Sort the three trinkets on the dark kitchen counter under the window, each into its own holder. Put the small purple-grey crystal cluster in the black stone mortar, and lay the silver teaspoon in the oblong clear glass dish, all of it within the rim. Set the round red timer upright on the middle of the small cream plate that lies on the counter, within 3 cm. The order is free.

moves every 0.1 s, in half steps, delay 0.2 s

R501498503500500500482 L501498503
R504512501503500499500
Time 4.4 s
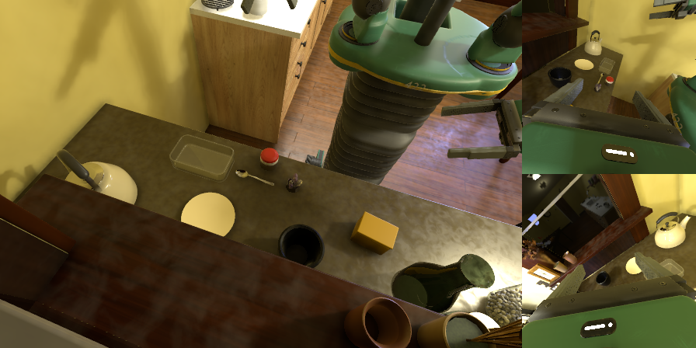C558 R505578407469540414419536546110e597519463 L610616356410539519517492598110e674530393

R508536496504498501500
R504566491512498501500
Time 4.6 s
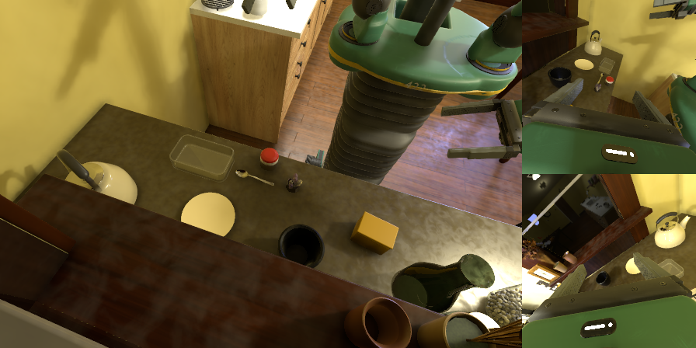C558 R505579407470541414419536546092e597519463 L610616356410539519517492598110e674530393

R500594486519498501500 L502496501
R492610480523496502500
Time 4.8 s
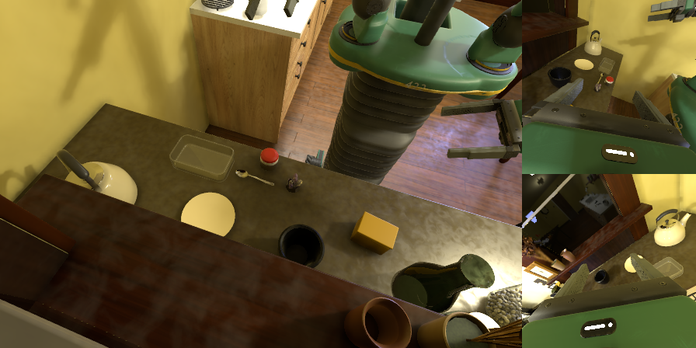C558 R506586406470544415418534546092e595518464 L610616356410539519517492598110e674530393

R485622475530494502500
R484628474533494501500
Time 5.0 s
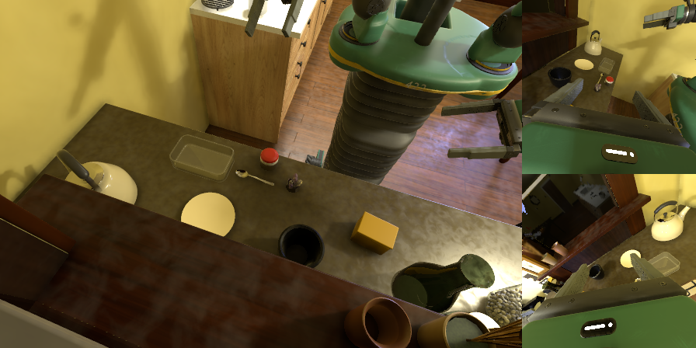C558 R505598404471551419417529548092e588518464 L611616356410539519517492598110e674529393

R489628473533496501500
R501626474532496503500 L501498503
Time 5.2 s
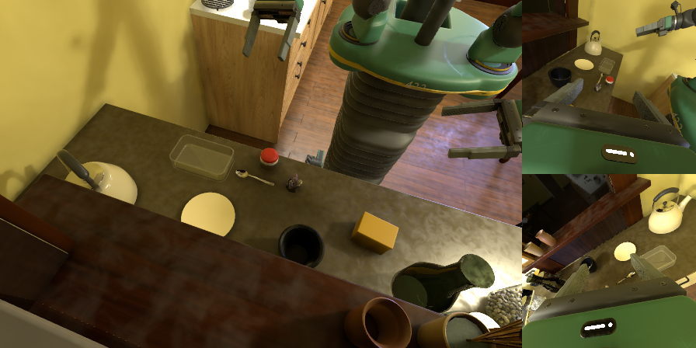C558 R503612400473560425416523548092e578518463 L611616356410539519517492598110e674529393

R511624476531496504500
R524624480529496503500
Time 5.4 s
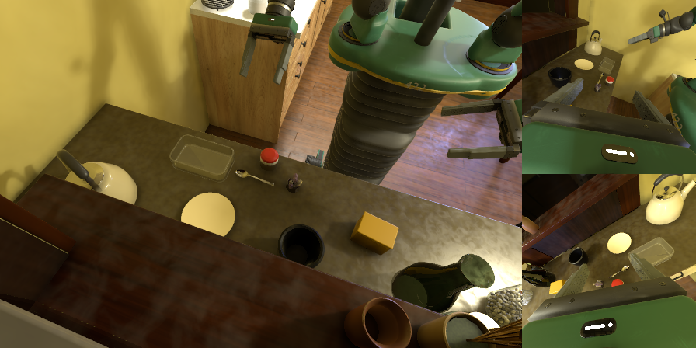C558 R502626397475568431415517549092e568519461 L610616356410539519517492598110e674529393

R535624485529496500500
R545622492527496499500
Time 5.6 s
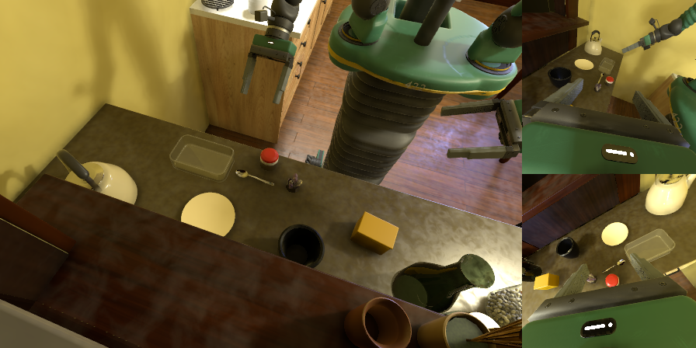C558 R504639394475575438414511549092e558522457 L610616356410539519517492598110e674529393

R548616497523498502500
R545602502520498502500
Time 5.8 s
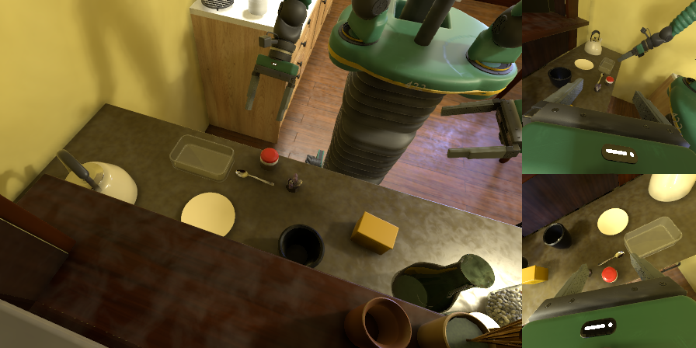C558 R509653393477581446413507548092e550526450 L610616356410539519517492598110e674529393

R535586502518498503500
R523568499512500504500
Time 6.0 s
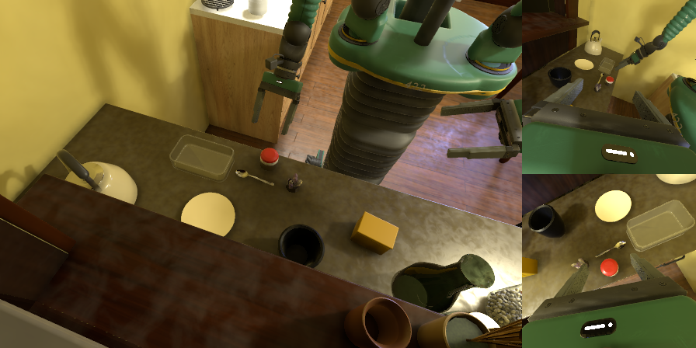C558 R513664393477584451412504548092e545531440 L610616356410539519517492598110e674529393

R512552494e495544431
R505530493502500501500e500530454
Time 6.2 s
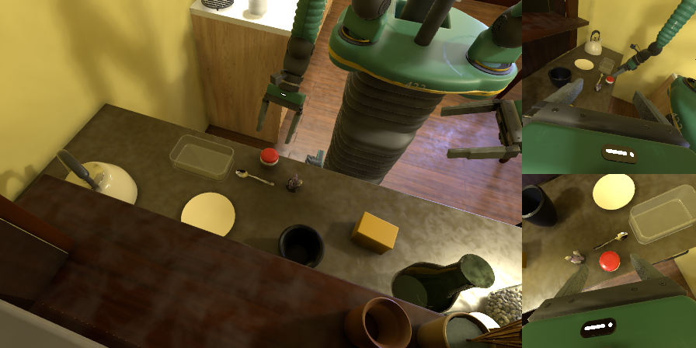C558 R516673392477586455412501547092e543536431 L610616356410539519517492598110e674529393

R499510497e503514478
hold
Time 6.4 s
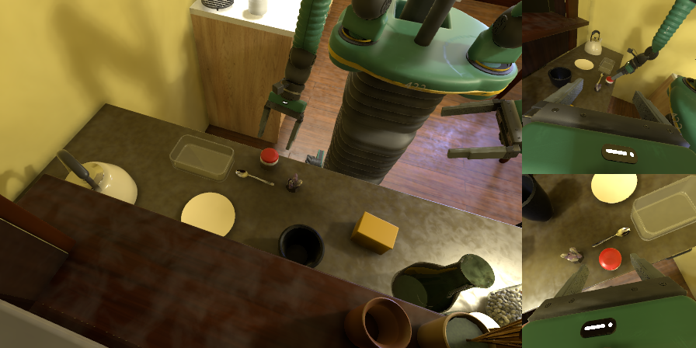C558 R516677391476587456412500547092e543540426 L610616356410539519517492598110e674529393

hold
hold
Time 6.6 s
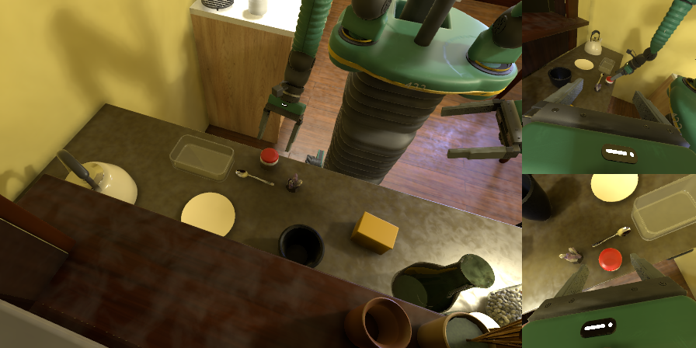C558 R516677391476587456412500547092e543540425 L610616356410539519517492598110e674529393

hold
R503494502
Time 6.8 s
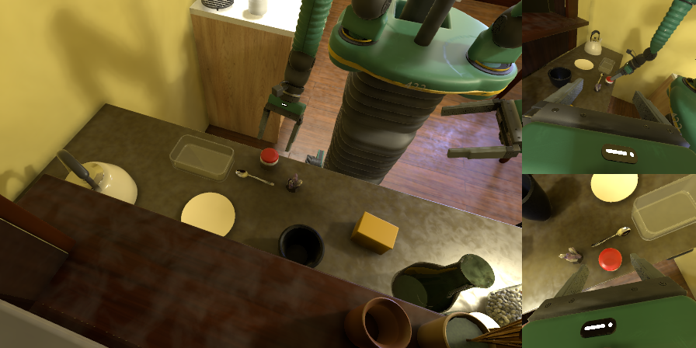C558 R516677391476587456412500547092e543540425 L610616356410539519517492598110e674529393

hold
hold
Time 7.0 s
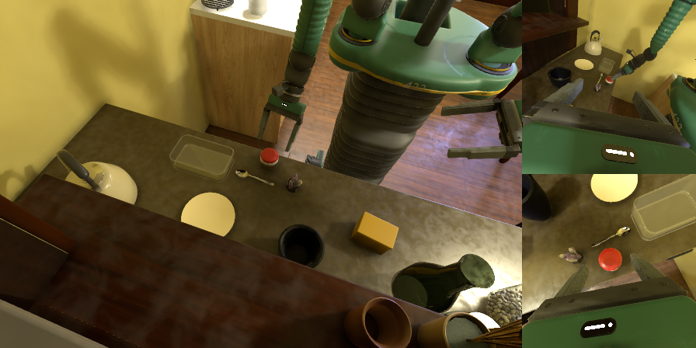C558 R516677391476587456412500547092e544540425 L610616356410539519517492598110e674529393

R502498501
R496516495
R489536488
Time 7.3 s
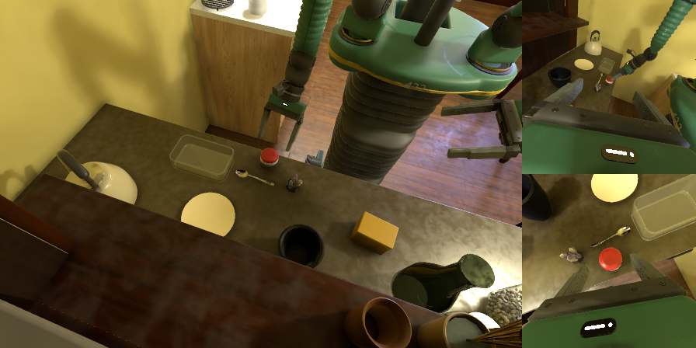C558 R516677391476587456412500547092e544540425 L610616356410539519517492598110e674529393

R487552484
R489556485
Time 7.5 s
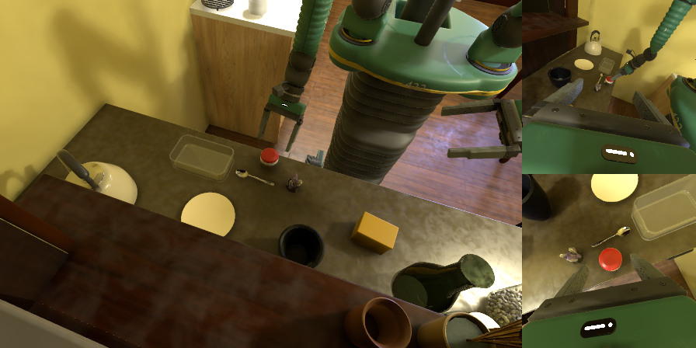C558 R516679390476587456412500547092e542544422 L611616357410539519517492598110e674529393

R494552488
R496542492
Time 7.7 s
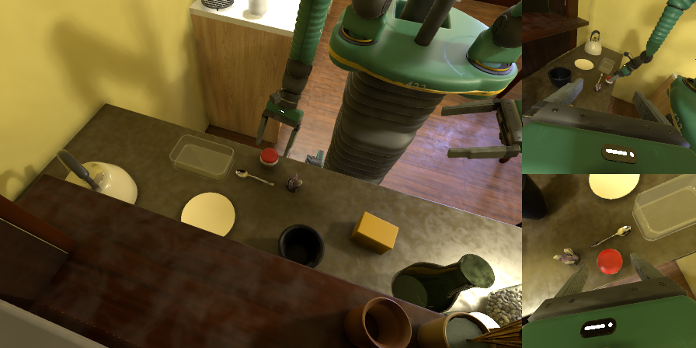C558 R514686388476587456412500547092e539550418 L610616356410539519517492598110e674529393

R498530496
R501520498
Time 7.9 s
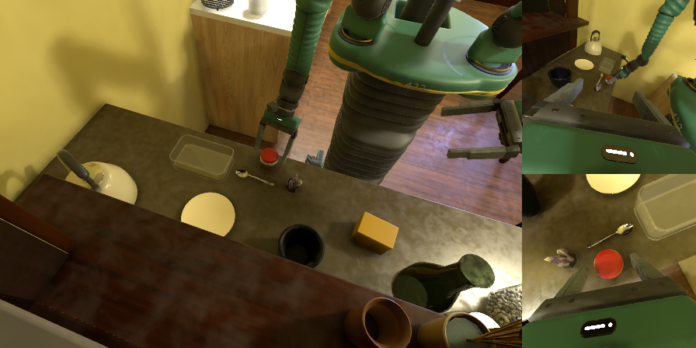C558 R513691387477587456412500547092e537555415 L610616356410539519517492598110e674529393

R501510498
hold
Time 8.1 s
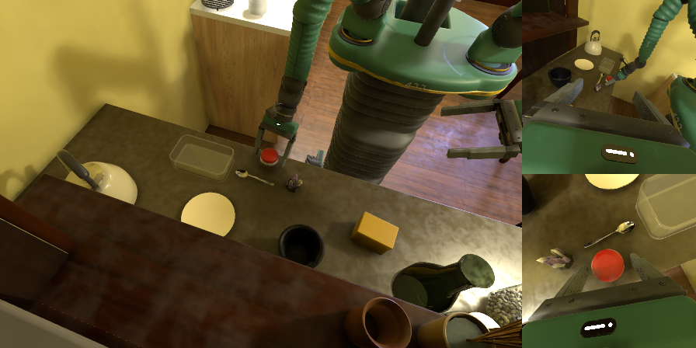C558 R513695387476587456412500547092e536558414 L610616356410539519517492598110e674529393

hold
hold
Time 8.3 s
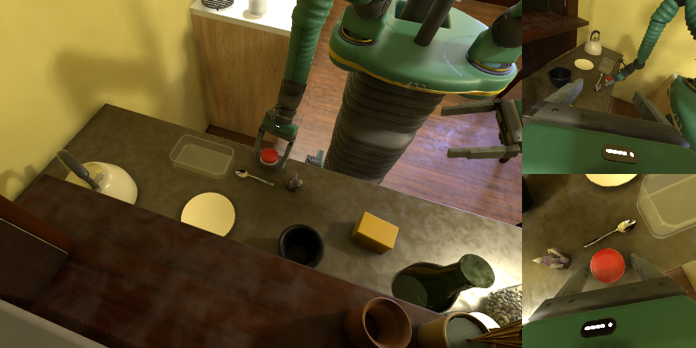C558 R513696386476587456412500547092e536559413 L610616356410539519517492598110e674529393

R503496502500500500460
R503496502500500500460
R502496501500500500460
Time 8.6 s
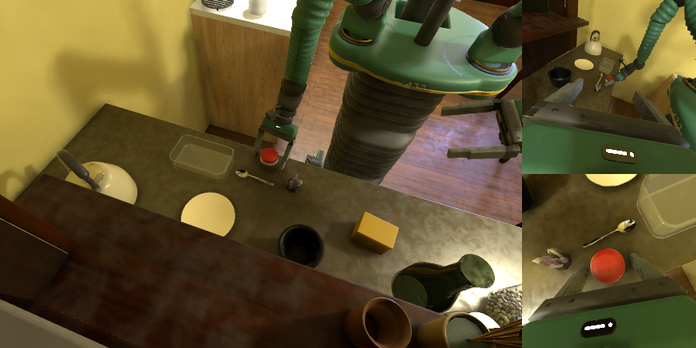C558 R513696386476587456412500547092e536558413 L610616356410539519517492598110e674529393

R502496501498500499460
R502498501498500499460
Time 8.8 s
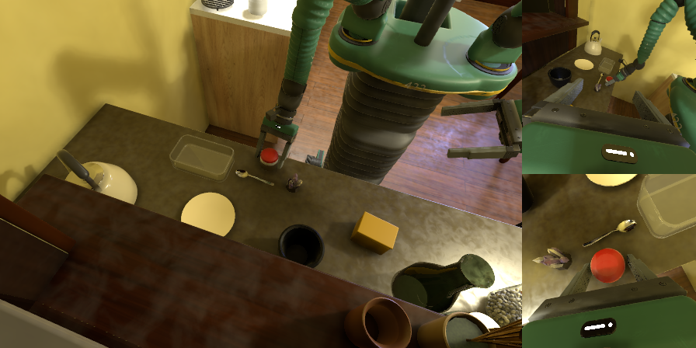C558 R513696386476587456412500547064e536558413 L610616356410539519517492598110e674529393

R501498503499500502490
R498488499499500502490
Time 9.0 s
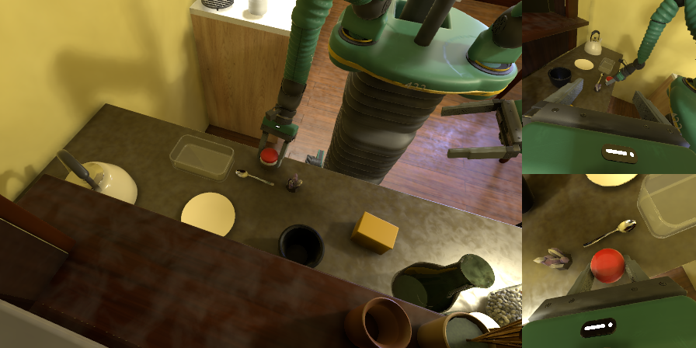C558 R513695386477587456412501547061e536558414 L610616356410539519517492598110e674529393

R495470494500500500490e515474506
R485448483e524454514
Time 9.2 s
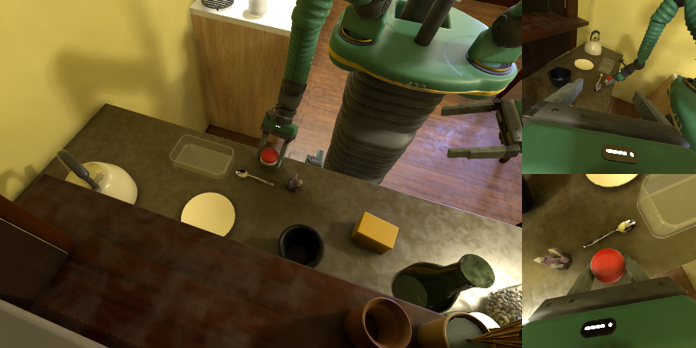C558 R513695386476586455412500547061e536558414 L610616356410539519517492598110e674529393

R471428468500502500500
R453426448500504500500e519452528
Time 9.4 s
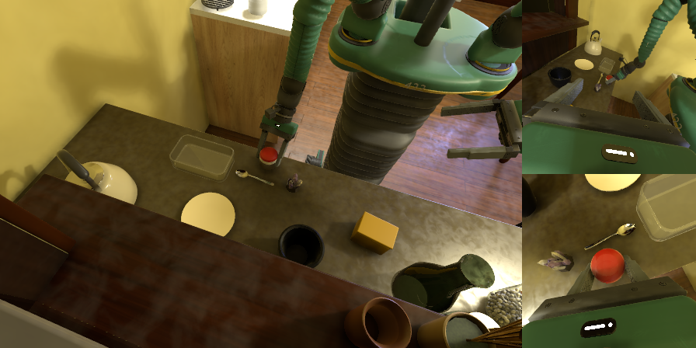C558 R511690384477587456412500547061e539554415 L610616356410539519517492598110e674529393

R436440427500506500500
R425458412499510502500
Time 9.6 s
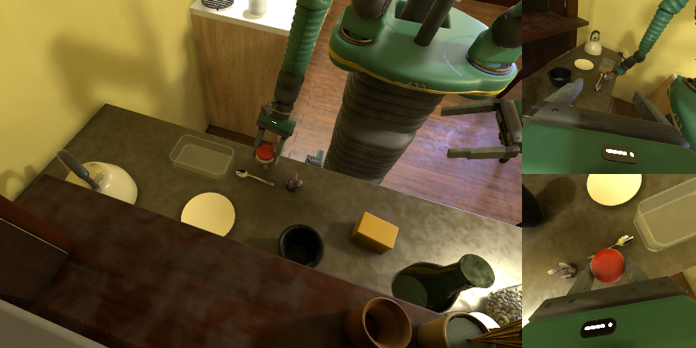C558 R506683379476587456413501549061e541548418 L610616356410539519517492598110e674529393

R417472406499512502500
R415486405499512502500
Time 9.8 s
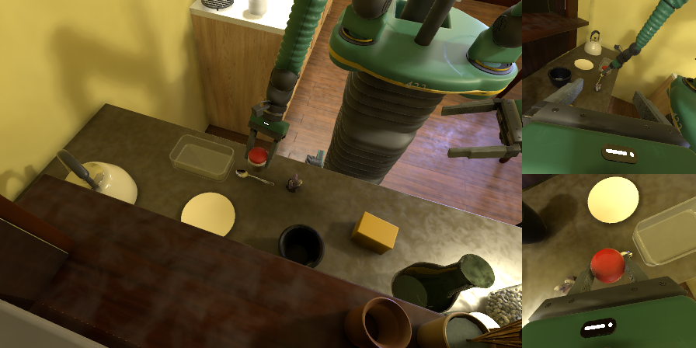C558 R498678370475587457414500552061e539547420 L611616357410539519517492598110e674529393

R414494406497510501500
R419504410497510501500
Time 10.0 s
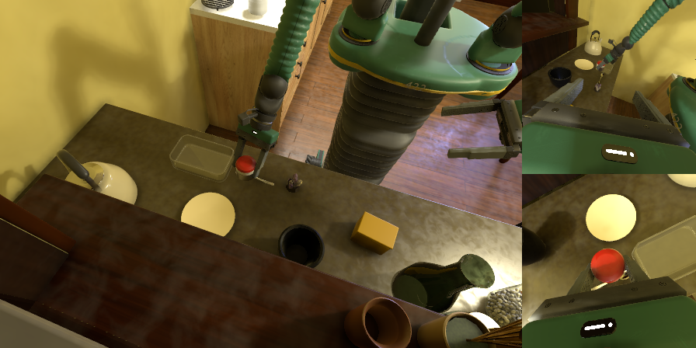C558 R489677359473587459417500555061e535552420 L610616356410539519517492598110e674529393

R424512413497510501500
R436520424498508503500
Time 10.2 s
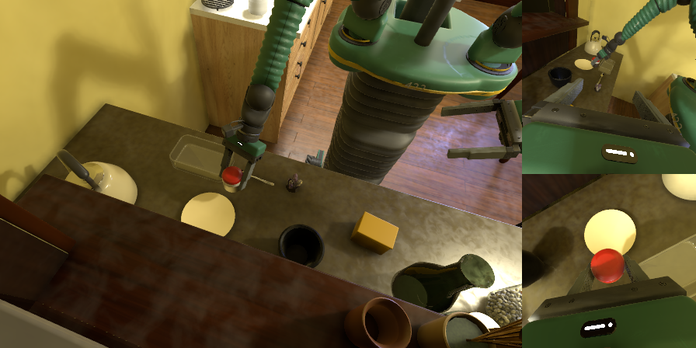C558 R480678350472587460419500558061e528560421 L610616356410539519517492598110e674529393

R448526438498504503500
R464528453
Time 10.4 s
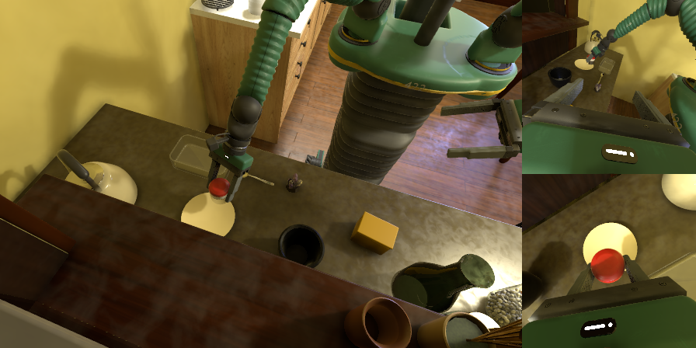C558 R472680341470587461421500561061e524570419 L610616356410539519517492598110e674529394

R477528470
R490520483
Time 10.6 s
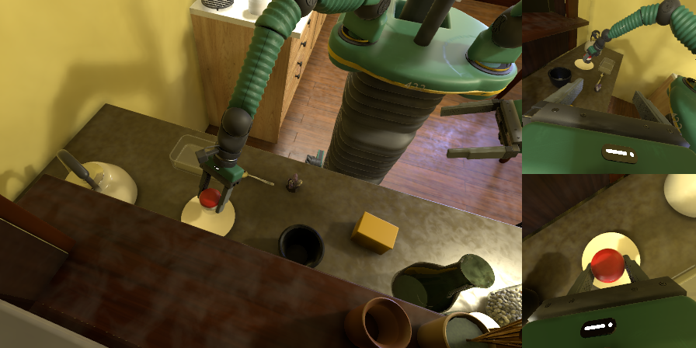C558 R467684336470587461421500562061e522579417 L610616356410539519517492598110e674529394

R499508494497500501500
hold
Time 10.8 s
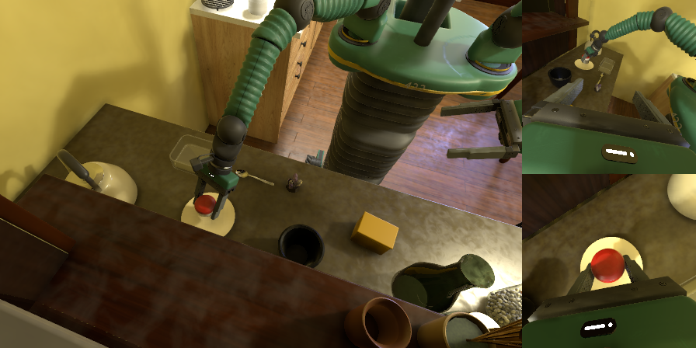C558 R465687334469587461421500562061e522584416 L610616356410539519517492598110e674529394

hold
hold
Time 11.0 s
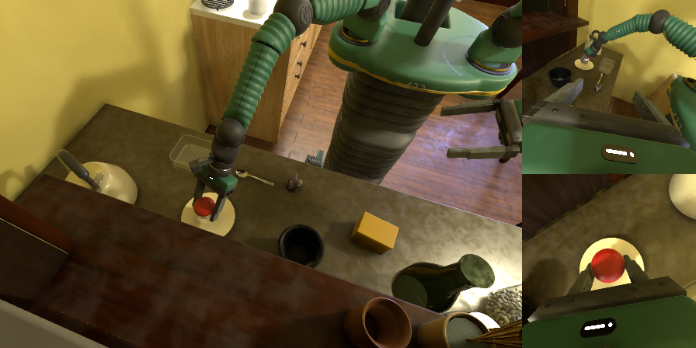C558 R465687333469586460421501562061e521585416 L610616356410539519517492598110e674529394

hold
R504496501
R506494502
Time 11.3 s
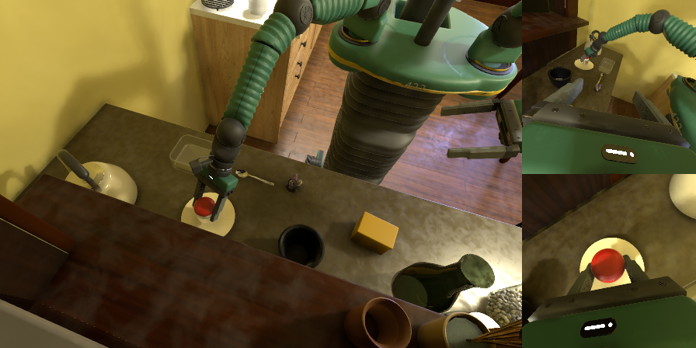C558 R465687333469586460421501562061e522585416 L610616356410539519517492598110e674529393

R506494502
hold
hold
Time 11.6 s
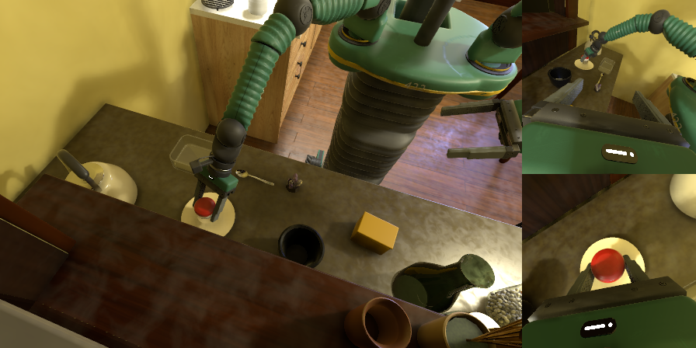C558 R465687333469586460421501562061e522584416 L610616356410539519517492598110e674529393

R501508503502500501500
R499520504
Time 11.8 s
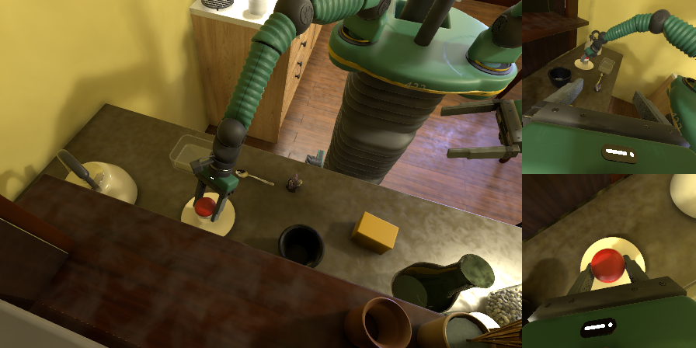C558 R466687333469586460421501562061e522584416 L610616356410539519517492598110e674529393

R502524504
R502520501499502502500
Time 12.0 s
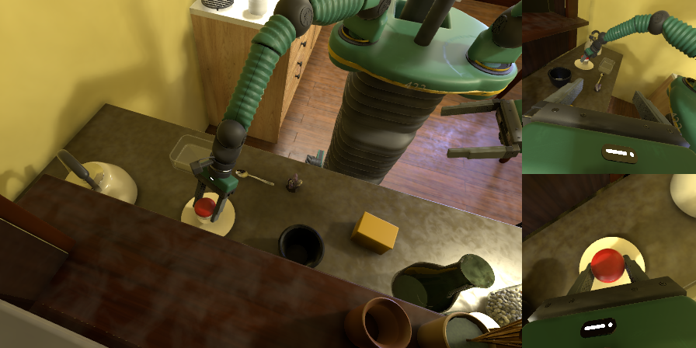C558 R465690334469587461421500562061e522587416 L610616356410539519517492598110e674529393

R503516502
R503506502
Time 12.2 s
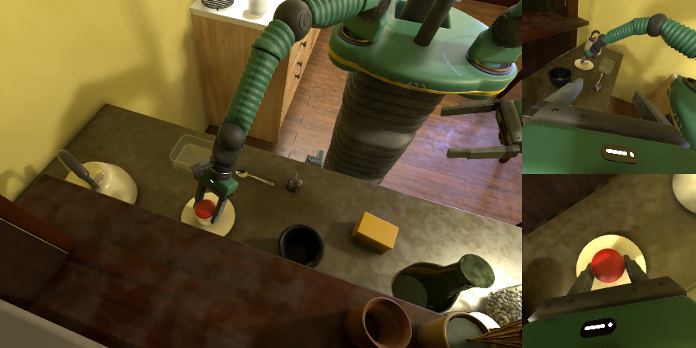C558 R465693334469587461422500562061e522589415 L610616356410539519517492598110e674529394

R504500501
hold
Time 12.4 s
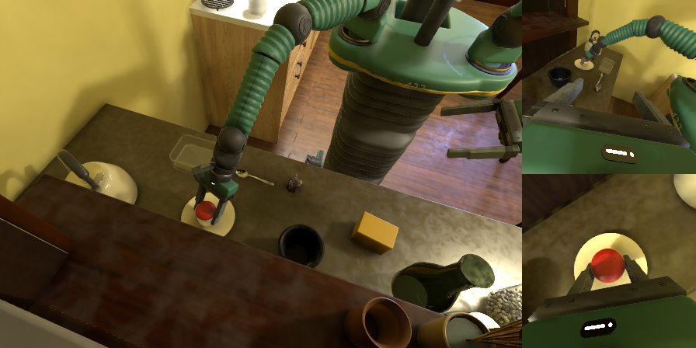C558 R465694334469586461422500562061e522590415 L610616356410539519517492598110e674529394

hold
hold
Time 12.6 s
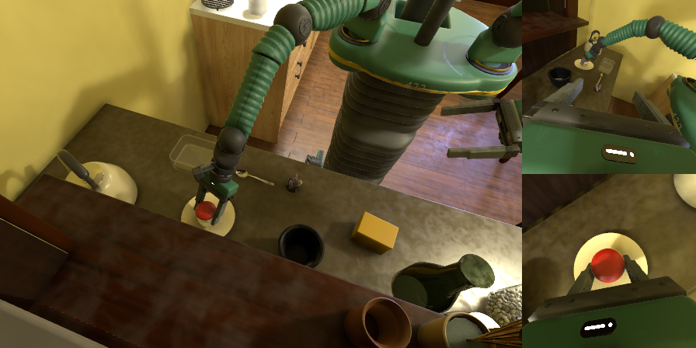C558 R465694334468586461422500562061e522591415 L610616357410539519517492598110e674529393

R503498502500500500522
hold
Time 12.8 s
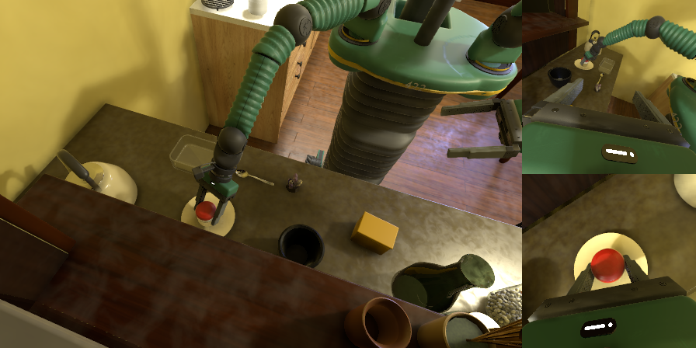C558 R465694334468586461422500562061e522591415 L610616356410539519517492598110e674529393

hold
hold
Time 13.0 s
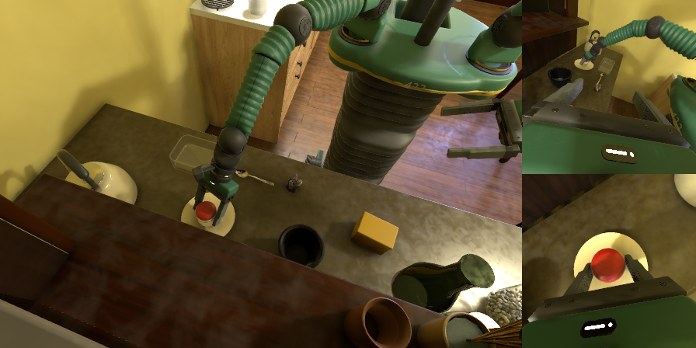C558 R465695334469586461422500562083e522591415 L610616356410539519517492598110e674529393

R505486503
R505468506
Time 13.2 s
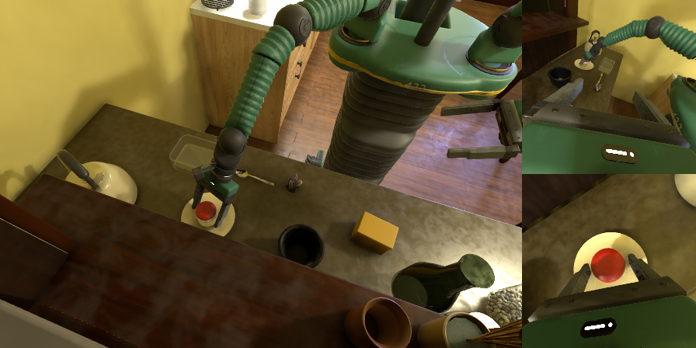C558 R465695334469586461422500562083e522591415 L610616356410539519517492598110e674529393

R507446507
R511428512
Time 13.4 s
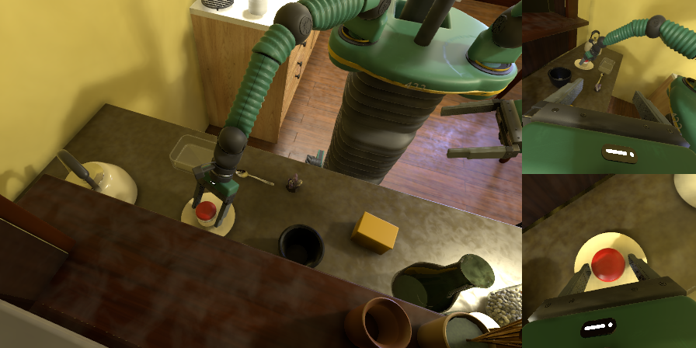C558 R465692334469586461422500562083e522588415 L610616356410539519517492598110e674529393

R514426515
R513434516
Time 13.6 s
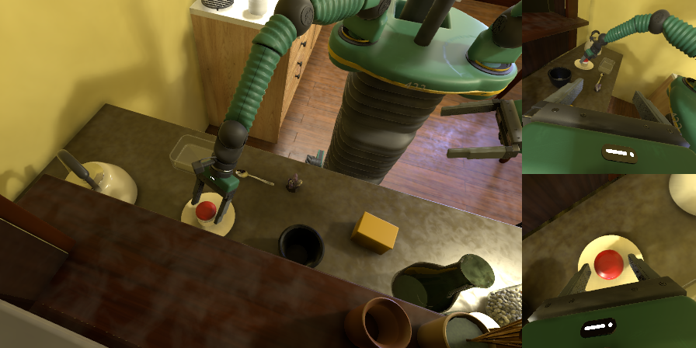C558 R466685335468586460422500562083e522581417 L610616356410539519517492598110e674529393

R510454514
R507476507
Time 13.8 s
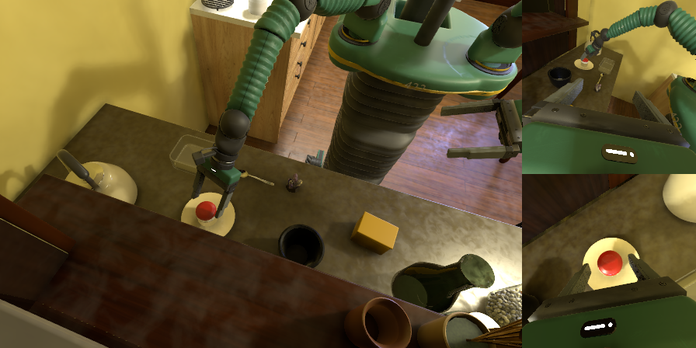C558 R467678336468586460422500562083e523574418 L610616356410539519517492598110e674529393

hold
hold
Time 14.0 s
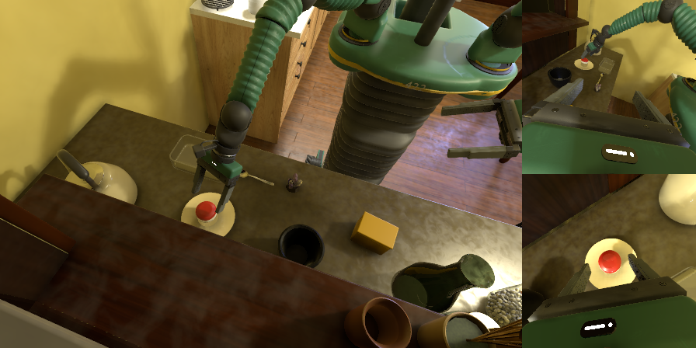C558 R468676337468586461422500562083e523572419 L610616357410539519517492598110e674529393

hold
hold
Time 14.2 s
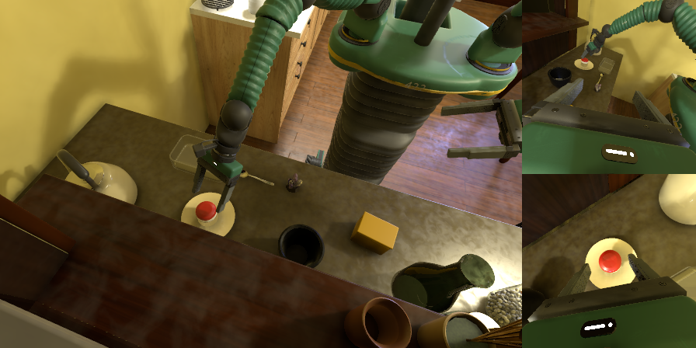C558 R468676337469586461422500562083e523572419 L610616356410539519517492598110e674529393

hold
R501494503
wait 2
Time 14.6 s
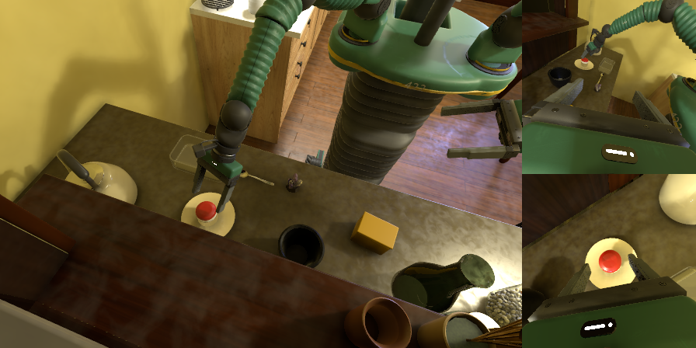C558 R468676337469586461422500562083e523572419 L610616356410539519517492598110e674529393

hold
R518490513500510500462
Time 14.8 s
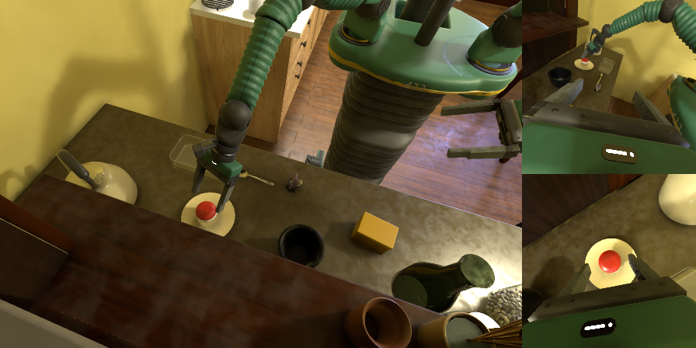C558 R468676337469586461422500562083e523572420 L610616356410539519517492598110e674529393

R536486525501520498500
R551484535501532498500
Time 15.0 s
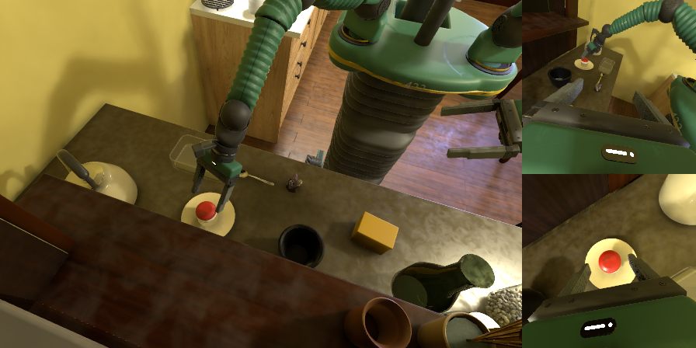C558 R469675338468586462423500564083e524570419 L610616356410539519517492598110e674529393

R558488543502542497500
R560490547504550498500
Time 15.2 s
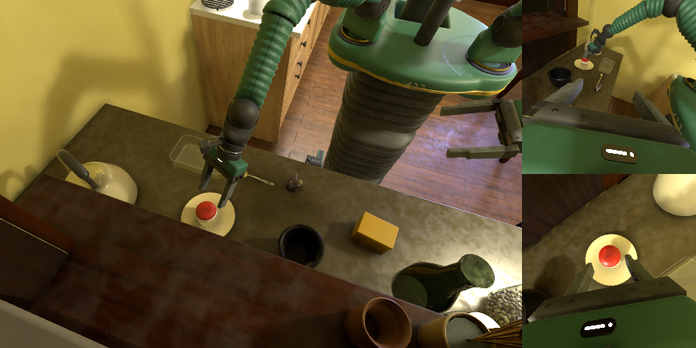C558 R474674341465587465431501572055e531563415 L610616356410539519517492598110e674529393

R559492545504554498500
R557494544501556498500
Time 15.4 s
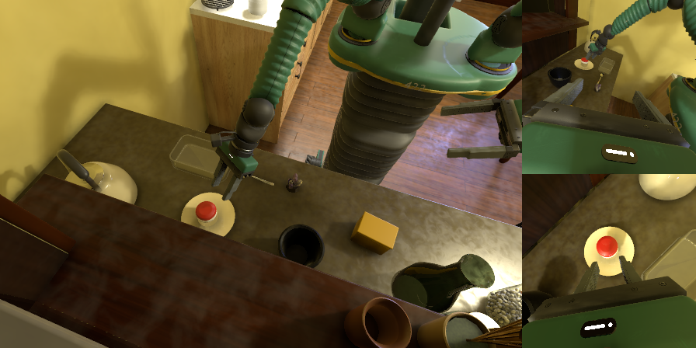C558 R480674346460588472445501583045e540558410 L610616356410539519517492598110e674529393

R556496546502556497500e563488473
R556500549504556498500e547494481
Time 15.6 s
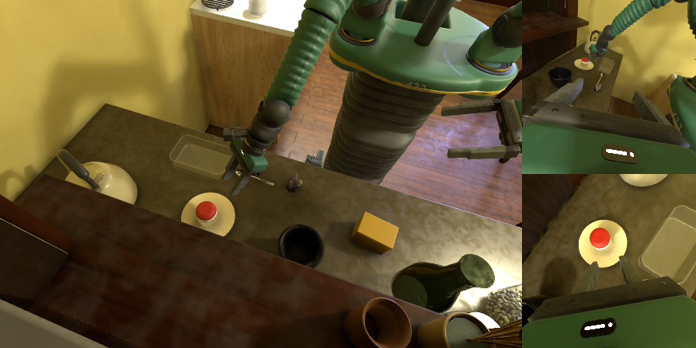C558 R486673350457588481462502593045e549556406 L610616356410539519517492598110e674529393

R558504550504554498500e537498485
R559508548502554497500e529502486
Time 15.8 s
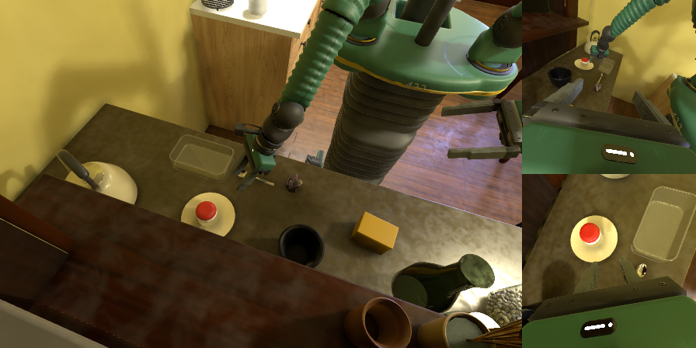C558 R492673355455589490482502598045e555554404 L611616356410539519517492598110e674529393

R557514547502552497500e518506488
R551524545502544497500e508512488
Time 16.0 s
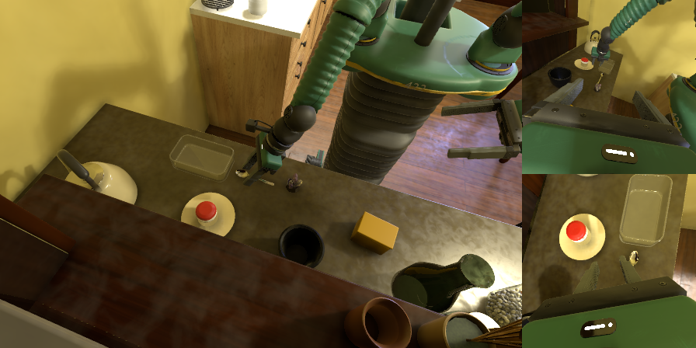C558 R498674360455589499501501600045e558554403 L610616356410539519517492598110e674529393

R545530541502536497500e506518487
R533532533502524497500
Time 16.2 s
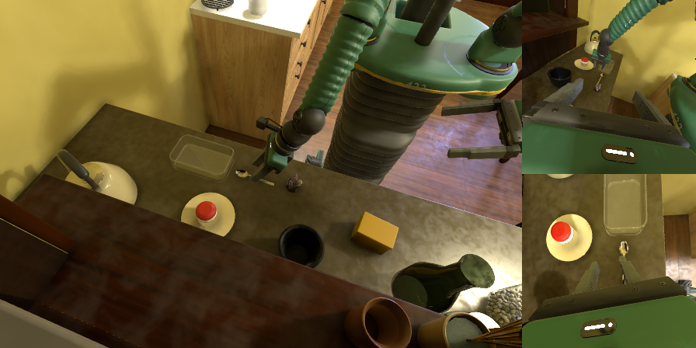C558 R503677365456590507518501598045e560554402 L611616356410539519517492598110e674529393

R520532524503514499500
R510520514
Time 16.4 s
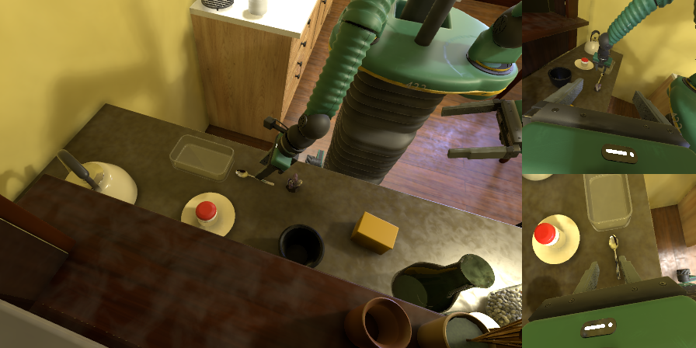C558 R507680368458590512528500596045e560556400 L610616356410539519517492598110e674529393

hold
hold
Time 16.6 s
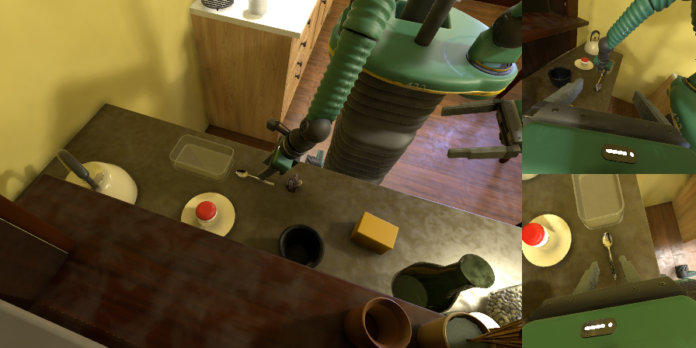C558 R508683369458590514530500595045e561558399 L610616356410539519517492598110e674529394

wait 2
R501498503
R499498502
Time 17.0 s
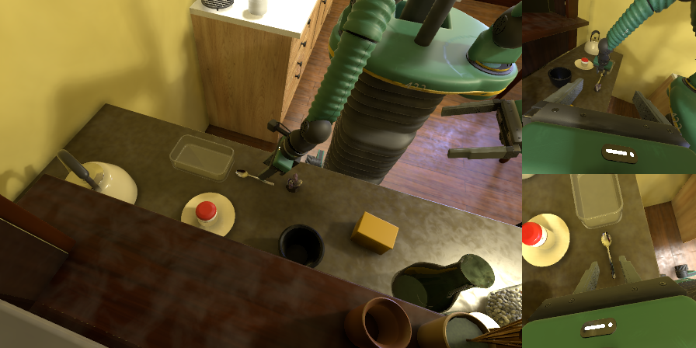C558 R508683369458590514530499595045e561558399 L610616356410539519517492598110e674529394

hold
R501498503
hold
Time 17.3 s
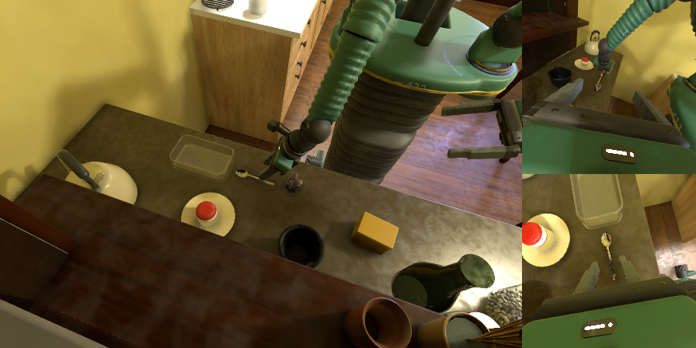C558 R508683369458590514530499595045e561558399 L610616356410539519517492598110e674529393

hold
R493512507498500499500
R485530511
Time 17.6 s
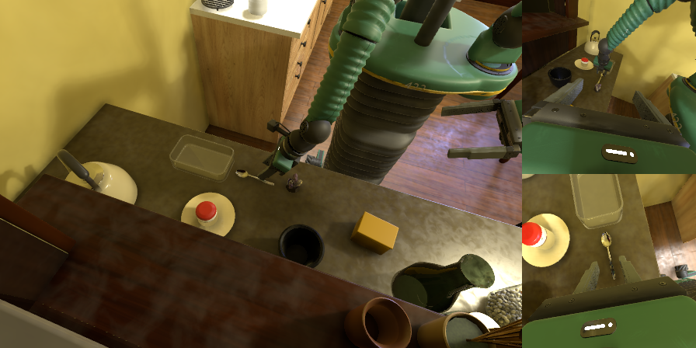C558 R508684369458590514530499595045e561558399 L610616356410539519517492598110e674529393

R482542512
R484544509
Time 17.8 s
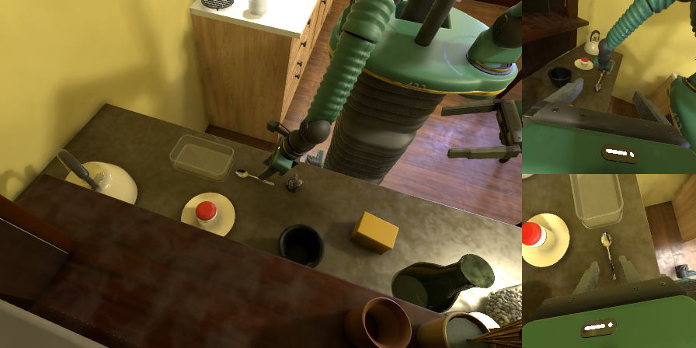C558 R507686370459590514530500595045e560560398 L611616356410539519517492598110e674529393

R488540506
R492534504
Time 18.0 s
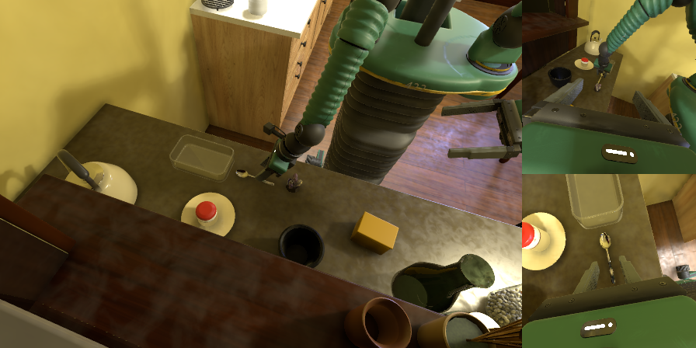C558 R505691371459590514530500595045e558565397 L610616356410539519517492598110e674529394

R495524504
R498516503
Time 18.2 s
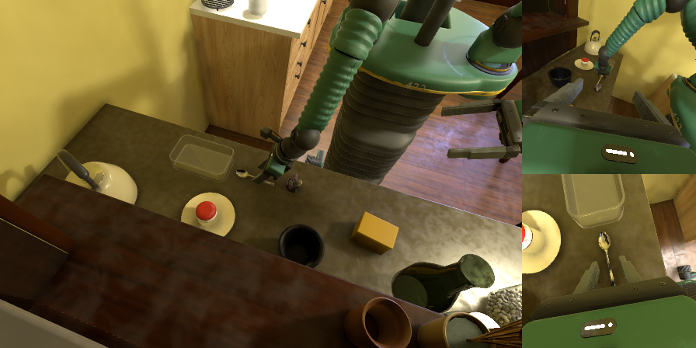C558 R504695372459590514530500595045e557568395 L610616356410539519517492598110e674529394

R499508502
hold
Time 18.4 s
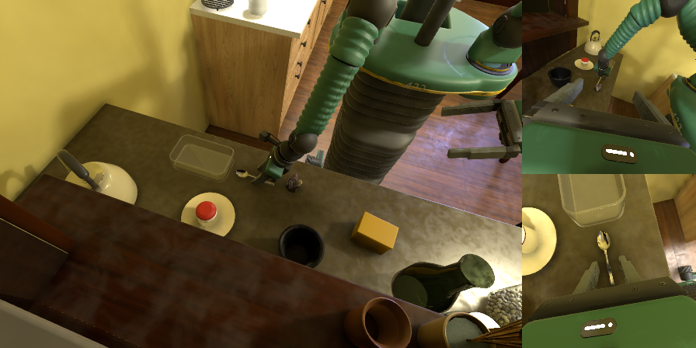C558 R503698372459590513530500595045e557570395 L610616356410539519517492598110e674529394

hold
hold
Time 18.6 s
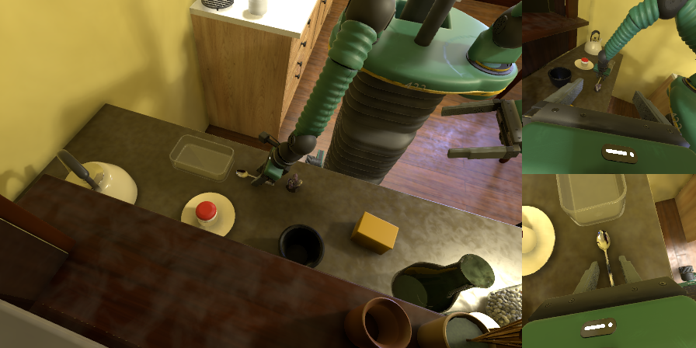C558 R503699372459590513530500595045e557570395 L610616356410539519517492598110e674529394

R502496504499500502460
R501496503499500502460
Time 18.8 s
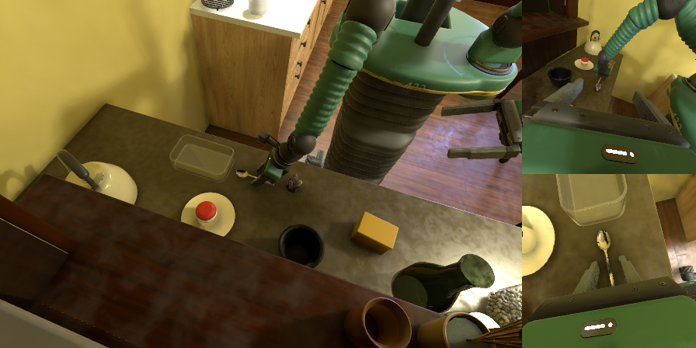C558 R503699372459590513530500595045e557570395 L610616356410539519517492598110e674529394

R502496501500498500460
hold
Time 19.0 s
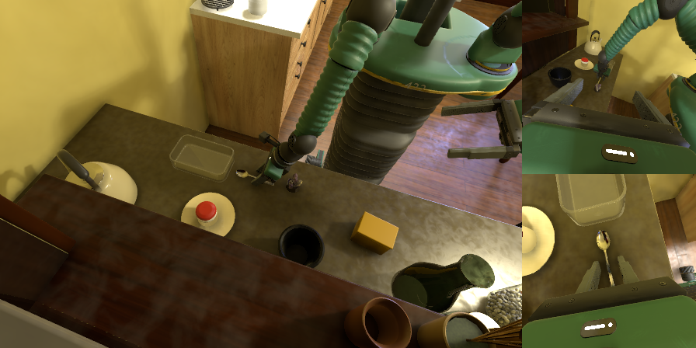C558 R503699372458590513530500595025e558570395 L610616356410539519517492598110e674529394

hold
hold
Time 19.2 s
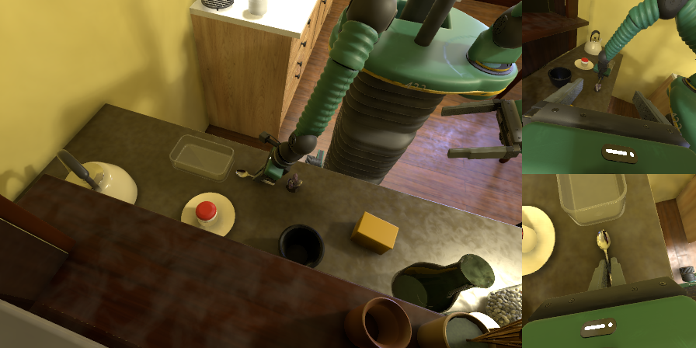C558 R503699372458590513529500596006e558570395 L610616356410539519517492598110e674529394

R499486502
R499468502
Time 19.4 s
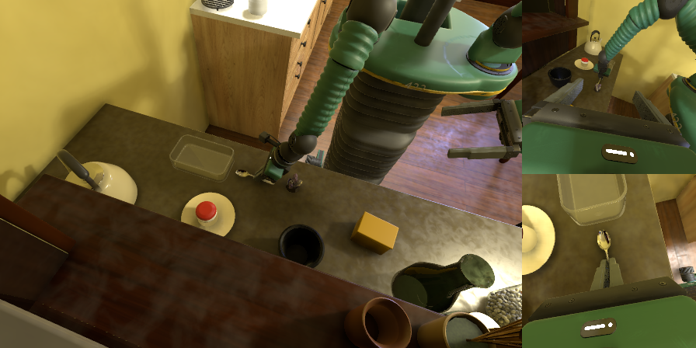C558 R503699372458590513529500596006e558570395 L610616356410539519517492598110e674529393

R498444503
R498420506
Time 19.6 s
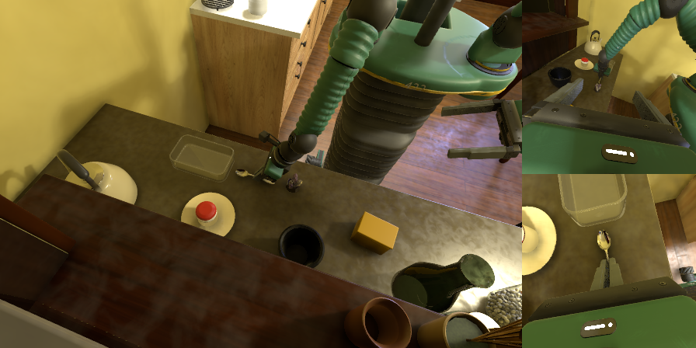C558 R503696372458590513529500596006e558568396 L610616356410539519517492598110e674529394

R497398505
R495382504
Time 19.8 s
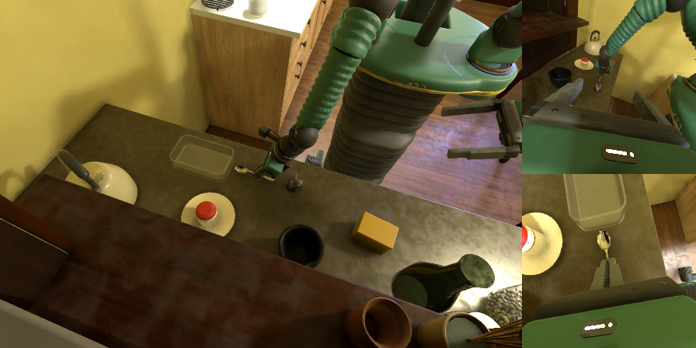C558 R503688372458590512529500596006e558561399 L610616356410539519517492598110e674529393

R495374504
R495374504
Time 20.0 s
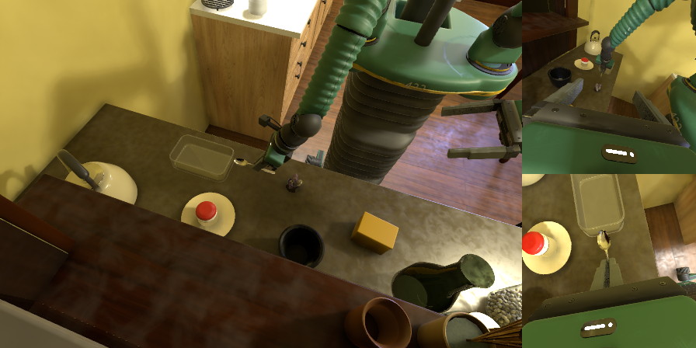C558 R502676372458590512529501596006e558552404 L610616356410539519517492598110e674529393

R492374504500498500500
R488372506
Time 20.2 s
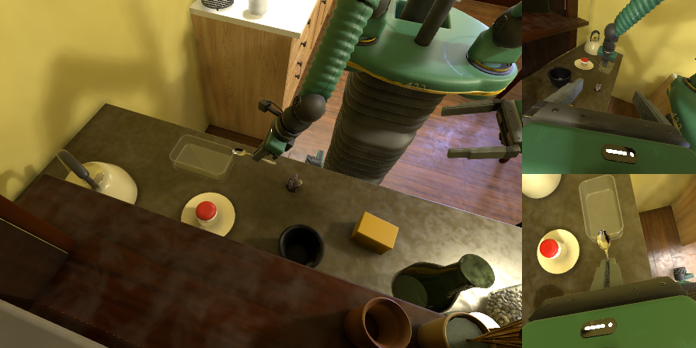C558 R502663372458590512529501596006e558544411 L610616356410539519517492598110e674529393

R482374509
R472376512503498499500
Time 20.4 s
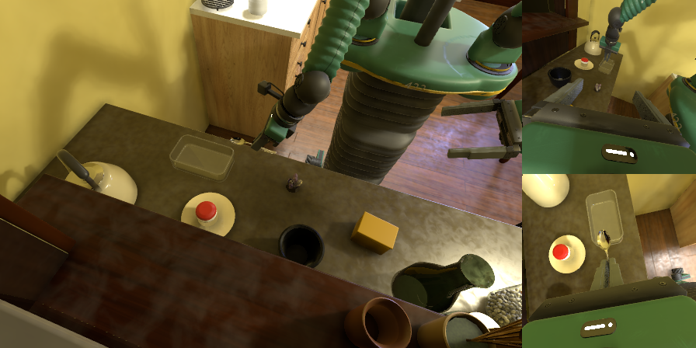C558 R500649373458590511528501596006e559537418 L610616356410539519517492598110e674529393

R455384515
R436396522
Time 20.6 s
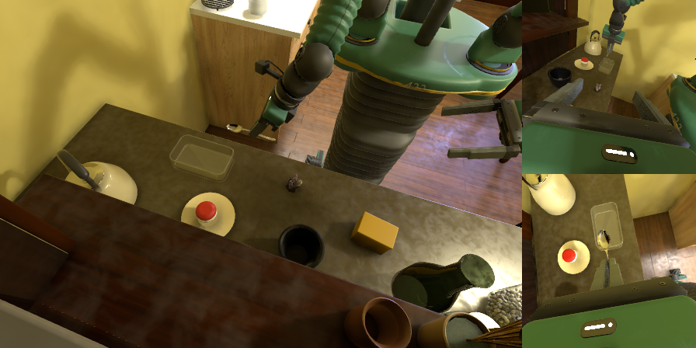C558 R498636374458590511527501596006e560533424 L611616356410539519517492598110e674529393

R416428530500498500500
R397468536
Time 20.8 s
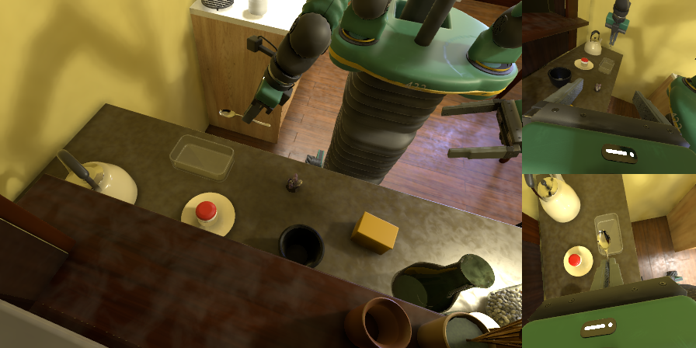C558 R491625376458590512527500596006e559531428 L611616356410539519517492598110e674529393

R395516537499498502500e444524500
R408560531499498502500e432536497
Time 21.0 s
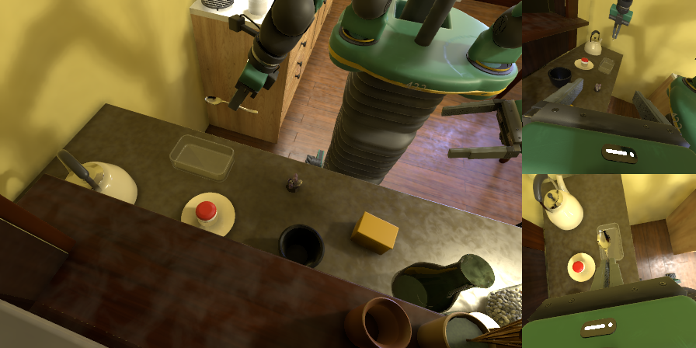C558 R481621380458590511526500597006e555531429 L611616356410539519517492598110e674529393

R428590523499496502500
R450608516499496502500
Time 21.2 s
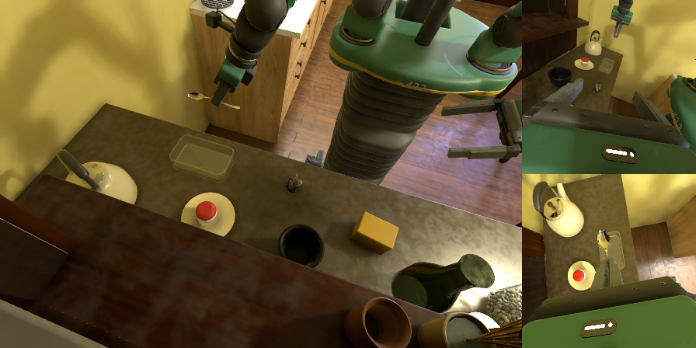C558 R470627383458590511526500597006e547535429 L610616356410539519517492598110e674529393

R468616512
R479620510
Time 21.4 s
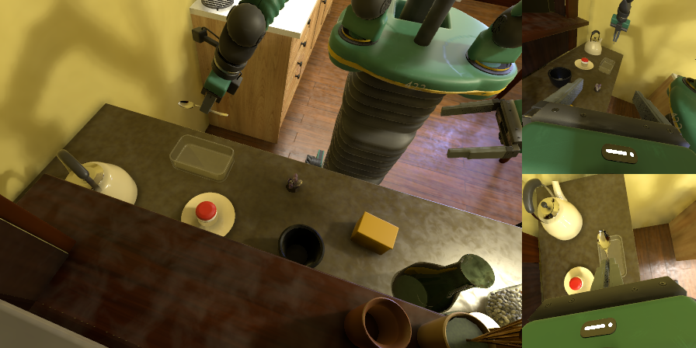C558 R464639385458590511524500597006e542540427 L610616356410539519517492598110e674529393

R485618507499498502500
R491612503499496502500
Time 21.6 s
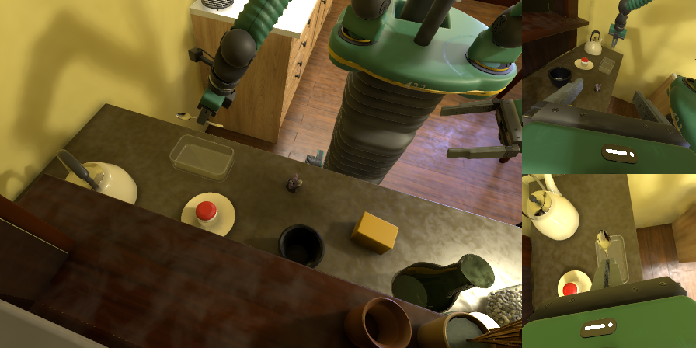C558 R461652386458590511524500597006e537546424 L610616356410539519517492598110e674529393

R495600504
R499584502
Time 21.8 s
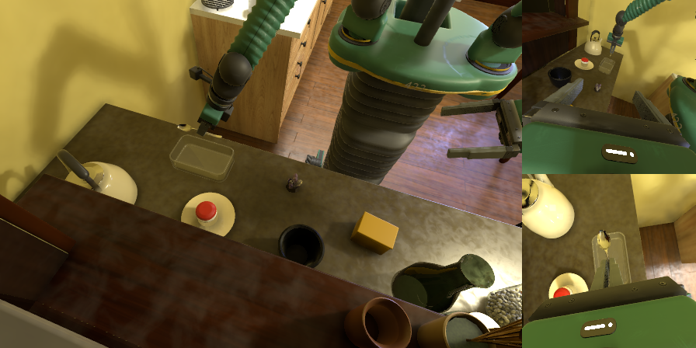C558 R459664387458590510523499597006e534553421 L610616356410539519517492598110e674529393

R501566503
R502550501
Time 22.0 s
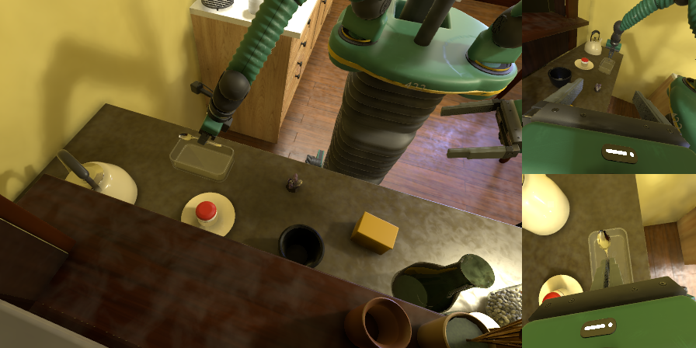C558 R459674387458590510523500597006e531559418 L610616356410539519517492598110e674529393

R502530501
R503510502499500502500
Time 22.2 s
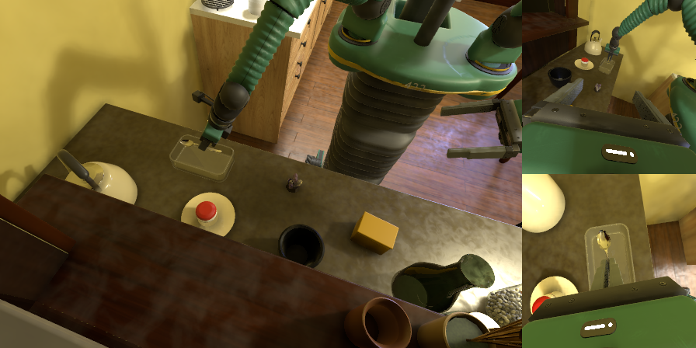C558 R458680387458590510522500597006e530563416 L610616356410539519517492598110e674529393

hold
R504496501
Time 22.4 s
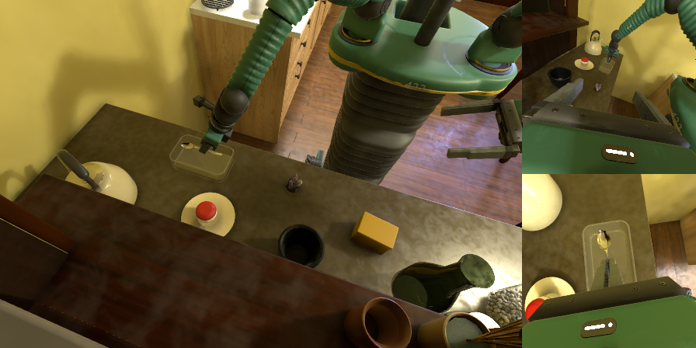C558 R458682387457590510522500597006e530564415 L610616356410539519517492598110e674529393

hold
R503508499
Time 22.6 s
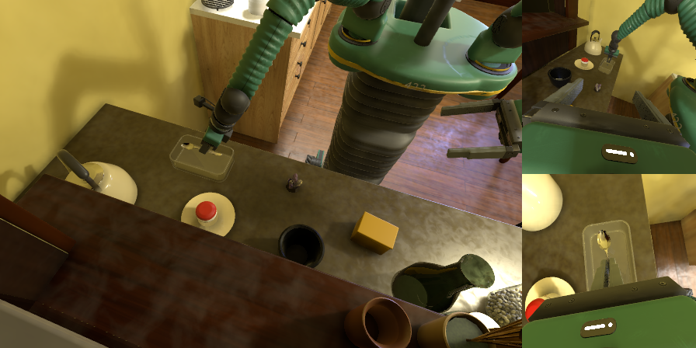C558 R458682387457590509522501597006e530564415 L610616356410539519517492598110e674529393

R502528501
R503542502
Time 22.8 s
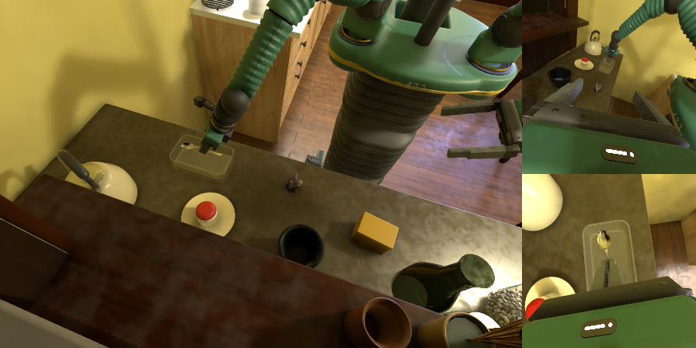C558 R458683387457590509522500597006e530565415 L610616356410539519517492598110e674529393

R502546501500500500500
R502542501
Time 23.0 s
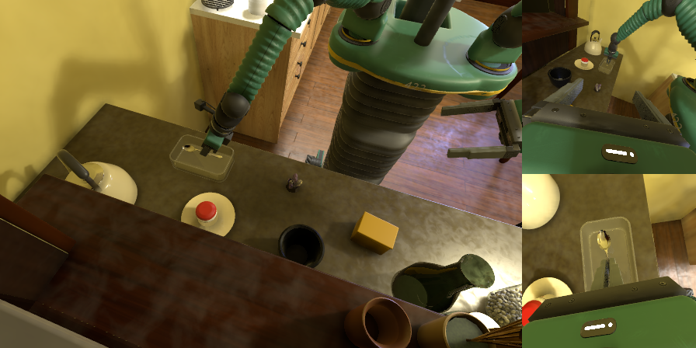C558 R458688387457590510523500597006e529568414 L610616356410539519517492598110e674529393

R502536501
R503526502
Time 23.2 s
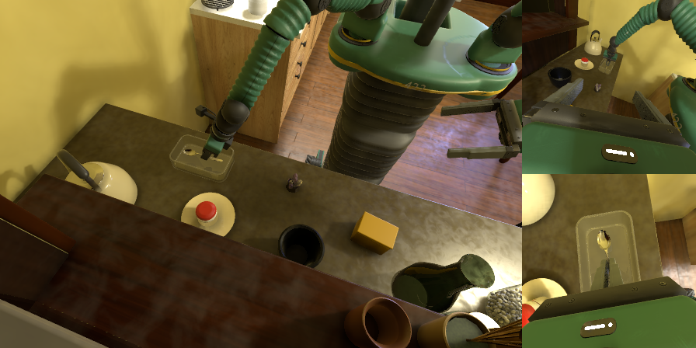C558 R458693387458590510523500597006e528572413 L610616356410539519517492598110e674529393

R503518502
R503508502
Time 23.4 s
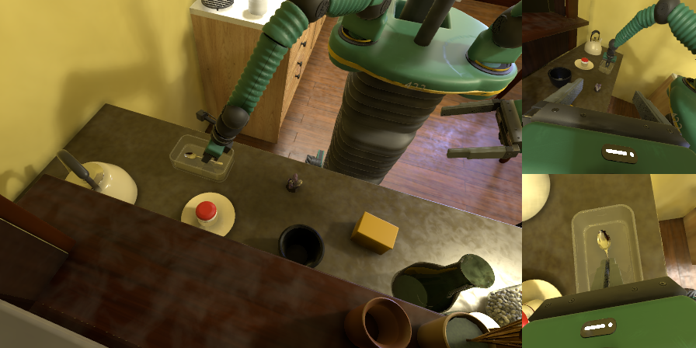C558 R458696387458590510523500597006e528575412 L610616356410539519517492598110e674529393

R504502501
hold
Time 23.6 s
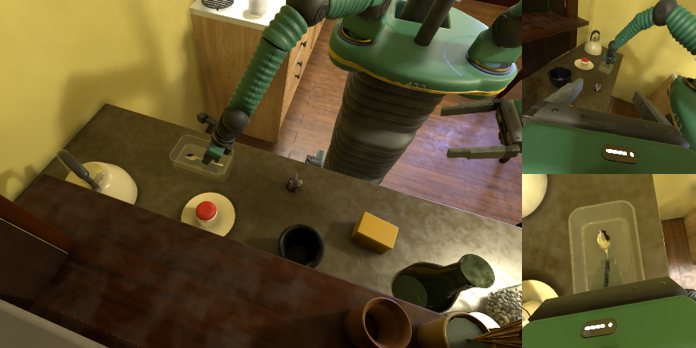C558 R458698387457590510523500597006e528576412 L610616356410539519517492598110e674529393

hold
R502500501
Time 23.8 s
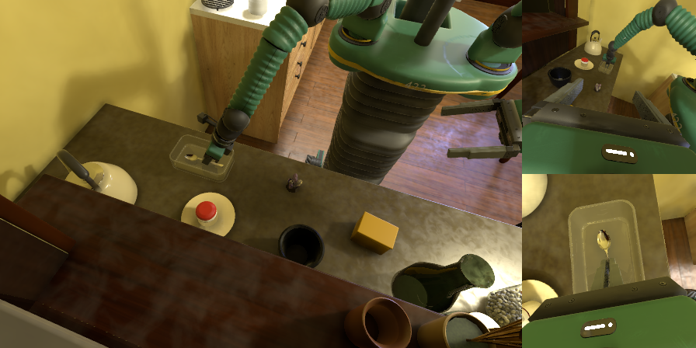C558 R459698387457590510523500597006e528576411 L610616357410539519517492598110e674529393

R502500501500500500522
hold
hold
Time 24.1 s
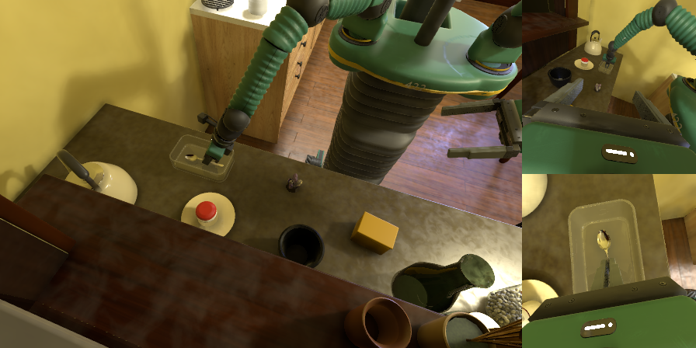C558 R459698387457590510523500597011e528576411 L610616356410539519517492598110e674529393

hold
R503484502
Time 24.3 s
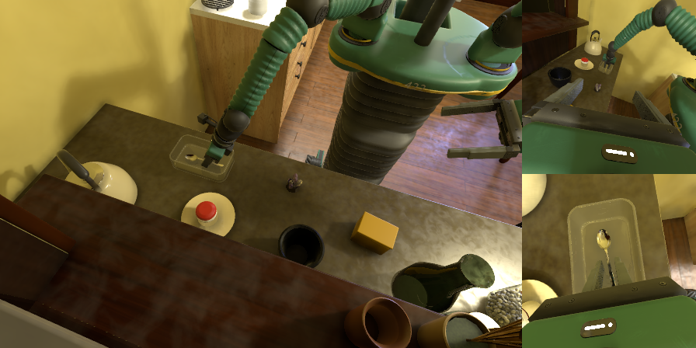C558 R458698387457590510523500597028e528577411 L610616356410539519517492598110e674529393

R506464502
R512440501
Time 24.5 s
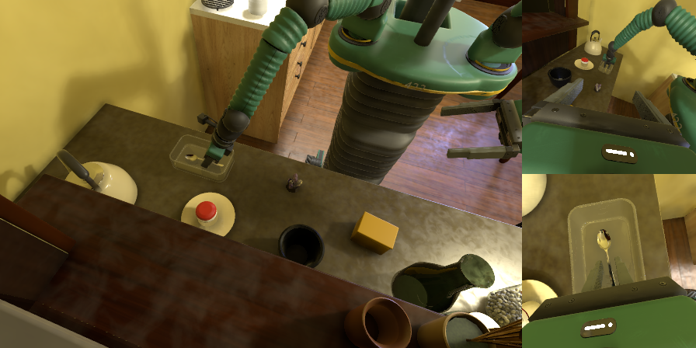C558 R458697387457590510523500597028e528576412 L610616356410539519517492598110e674529393

R516420499e519442508
R518416498
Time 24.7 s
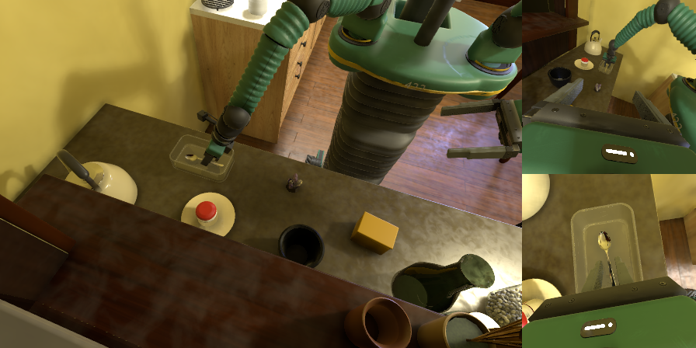C558 R459692387457590510523500597028e529571412 L610616356410539519517492598110e674529393

R521426498
R517448497
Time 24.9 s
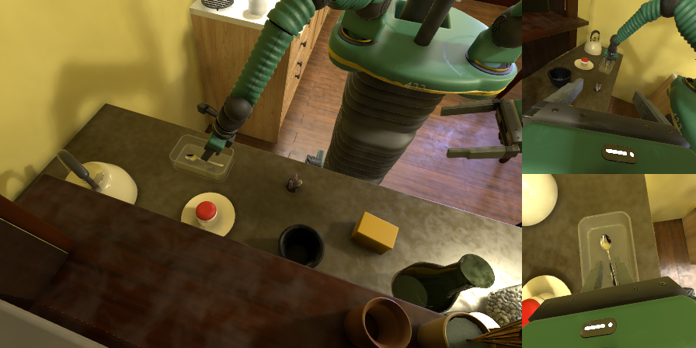C558 R461683386457590509522501597028e532564414 L610616356410539519517492598110e674529393

R508474498
hold
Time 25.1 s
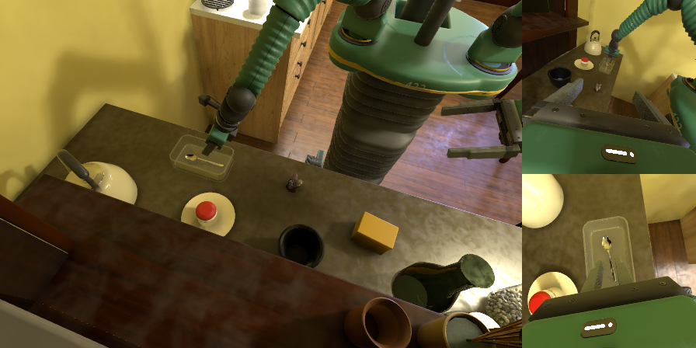C558 R463677386457590509522501597028e534559415 L610616356410539519517492598110e674529393

hold
hold
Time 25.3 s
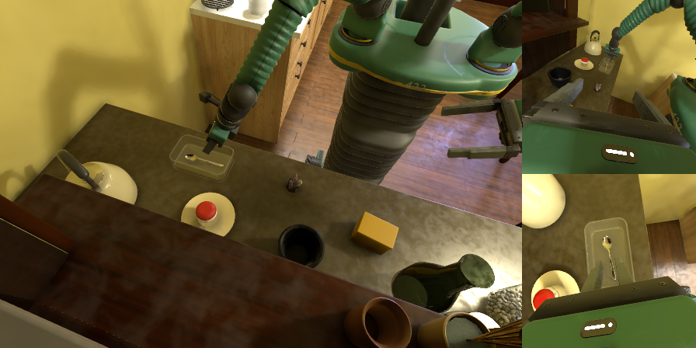C558 R463677386457590510523500597028e534559415 L610616356410539519517492598110e674529393

R516476499500492500540
R532456496500482500540
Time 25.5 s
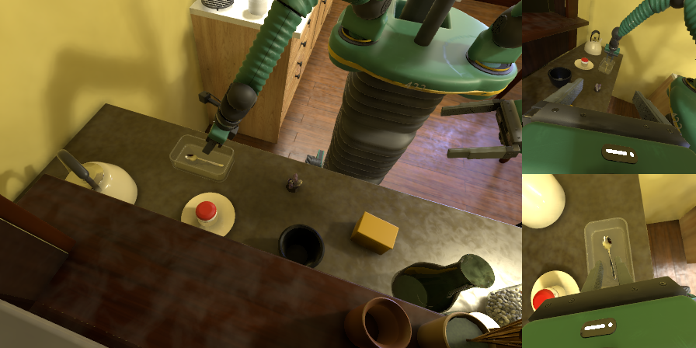C558 R463677386457590510523500597028e534559415 L610616356410539519517492598110e674529393

R556446493500468500540
R577450490500458500537
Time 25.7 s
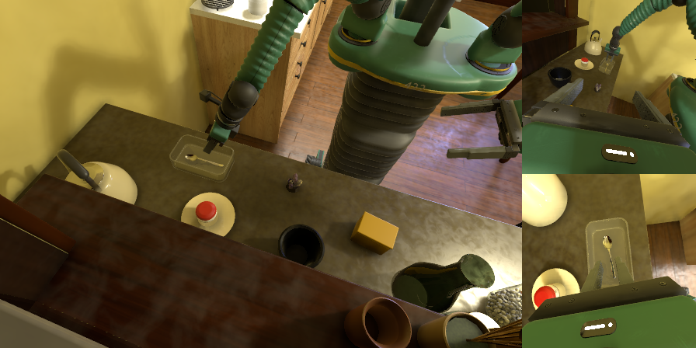C558 R465673385457590507516500599043e536554417 L610616356410539519517492598110e674529393

R591462485501450498500
R595474483501446498500
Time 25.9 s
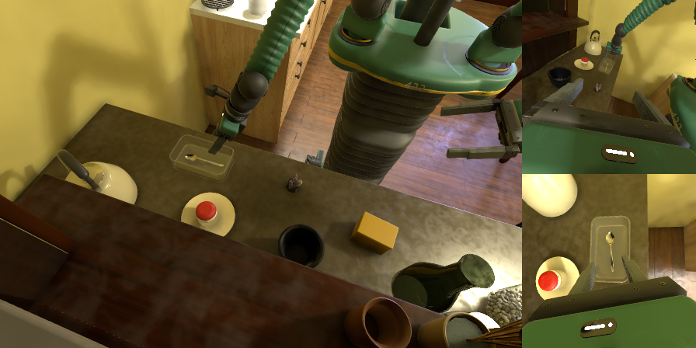C558 R473668384456590500501501600072e541547419 L610616356410539519517492598110e674529393

R593484484501446498500
R592492486501446498500
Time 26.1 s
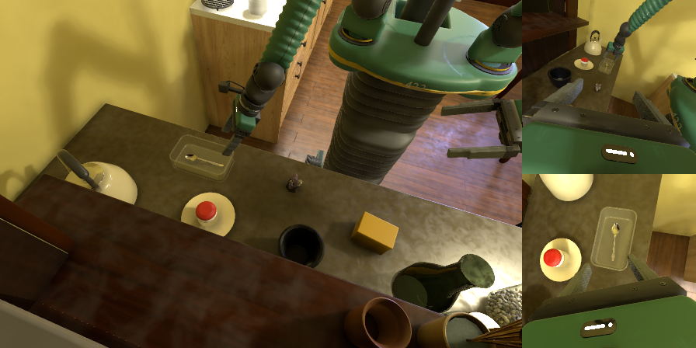C558 R483665382457590492481500598080e547541421 L610616356410539519517492598110e674529393

R591496485501446498500
R592498486501446498500
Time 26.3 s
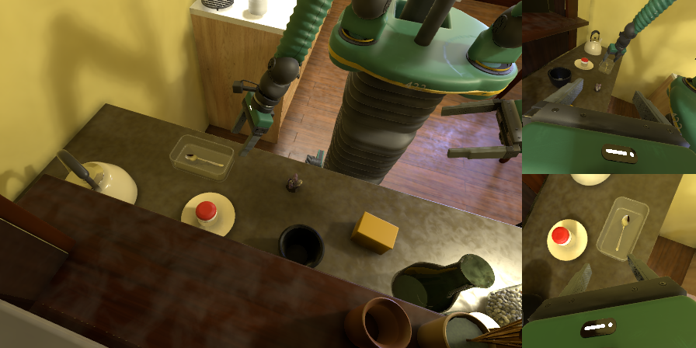C558 R493664380460590484462500592080e552537421 L610616356410539519517492598110e674529393

R594502487501446498500
R597504487501446498500
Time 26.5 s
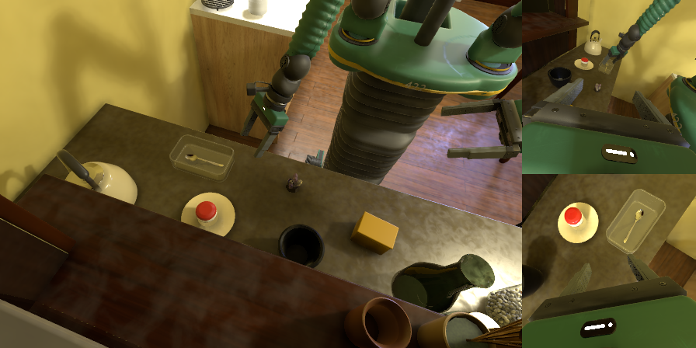C558 R502664378464590476444499583080e559535420 L610616356410539519517492598110e674529393

R600506486500448500500
R600508486500450500500
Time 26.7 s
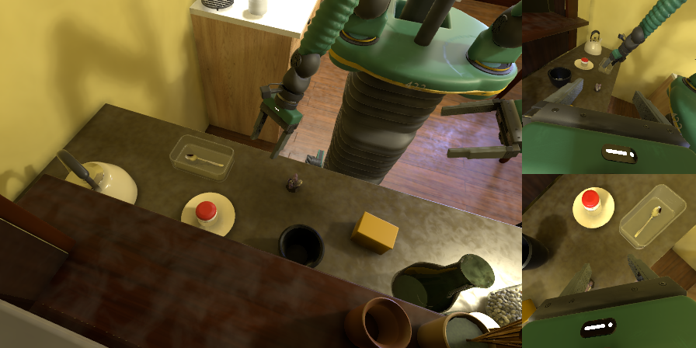C558 R512664376470591470428499570080e568535417 L610616356410539519517492598110e674529393

R592514486500456500500
R582518486501466498500
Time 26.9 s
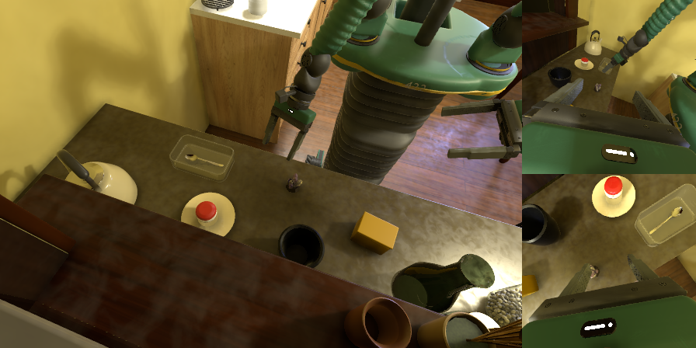C558 R523665374476590465416499555080e575535415 L611616356410539519517492598110e674529393

R564520488501480498500
R545520492498492499500
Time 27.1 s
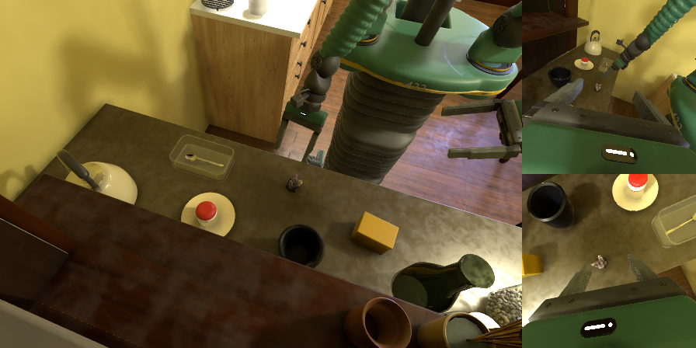C558 R532667372481591462410499543080e579536413 L611616356410539519517492598110e674529393

R524512497498498499500
hold
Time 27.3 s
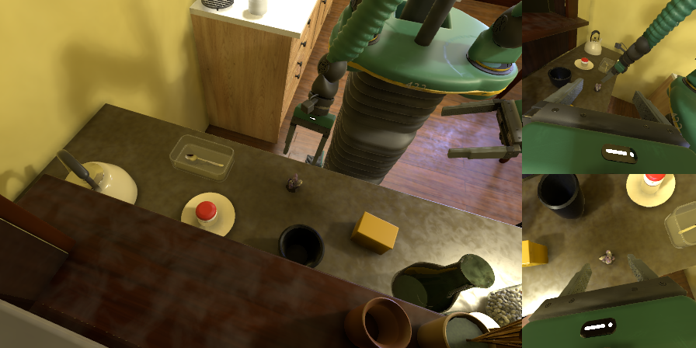C558 R537670371483591461408499540080e583538411 L611616356410539519517492598110e674529393

hold
hold
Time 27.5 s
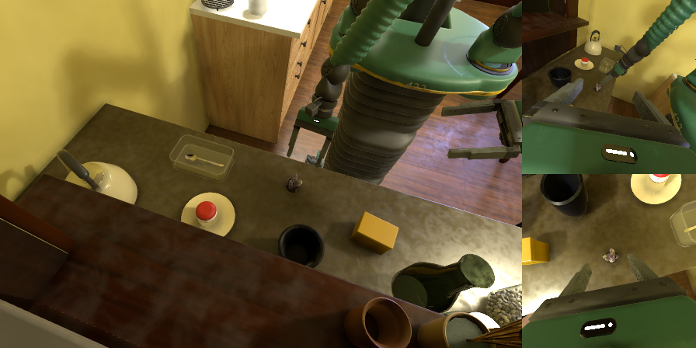C558 R538670371483591461408499540080e583539410 L611616356410539519517492598110e674529393

hold
R494514488
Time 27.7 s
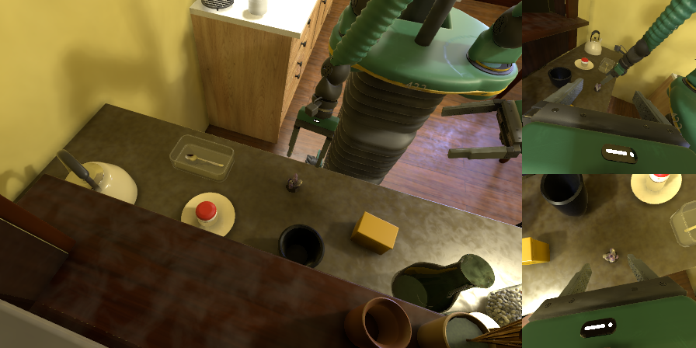C558 R538670371483591461408500540080e583539411 L611616356410539519517492598110e674529393

R485532475
R482546473
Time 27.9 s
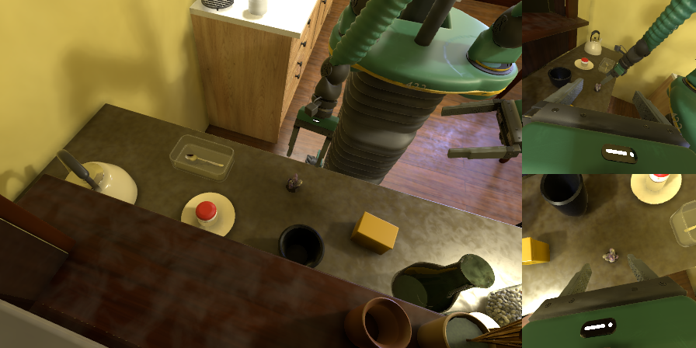C558 R538671370483591461408500540080e583540409 L611616357410539519517492598110e674529393

R484552477500498500500
R489550485
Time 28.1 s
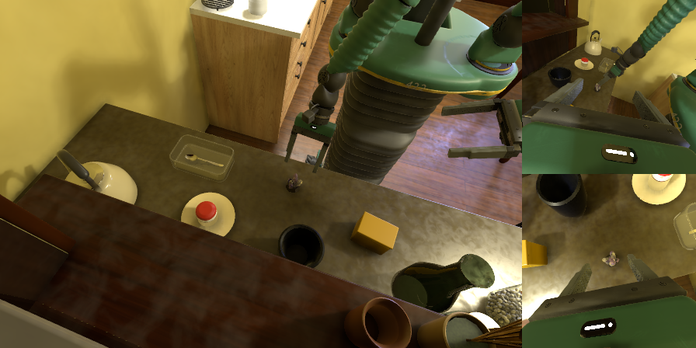C558 R536677367483591462408500540080e582545404 L611616356410539519517492598110e674529393

R494544491
R498532496
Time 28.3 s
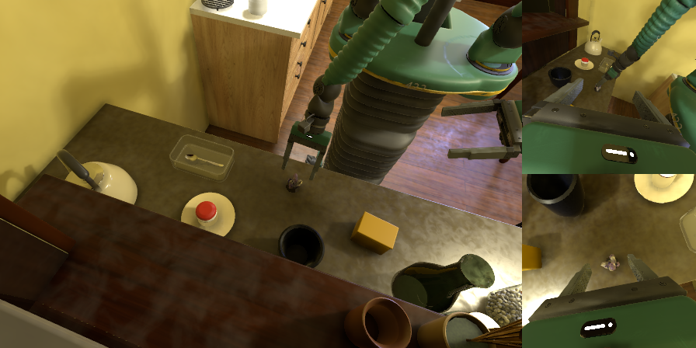C558 R534683365483591462408500539080e581551400 L610616356410539519517492598110e674529393

R500520500
R500508500
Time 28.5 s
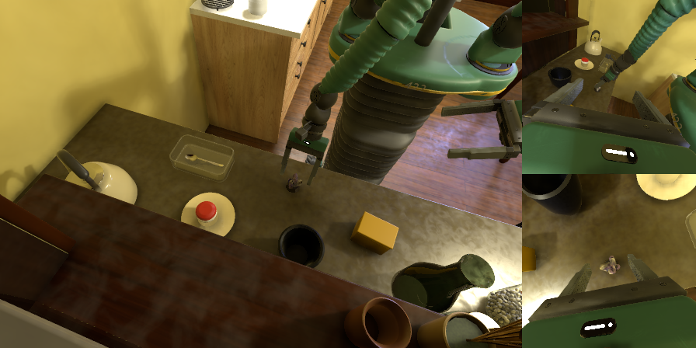C558 R534687364483591461408500539080e581555397 L610616356410539519517492598110e674529393

R500502500
hold
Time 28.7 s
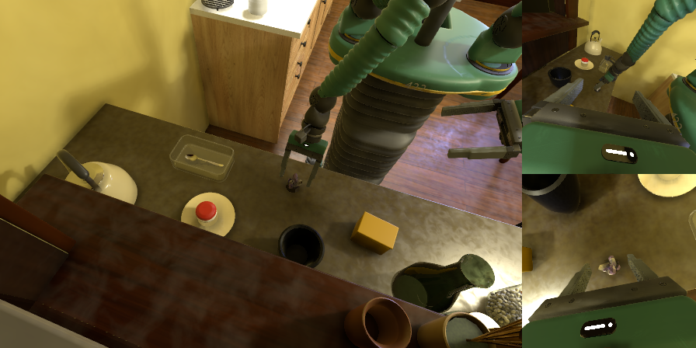C558 R534688363483591461408500539080e581557396 L611616356410539519517492598110e674529393

hold
R501496503500500500460
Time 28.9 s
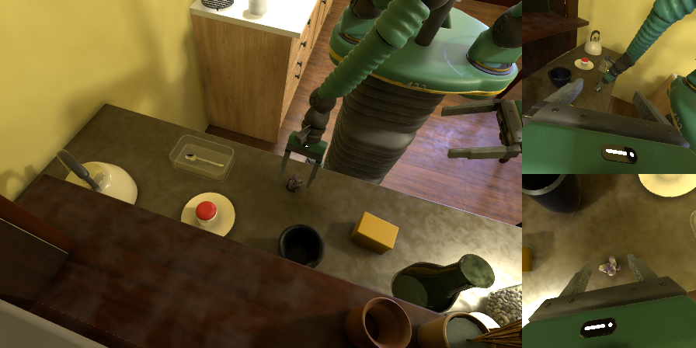C558 R534688363483591461408500539080e581557396 L611616356410539519517492598110e674529393

R501496503500500500460
R501498503500500500460
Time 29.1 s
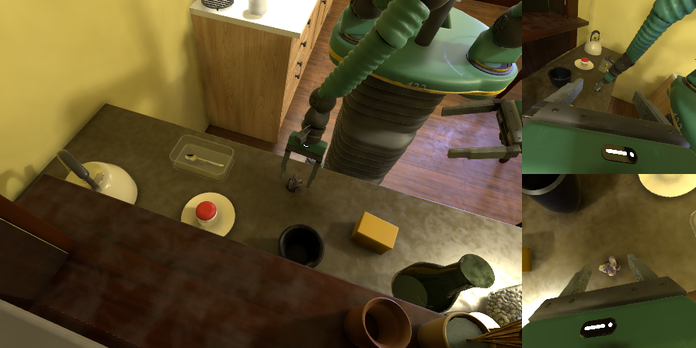C558 R534688363483591461408500539071e581557396 L611616356410539519517492598110e674529393

R501498503500500500460
R501498503500500500490
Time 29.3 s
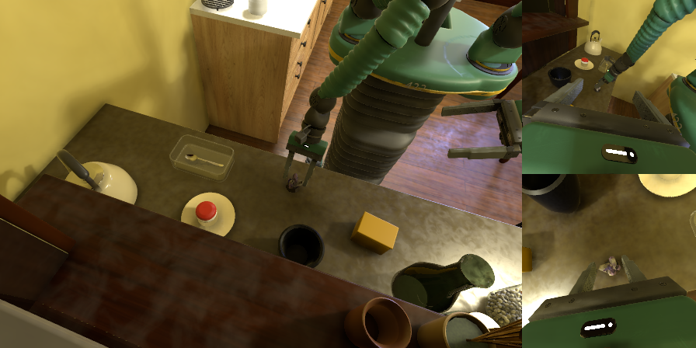C558 R534688363483591461408500539052e581557396 L611616356410539519517492598110e674529393

R501498503500500500490
R501494503500500500490
R500478500
R499456494
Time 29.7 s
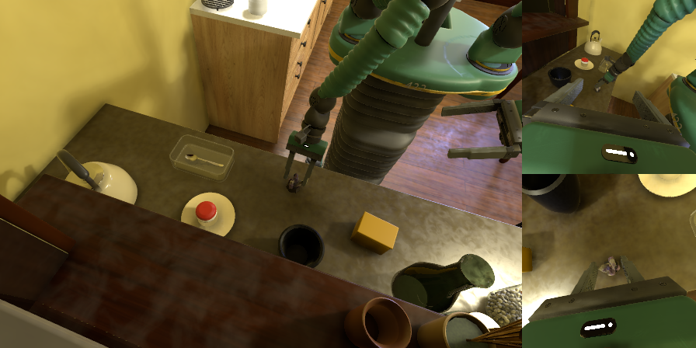C558 R534688363483591461408500539051e581557396 L611616356410539519517492598110e674529393

R499428487
R501412481
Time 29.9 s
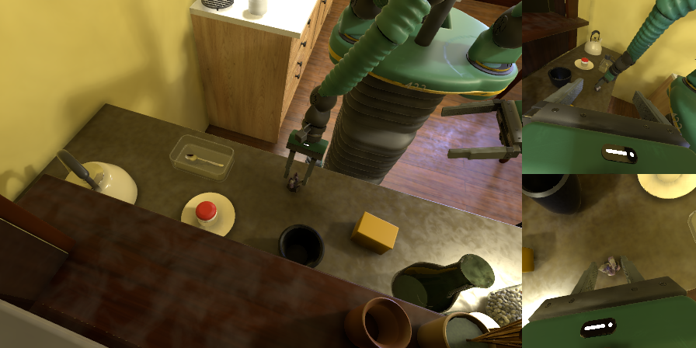C558 R534684363483591461408500539051e581553399 L610616356410539519517492598110e674529393

R502422477501498498500
R499440473
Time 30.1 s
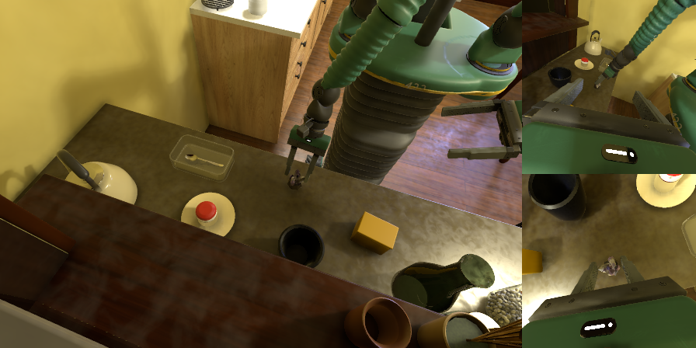C558 R534675361483591461408500539051e578544405 L611616356410539519517492598110e674529393

R497448469498498499500
R497448469497498501500e482478529
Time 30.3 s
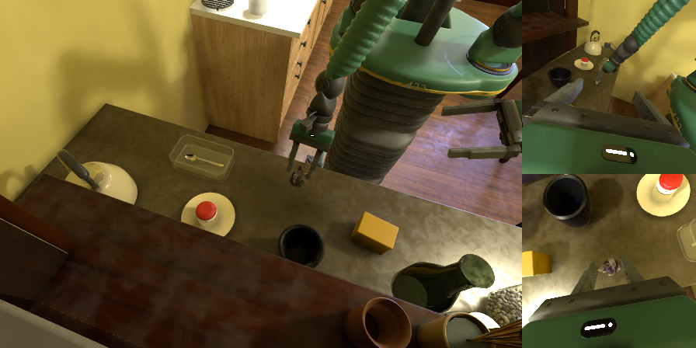C558 R534669358484591462408500538051e573539411 L611616357410539519517492598110e674529393

R496448453497496501500
R500446422
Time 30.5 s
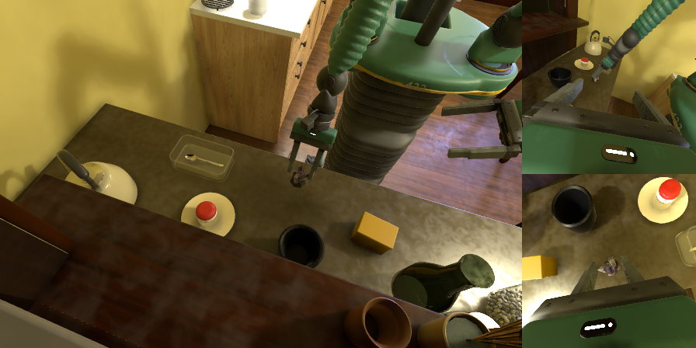C558 R534664354484591461407500538051e570536415 L610616356410539519517492598110e674529393

R502454395500496500500
R501472379501496503500
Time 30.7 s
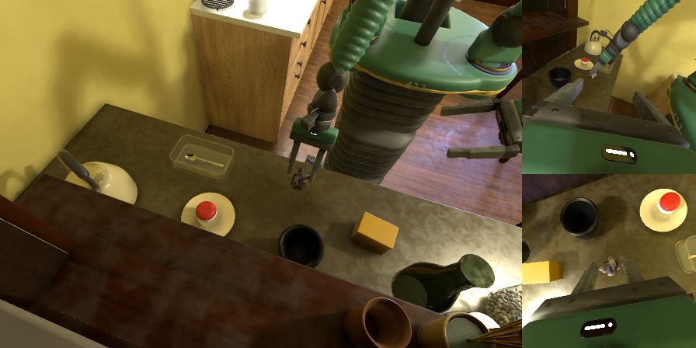C558 R533658347486591460407501536051e577537412 L610616357410539519517492598110e674529393

R499490378499496502500
R499502382497496501500
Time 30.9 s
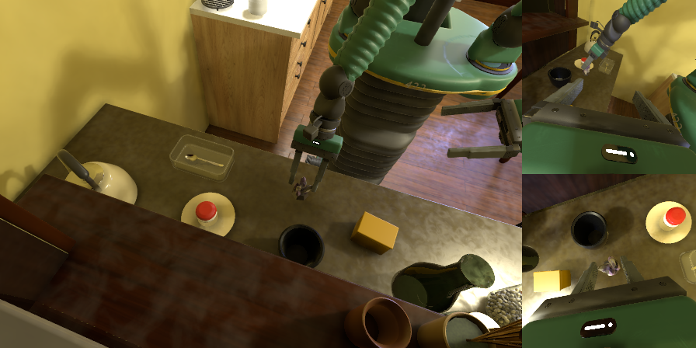C558 R533655334486591461406500535051e583544406 L611616356410539519517492598110e674529393

R497506396497496501500
R497512413
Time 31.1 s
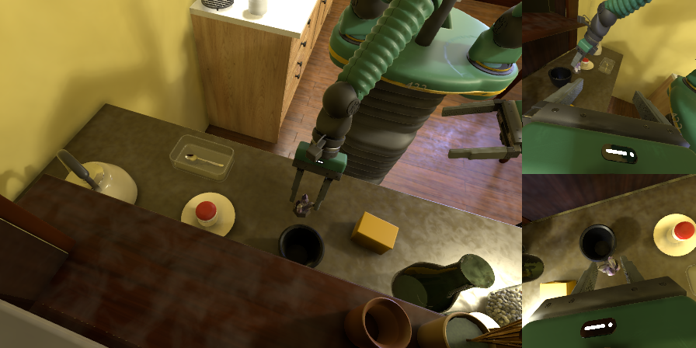C558 R533656321486591462406500533051e584552399 L611616356410539519517492598110e674529393

R498514433496498499500
R499518453
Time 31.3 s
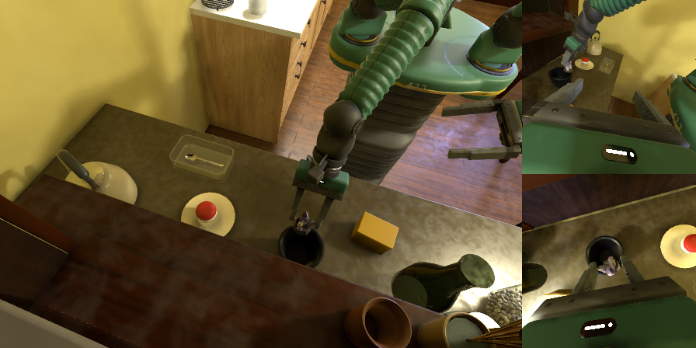C558 R533657311486591462405499532051e583560394 L611616356410539519517492598110e674529394

R498514472
R499506487
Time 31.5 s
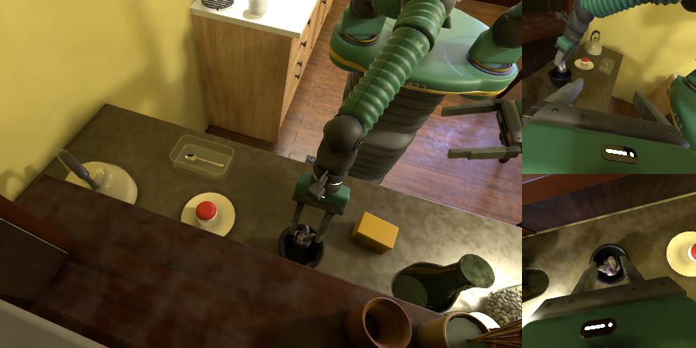C558 R532660305487591461405500531051e582566392 L611616356410539519517492598110e674529394

hold
hold
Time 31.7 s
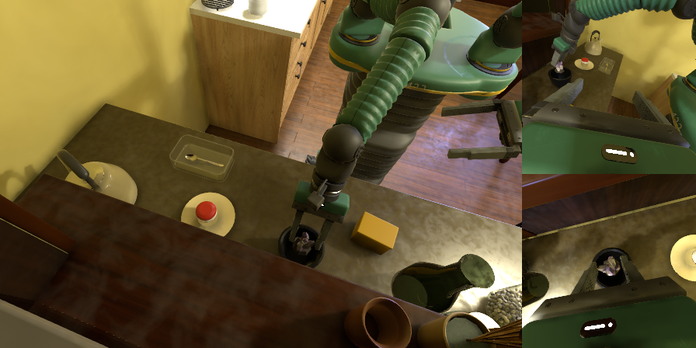C558 R532661303487591460405500531051e581568391 L611616356410539519517492598110e674529394

hold
R499496504
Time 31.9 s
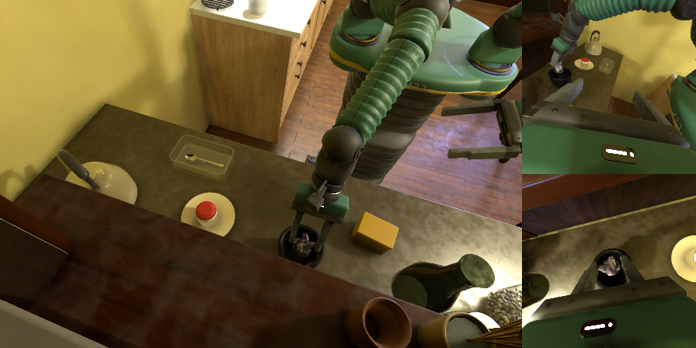C558 R532661303487591460405500531051e581568391 L611616356410539519517492598110e674529394

R499498504
R499516504
R500536507
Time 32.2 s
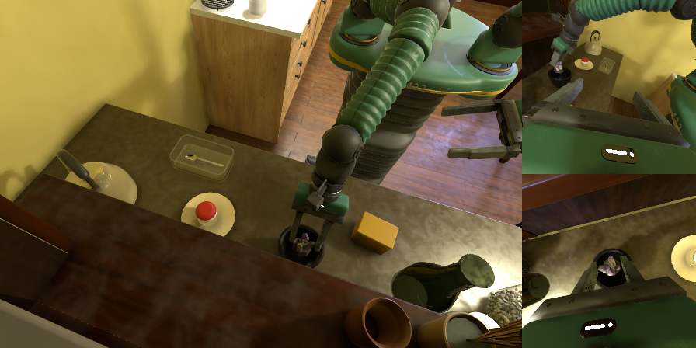C558 R532661303487591460405500531051e581568391 L611616356410539519517492598110e674529394

R500550507
R501556506
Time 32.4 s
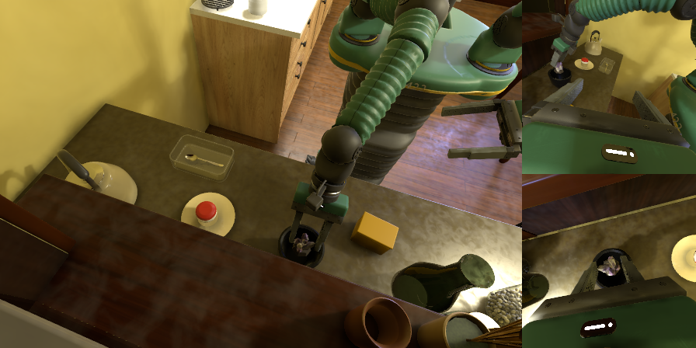C558 R532664303487591460405500531051e580570390 L611616356410539519517492598110e674529393

R501556503
R499552504
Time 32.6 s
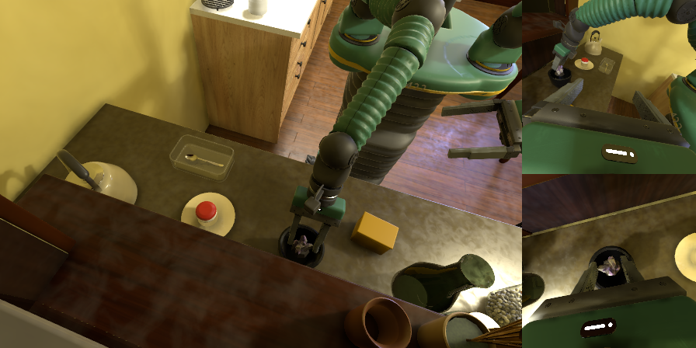C558 R532670304487591460405500532051e579573389 L611616356410539519517492598110e674529394

R501544503
R501534503
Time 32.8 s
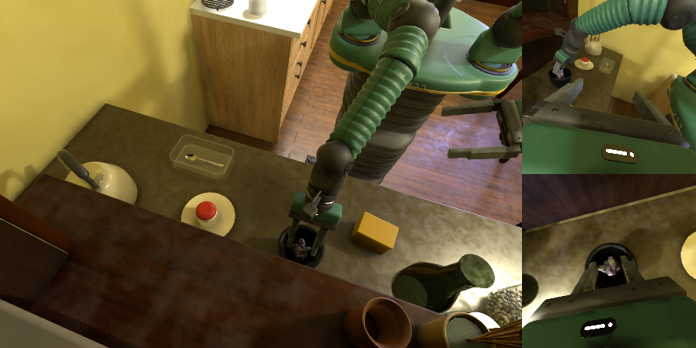C558 R532676304487591460405500531051e578577388 L611616356410539519517492598110e674529394

R499524504
R501514503
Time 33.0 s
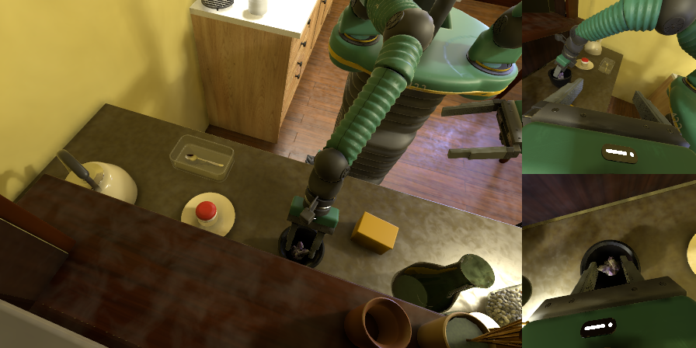C558 R532681304487591460405500532051e578579388 L611616356410539519517492598110e674529394

R501506503
hold
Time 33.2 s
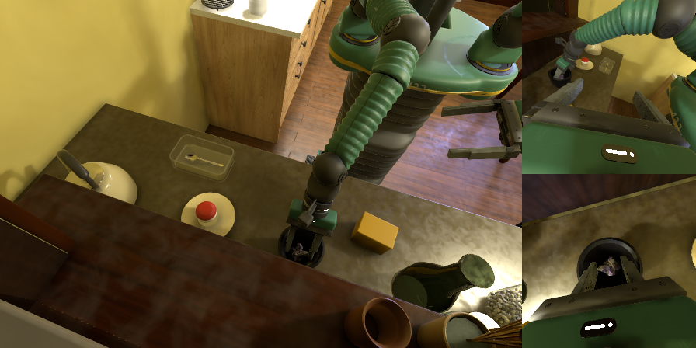C558 R532684304487591460405500532051e577581388 L611616356410539519517492598110e674529394

hold
hold
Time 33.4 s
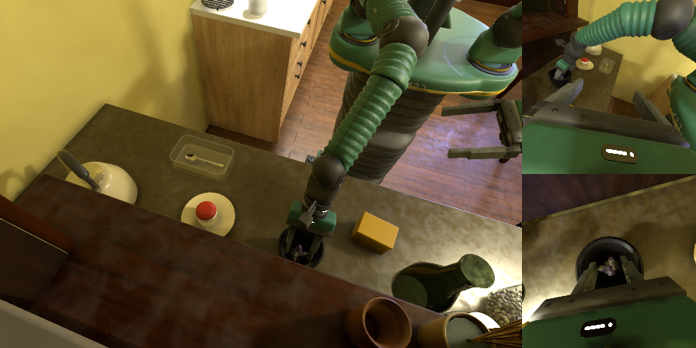C558 R532684304487591460405500531051e577581388 L611616356410539519517492598110e674529394

R501500503500500500510
R501498503500500500506
R501498503
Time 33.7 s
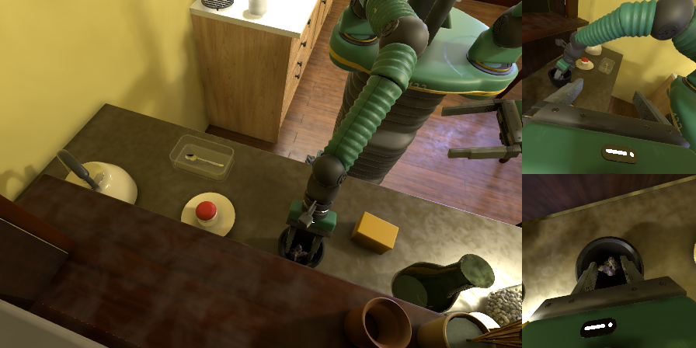C558 R532684304487591460405500531051e577581388 L611616356410539519517492598110e674529393

hold
R499488504
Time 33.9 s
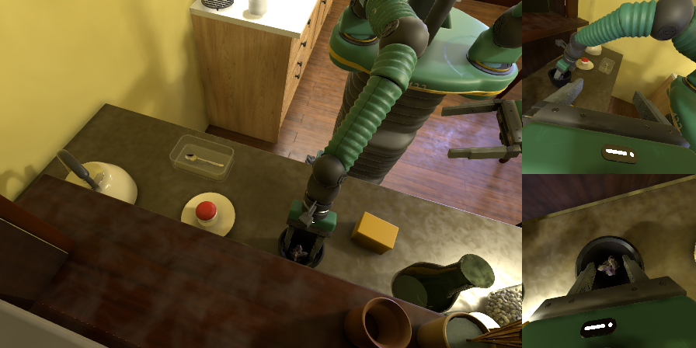C558 R532685304487591460405500531057e577581388 L611616356410539519517492598110e674529393

R499472504
R501452506
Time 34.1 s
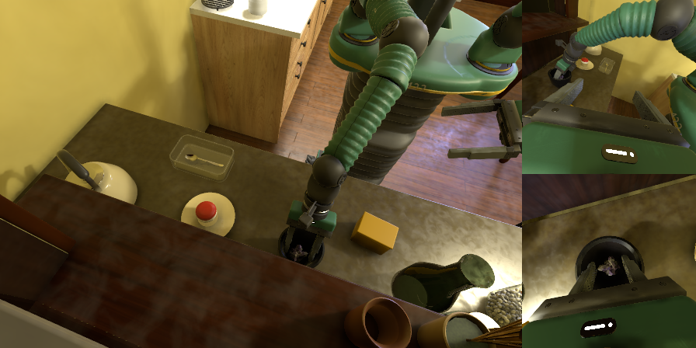C558 R532685304487591460405500531057e577581388 L611616356410539519517492598110e674529393

R504432512
R507416522
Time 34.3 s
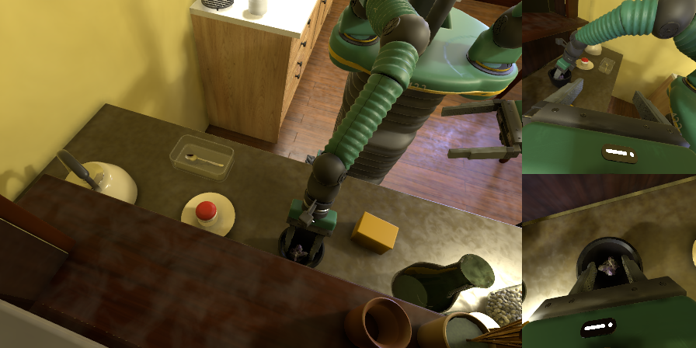C558 R532681304487591460405500531057e578577388 L611616356410539519517492598110e674529393

R511410534
R512412542
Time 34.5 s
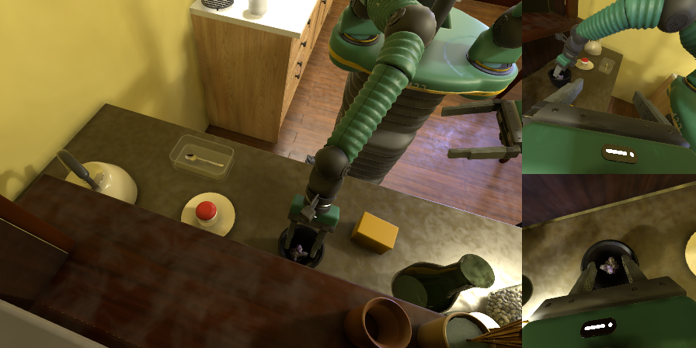C558 R533674305487591460405500531057e580570390 L611616356410539519517492598110e674529393

R514420546
R513434545
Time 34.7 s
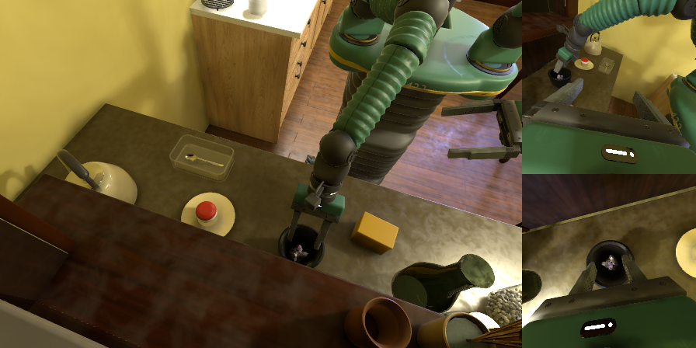C558 R534664309487590459405500531057e582561394 L611616356410539519517492598110e674529393

R512448540
R508464530
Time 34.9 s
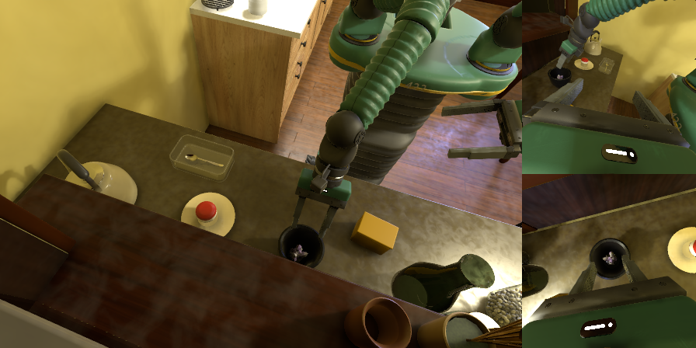C558 R536656313487590459405500531057e585554398 L611616356410539519517492598110e674529393

R503482517
hold
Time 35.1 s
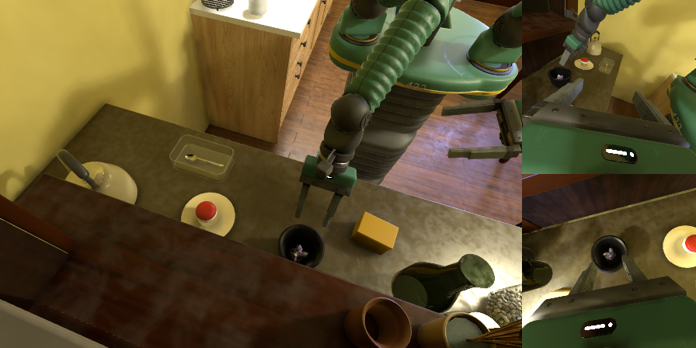C558 R537651317487590459405500531057e586550401 L611616356410539519517492598110e674529393

hold
hold
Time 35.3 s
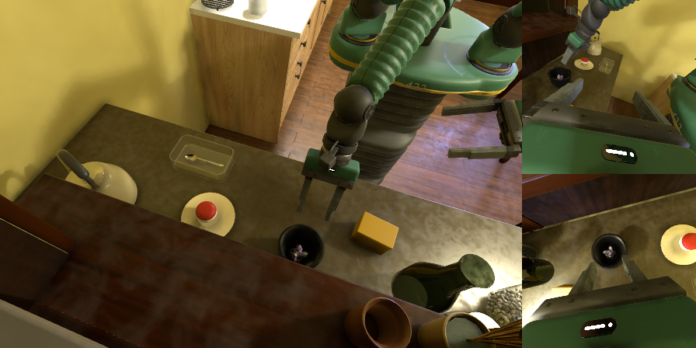C558 R537650318487591460405500531057e586550401 L611616356410539519517492598110e674529393

hold
hold
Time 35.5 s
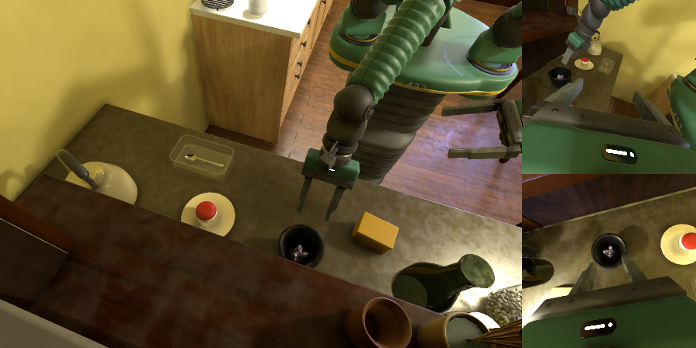C558 R537651318487591460405500531057e586550401 L611616356410539519517492598110e674529393

hold
hold
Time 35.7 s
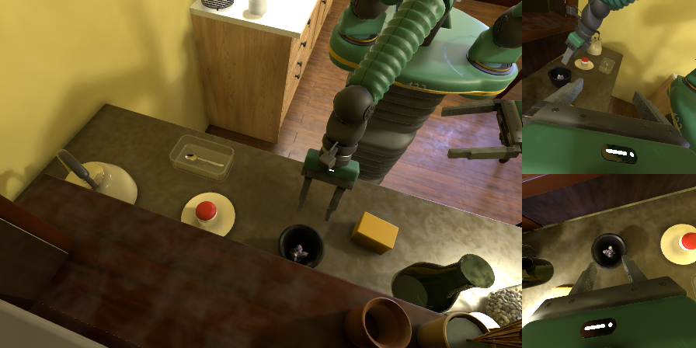C558 R537650318487591460405500531057e586550401 L611616356410539519517492598110e674529393

hold
hold
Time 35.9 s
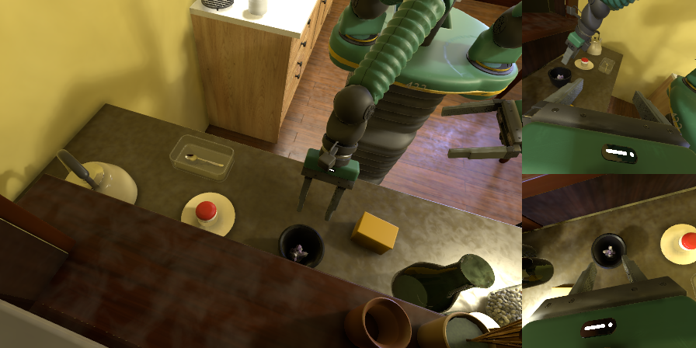C558 R537650318487591460405500531057e586550401 L611616356410539519517492598110e674529393

hold
hold
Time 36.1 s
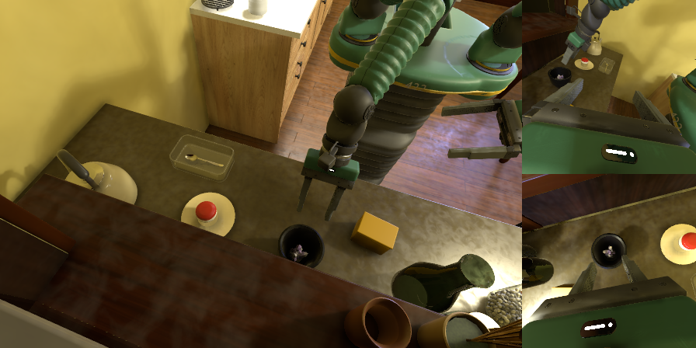C558 R537650318487591460405500531057e586550401 L611616356410539519517492598110e674529393

hold
hold
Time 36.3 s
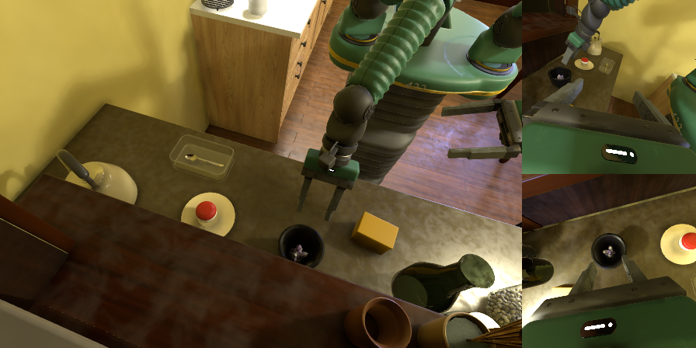C558 R537650318487591460405500531057e586550401 L611616356410539519517492598110e674529393

done
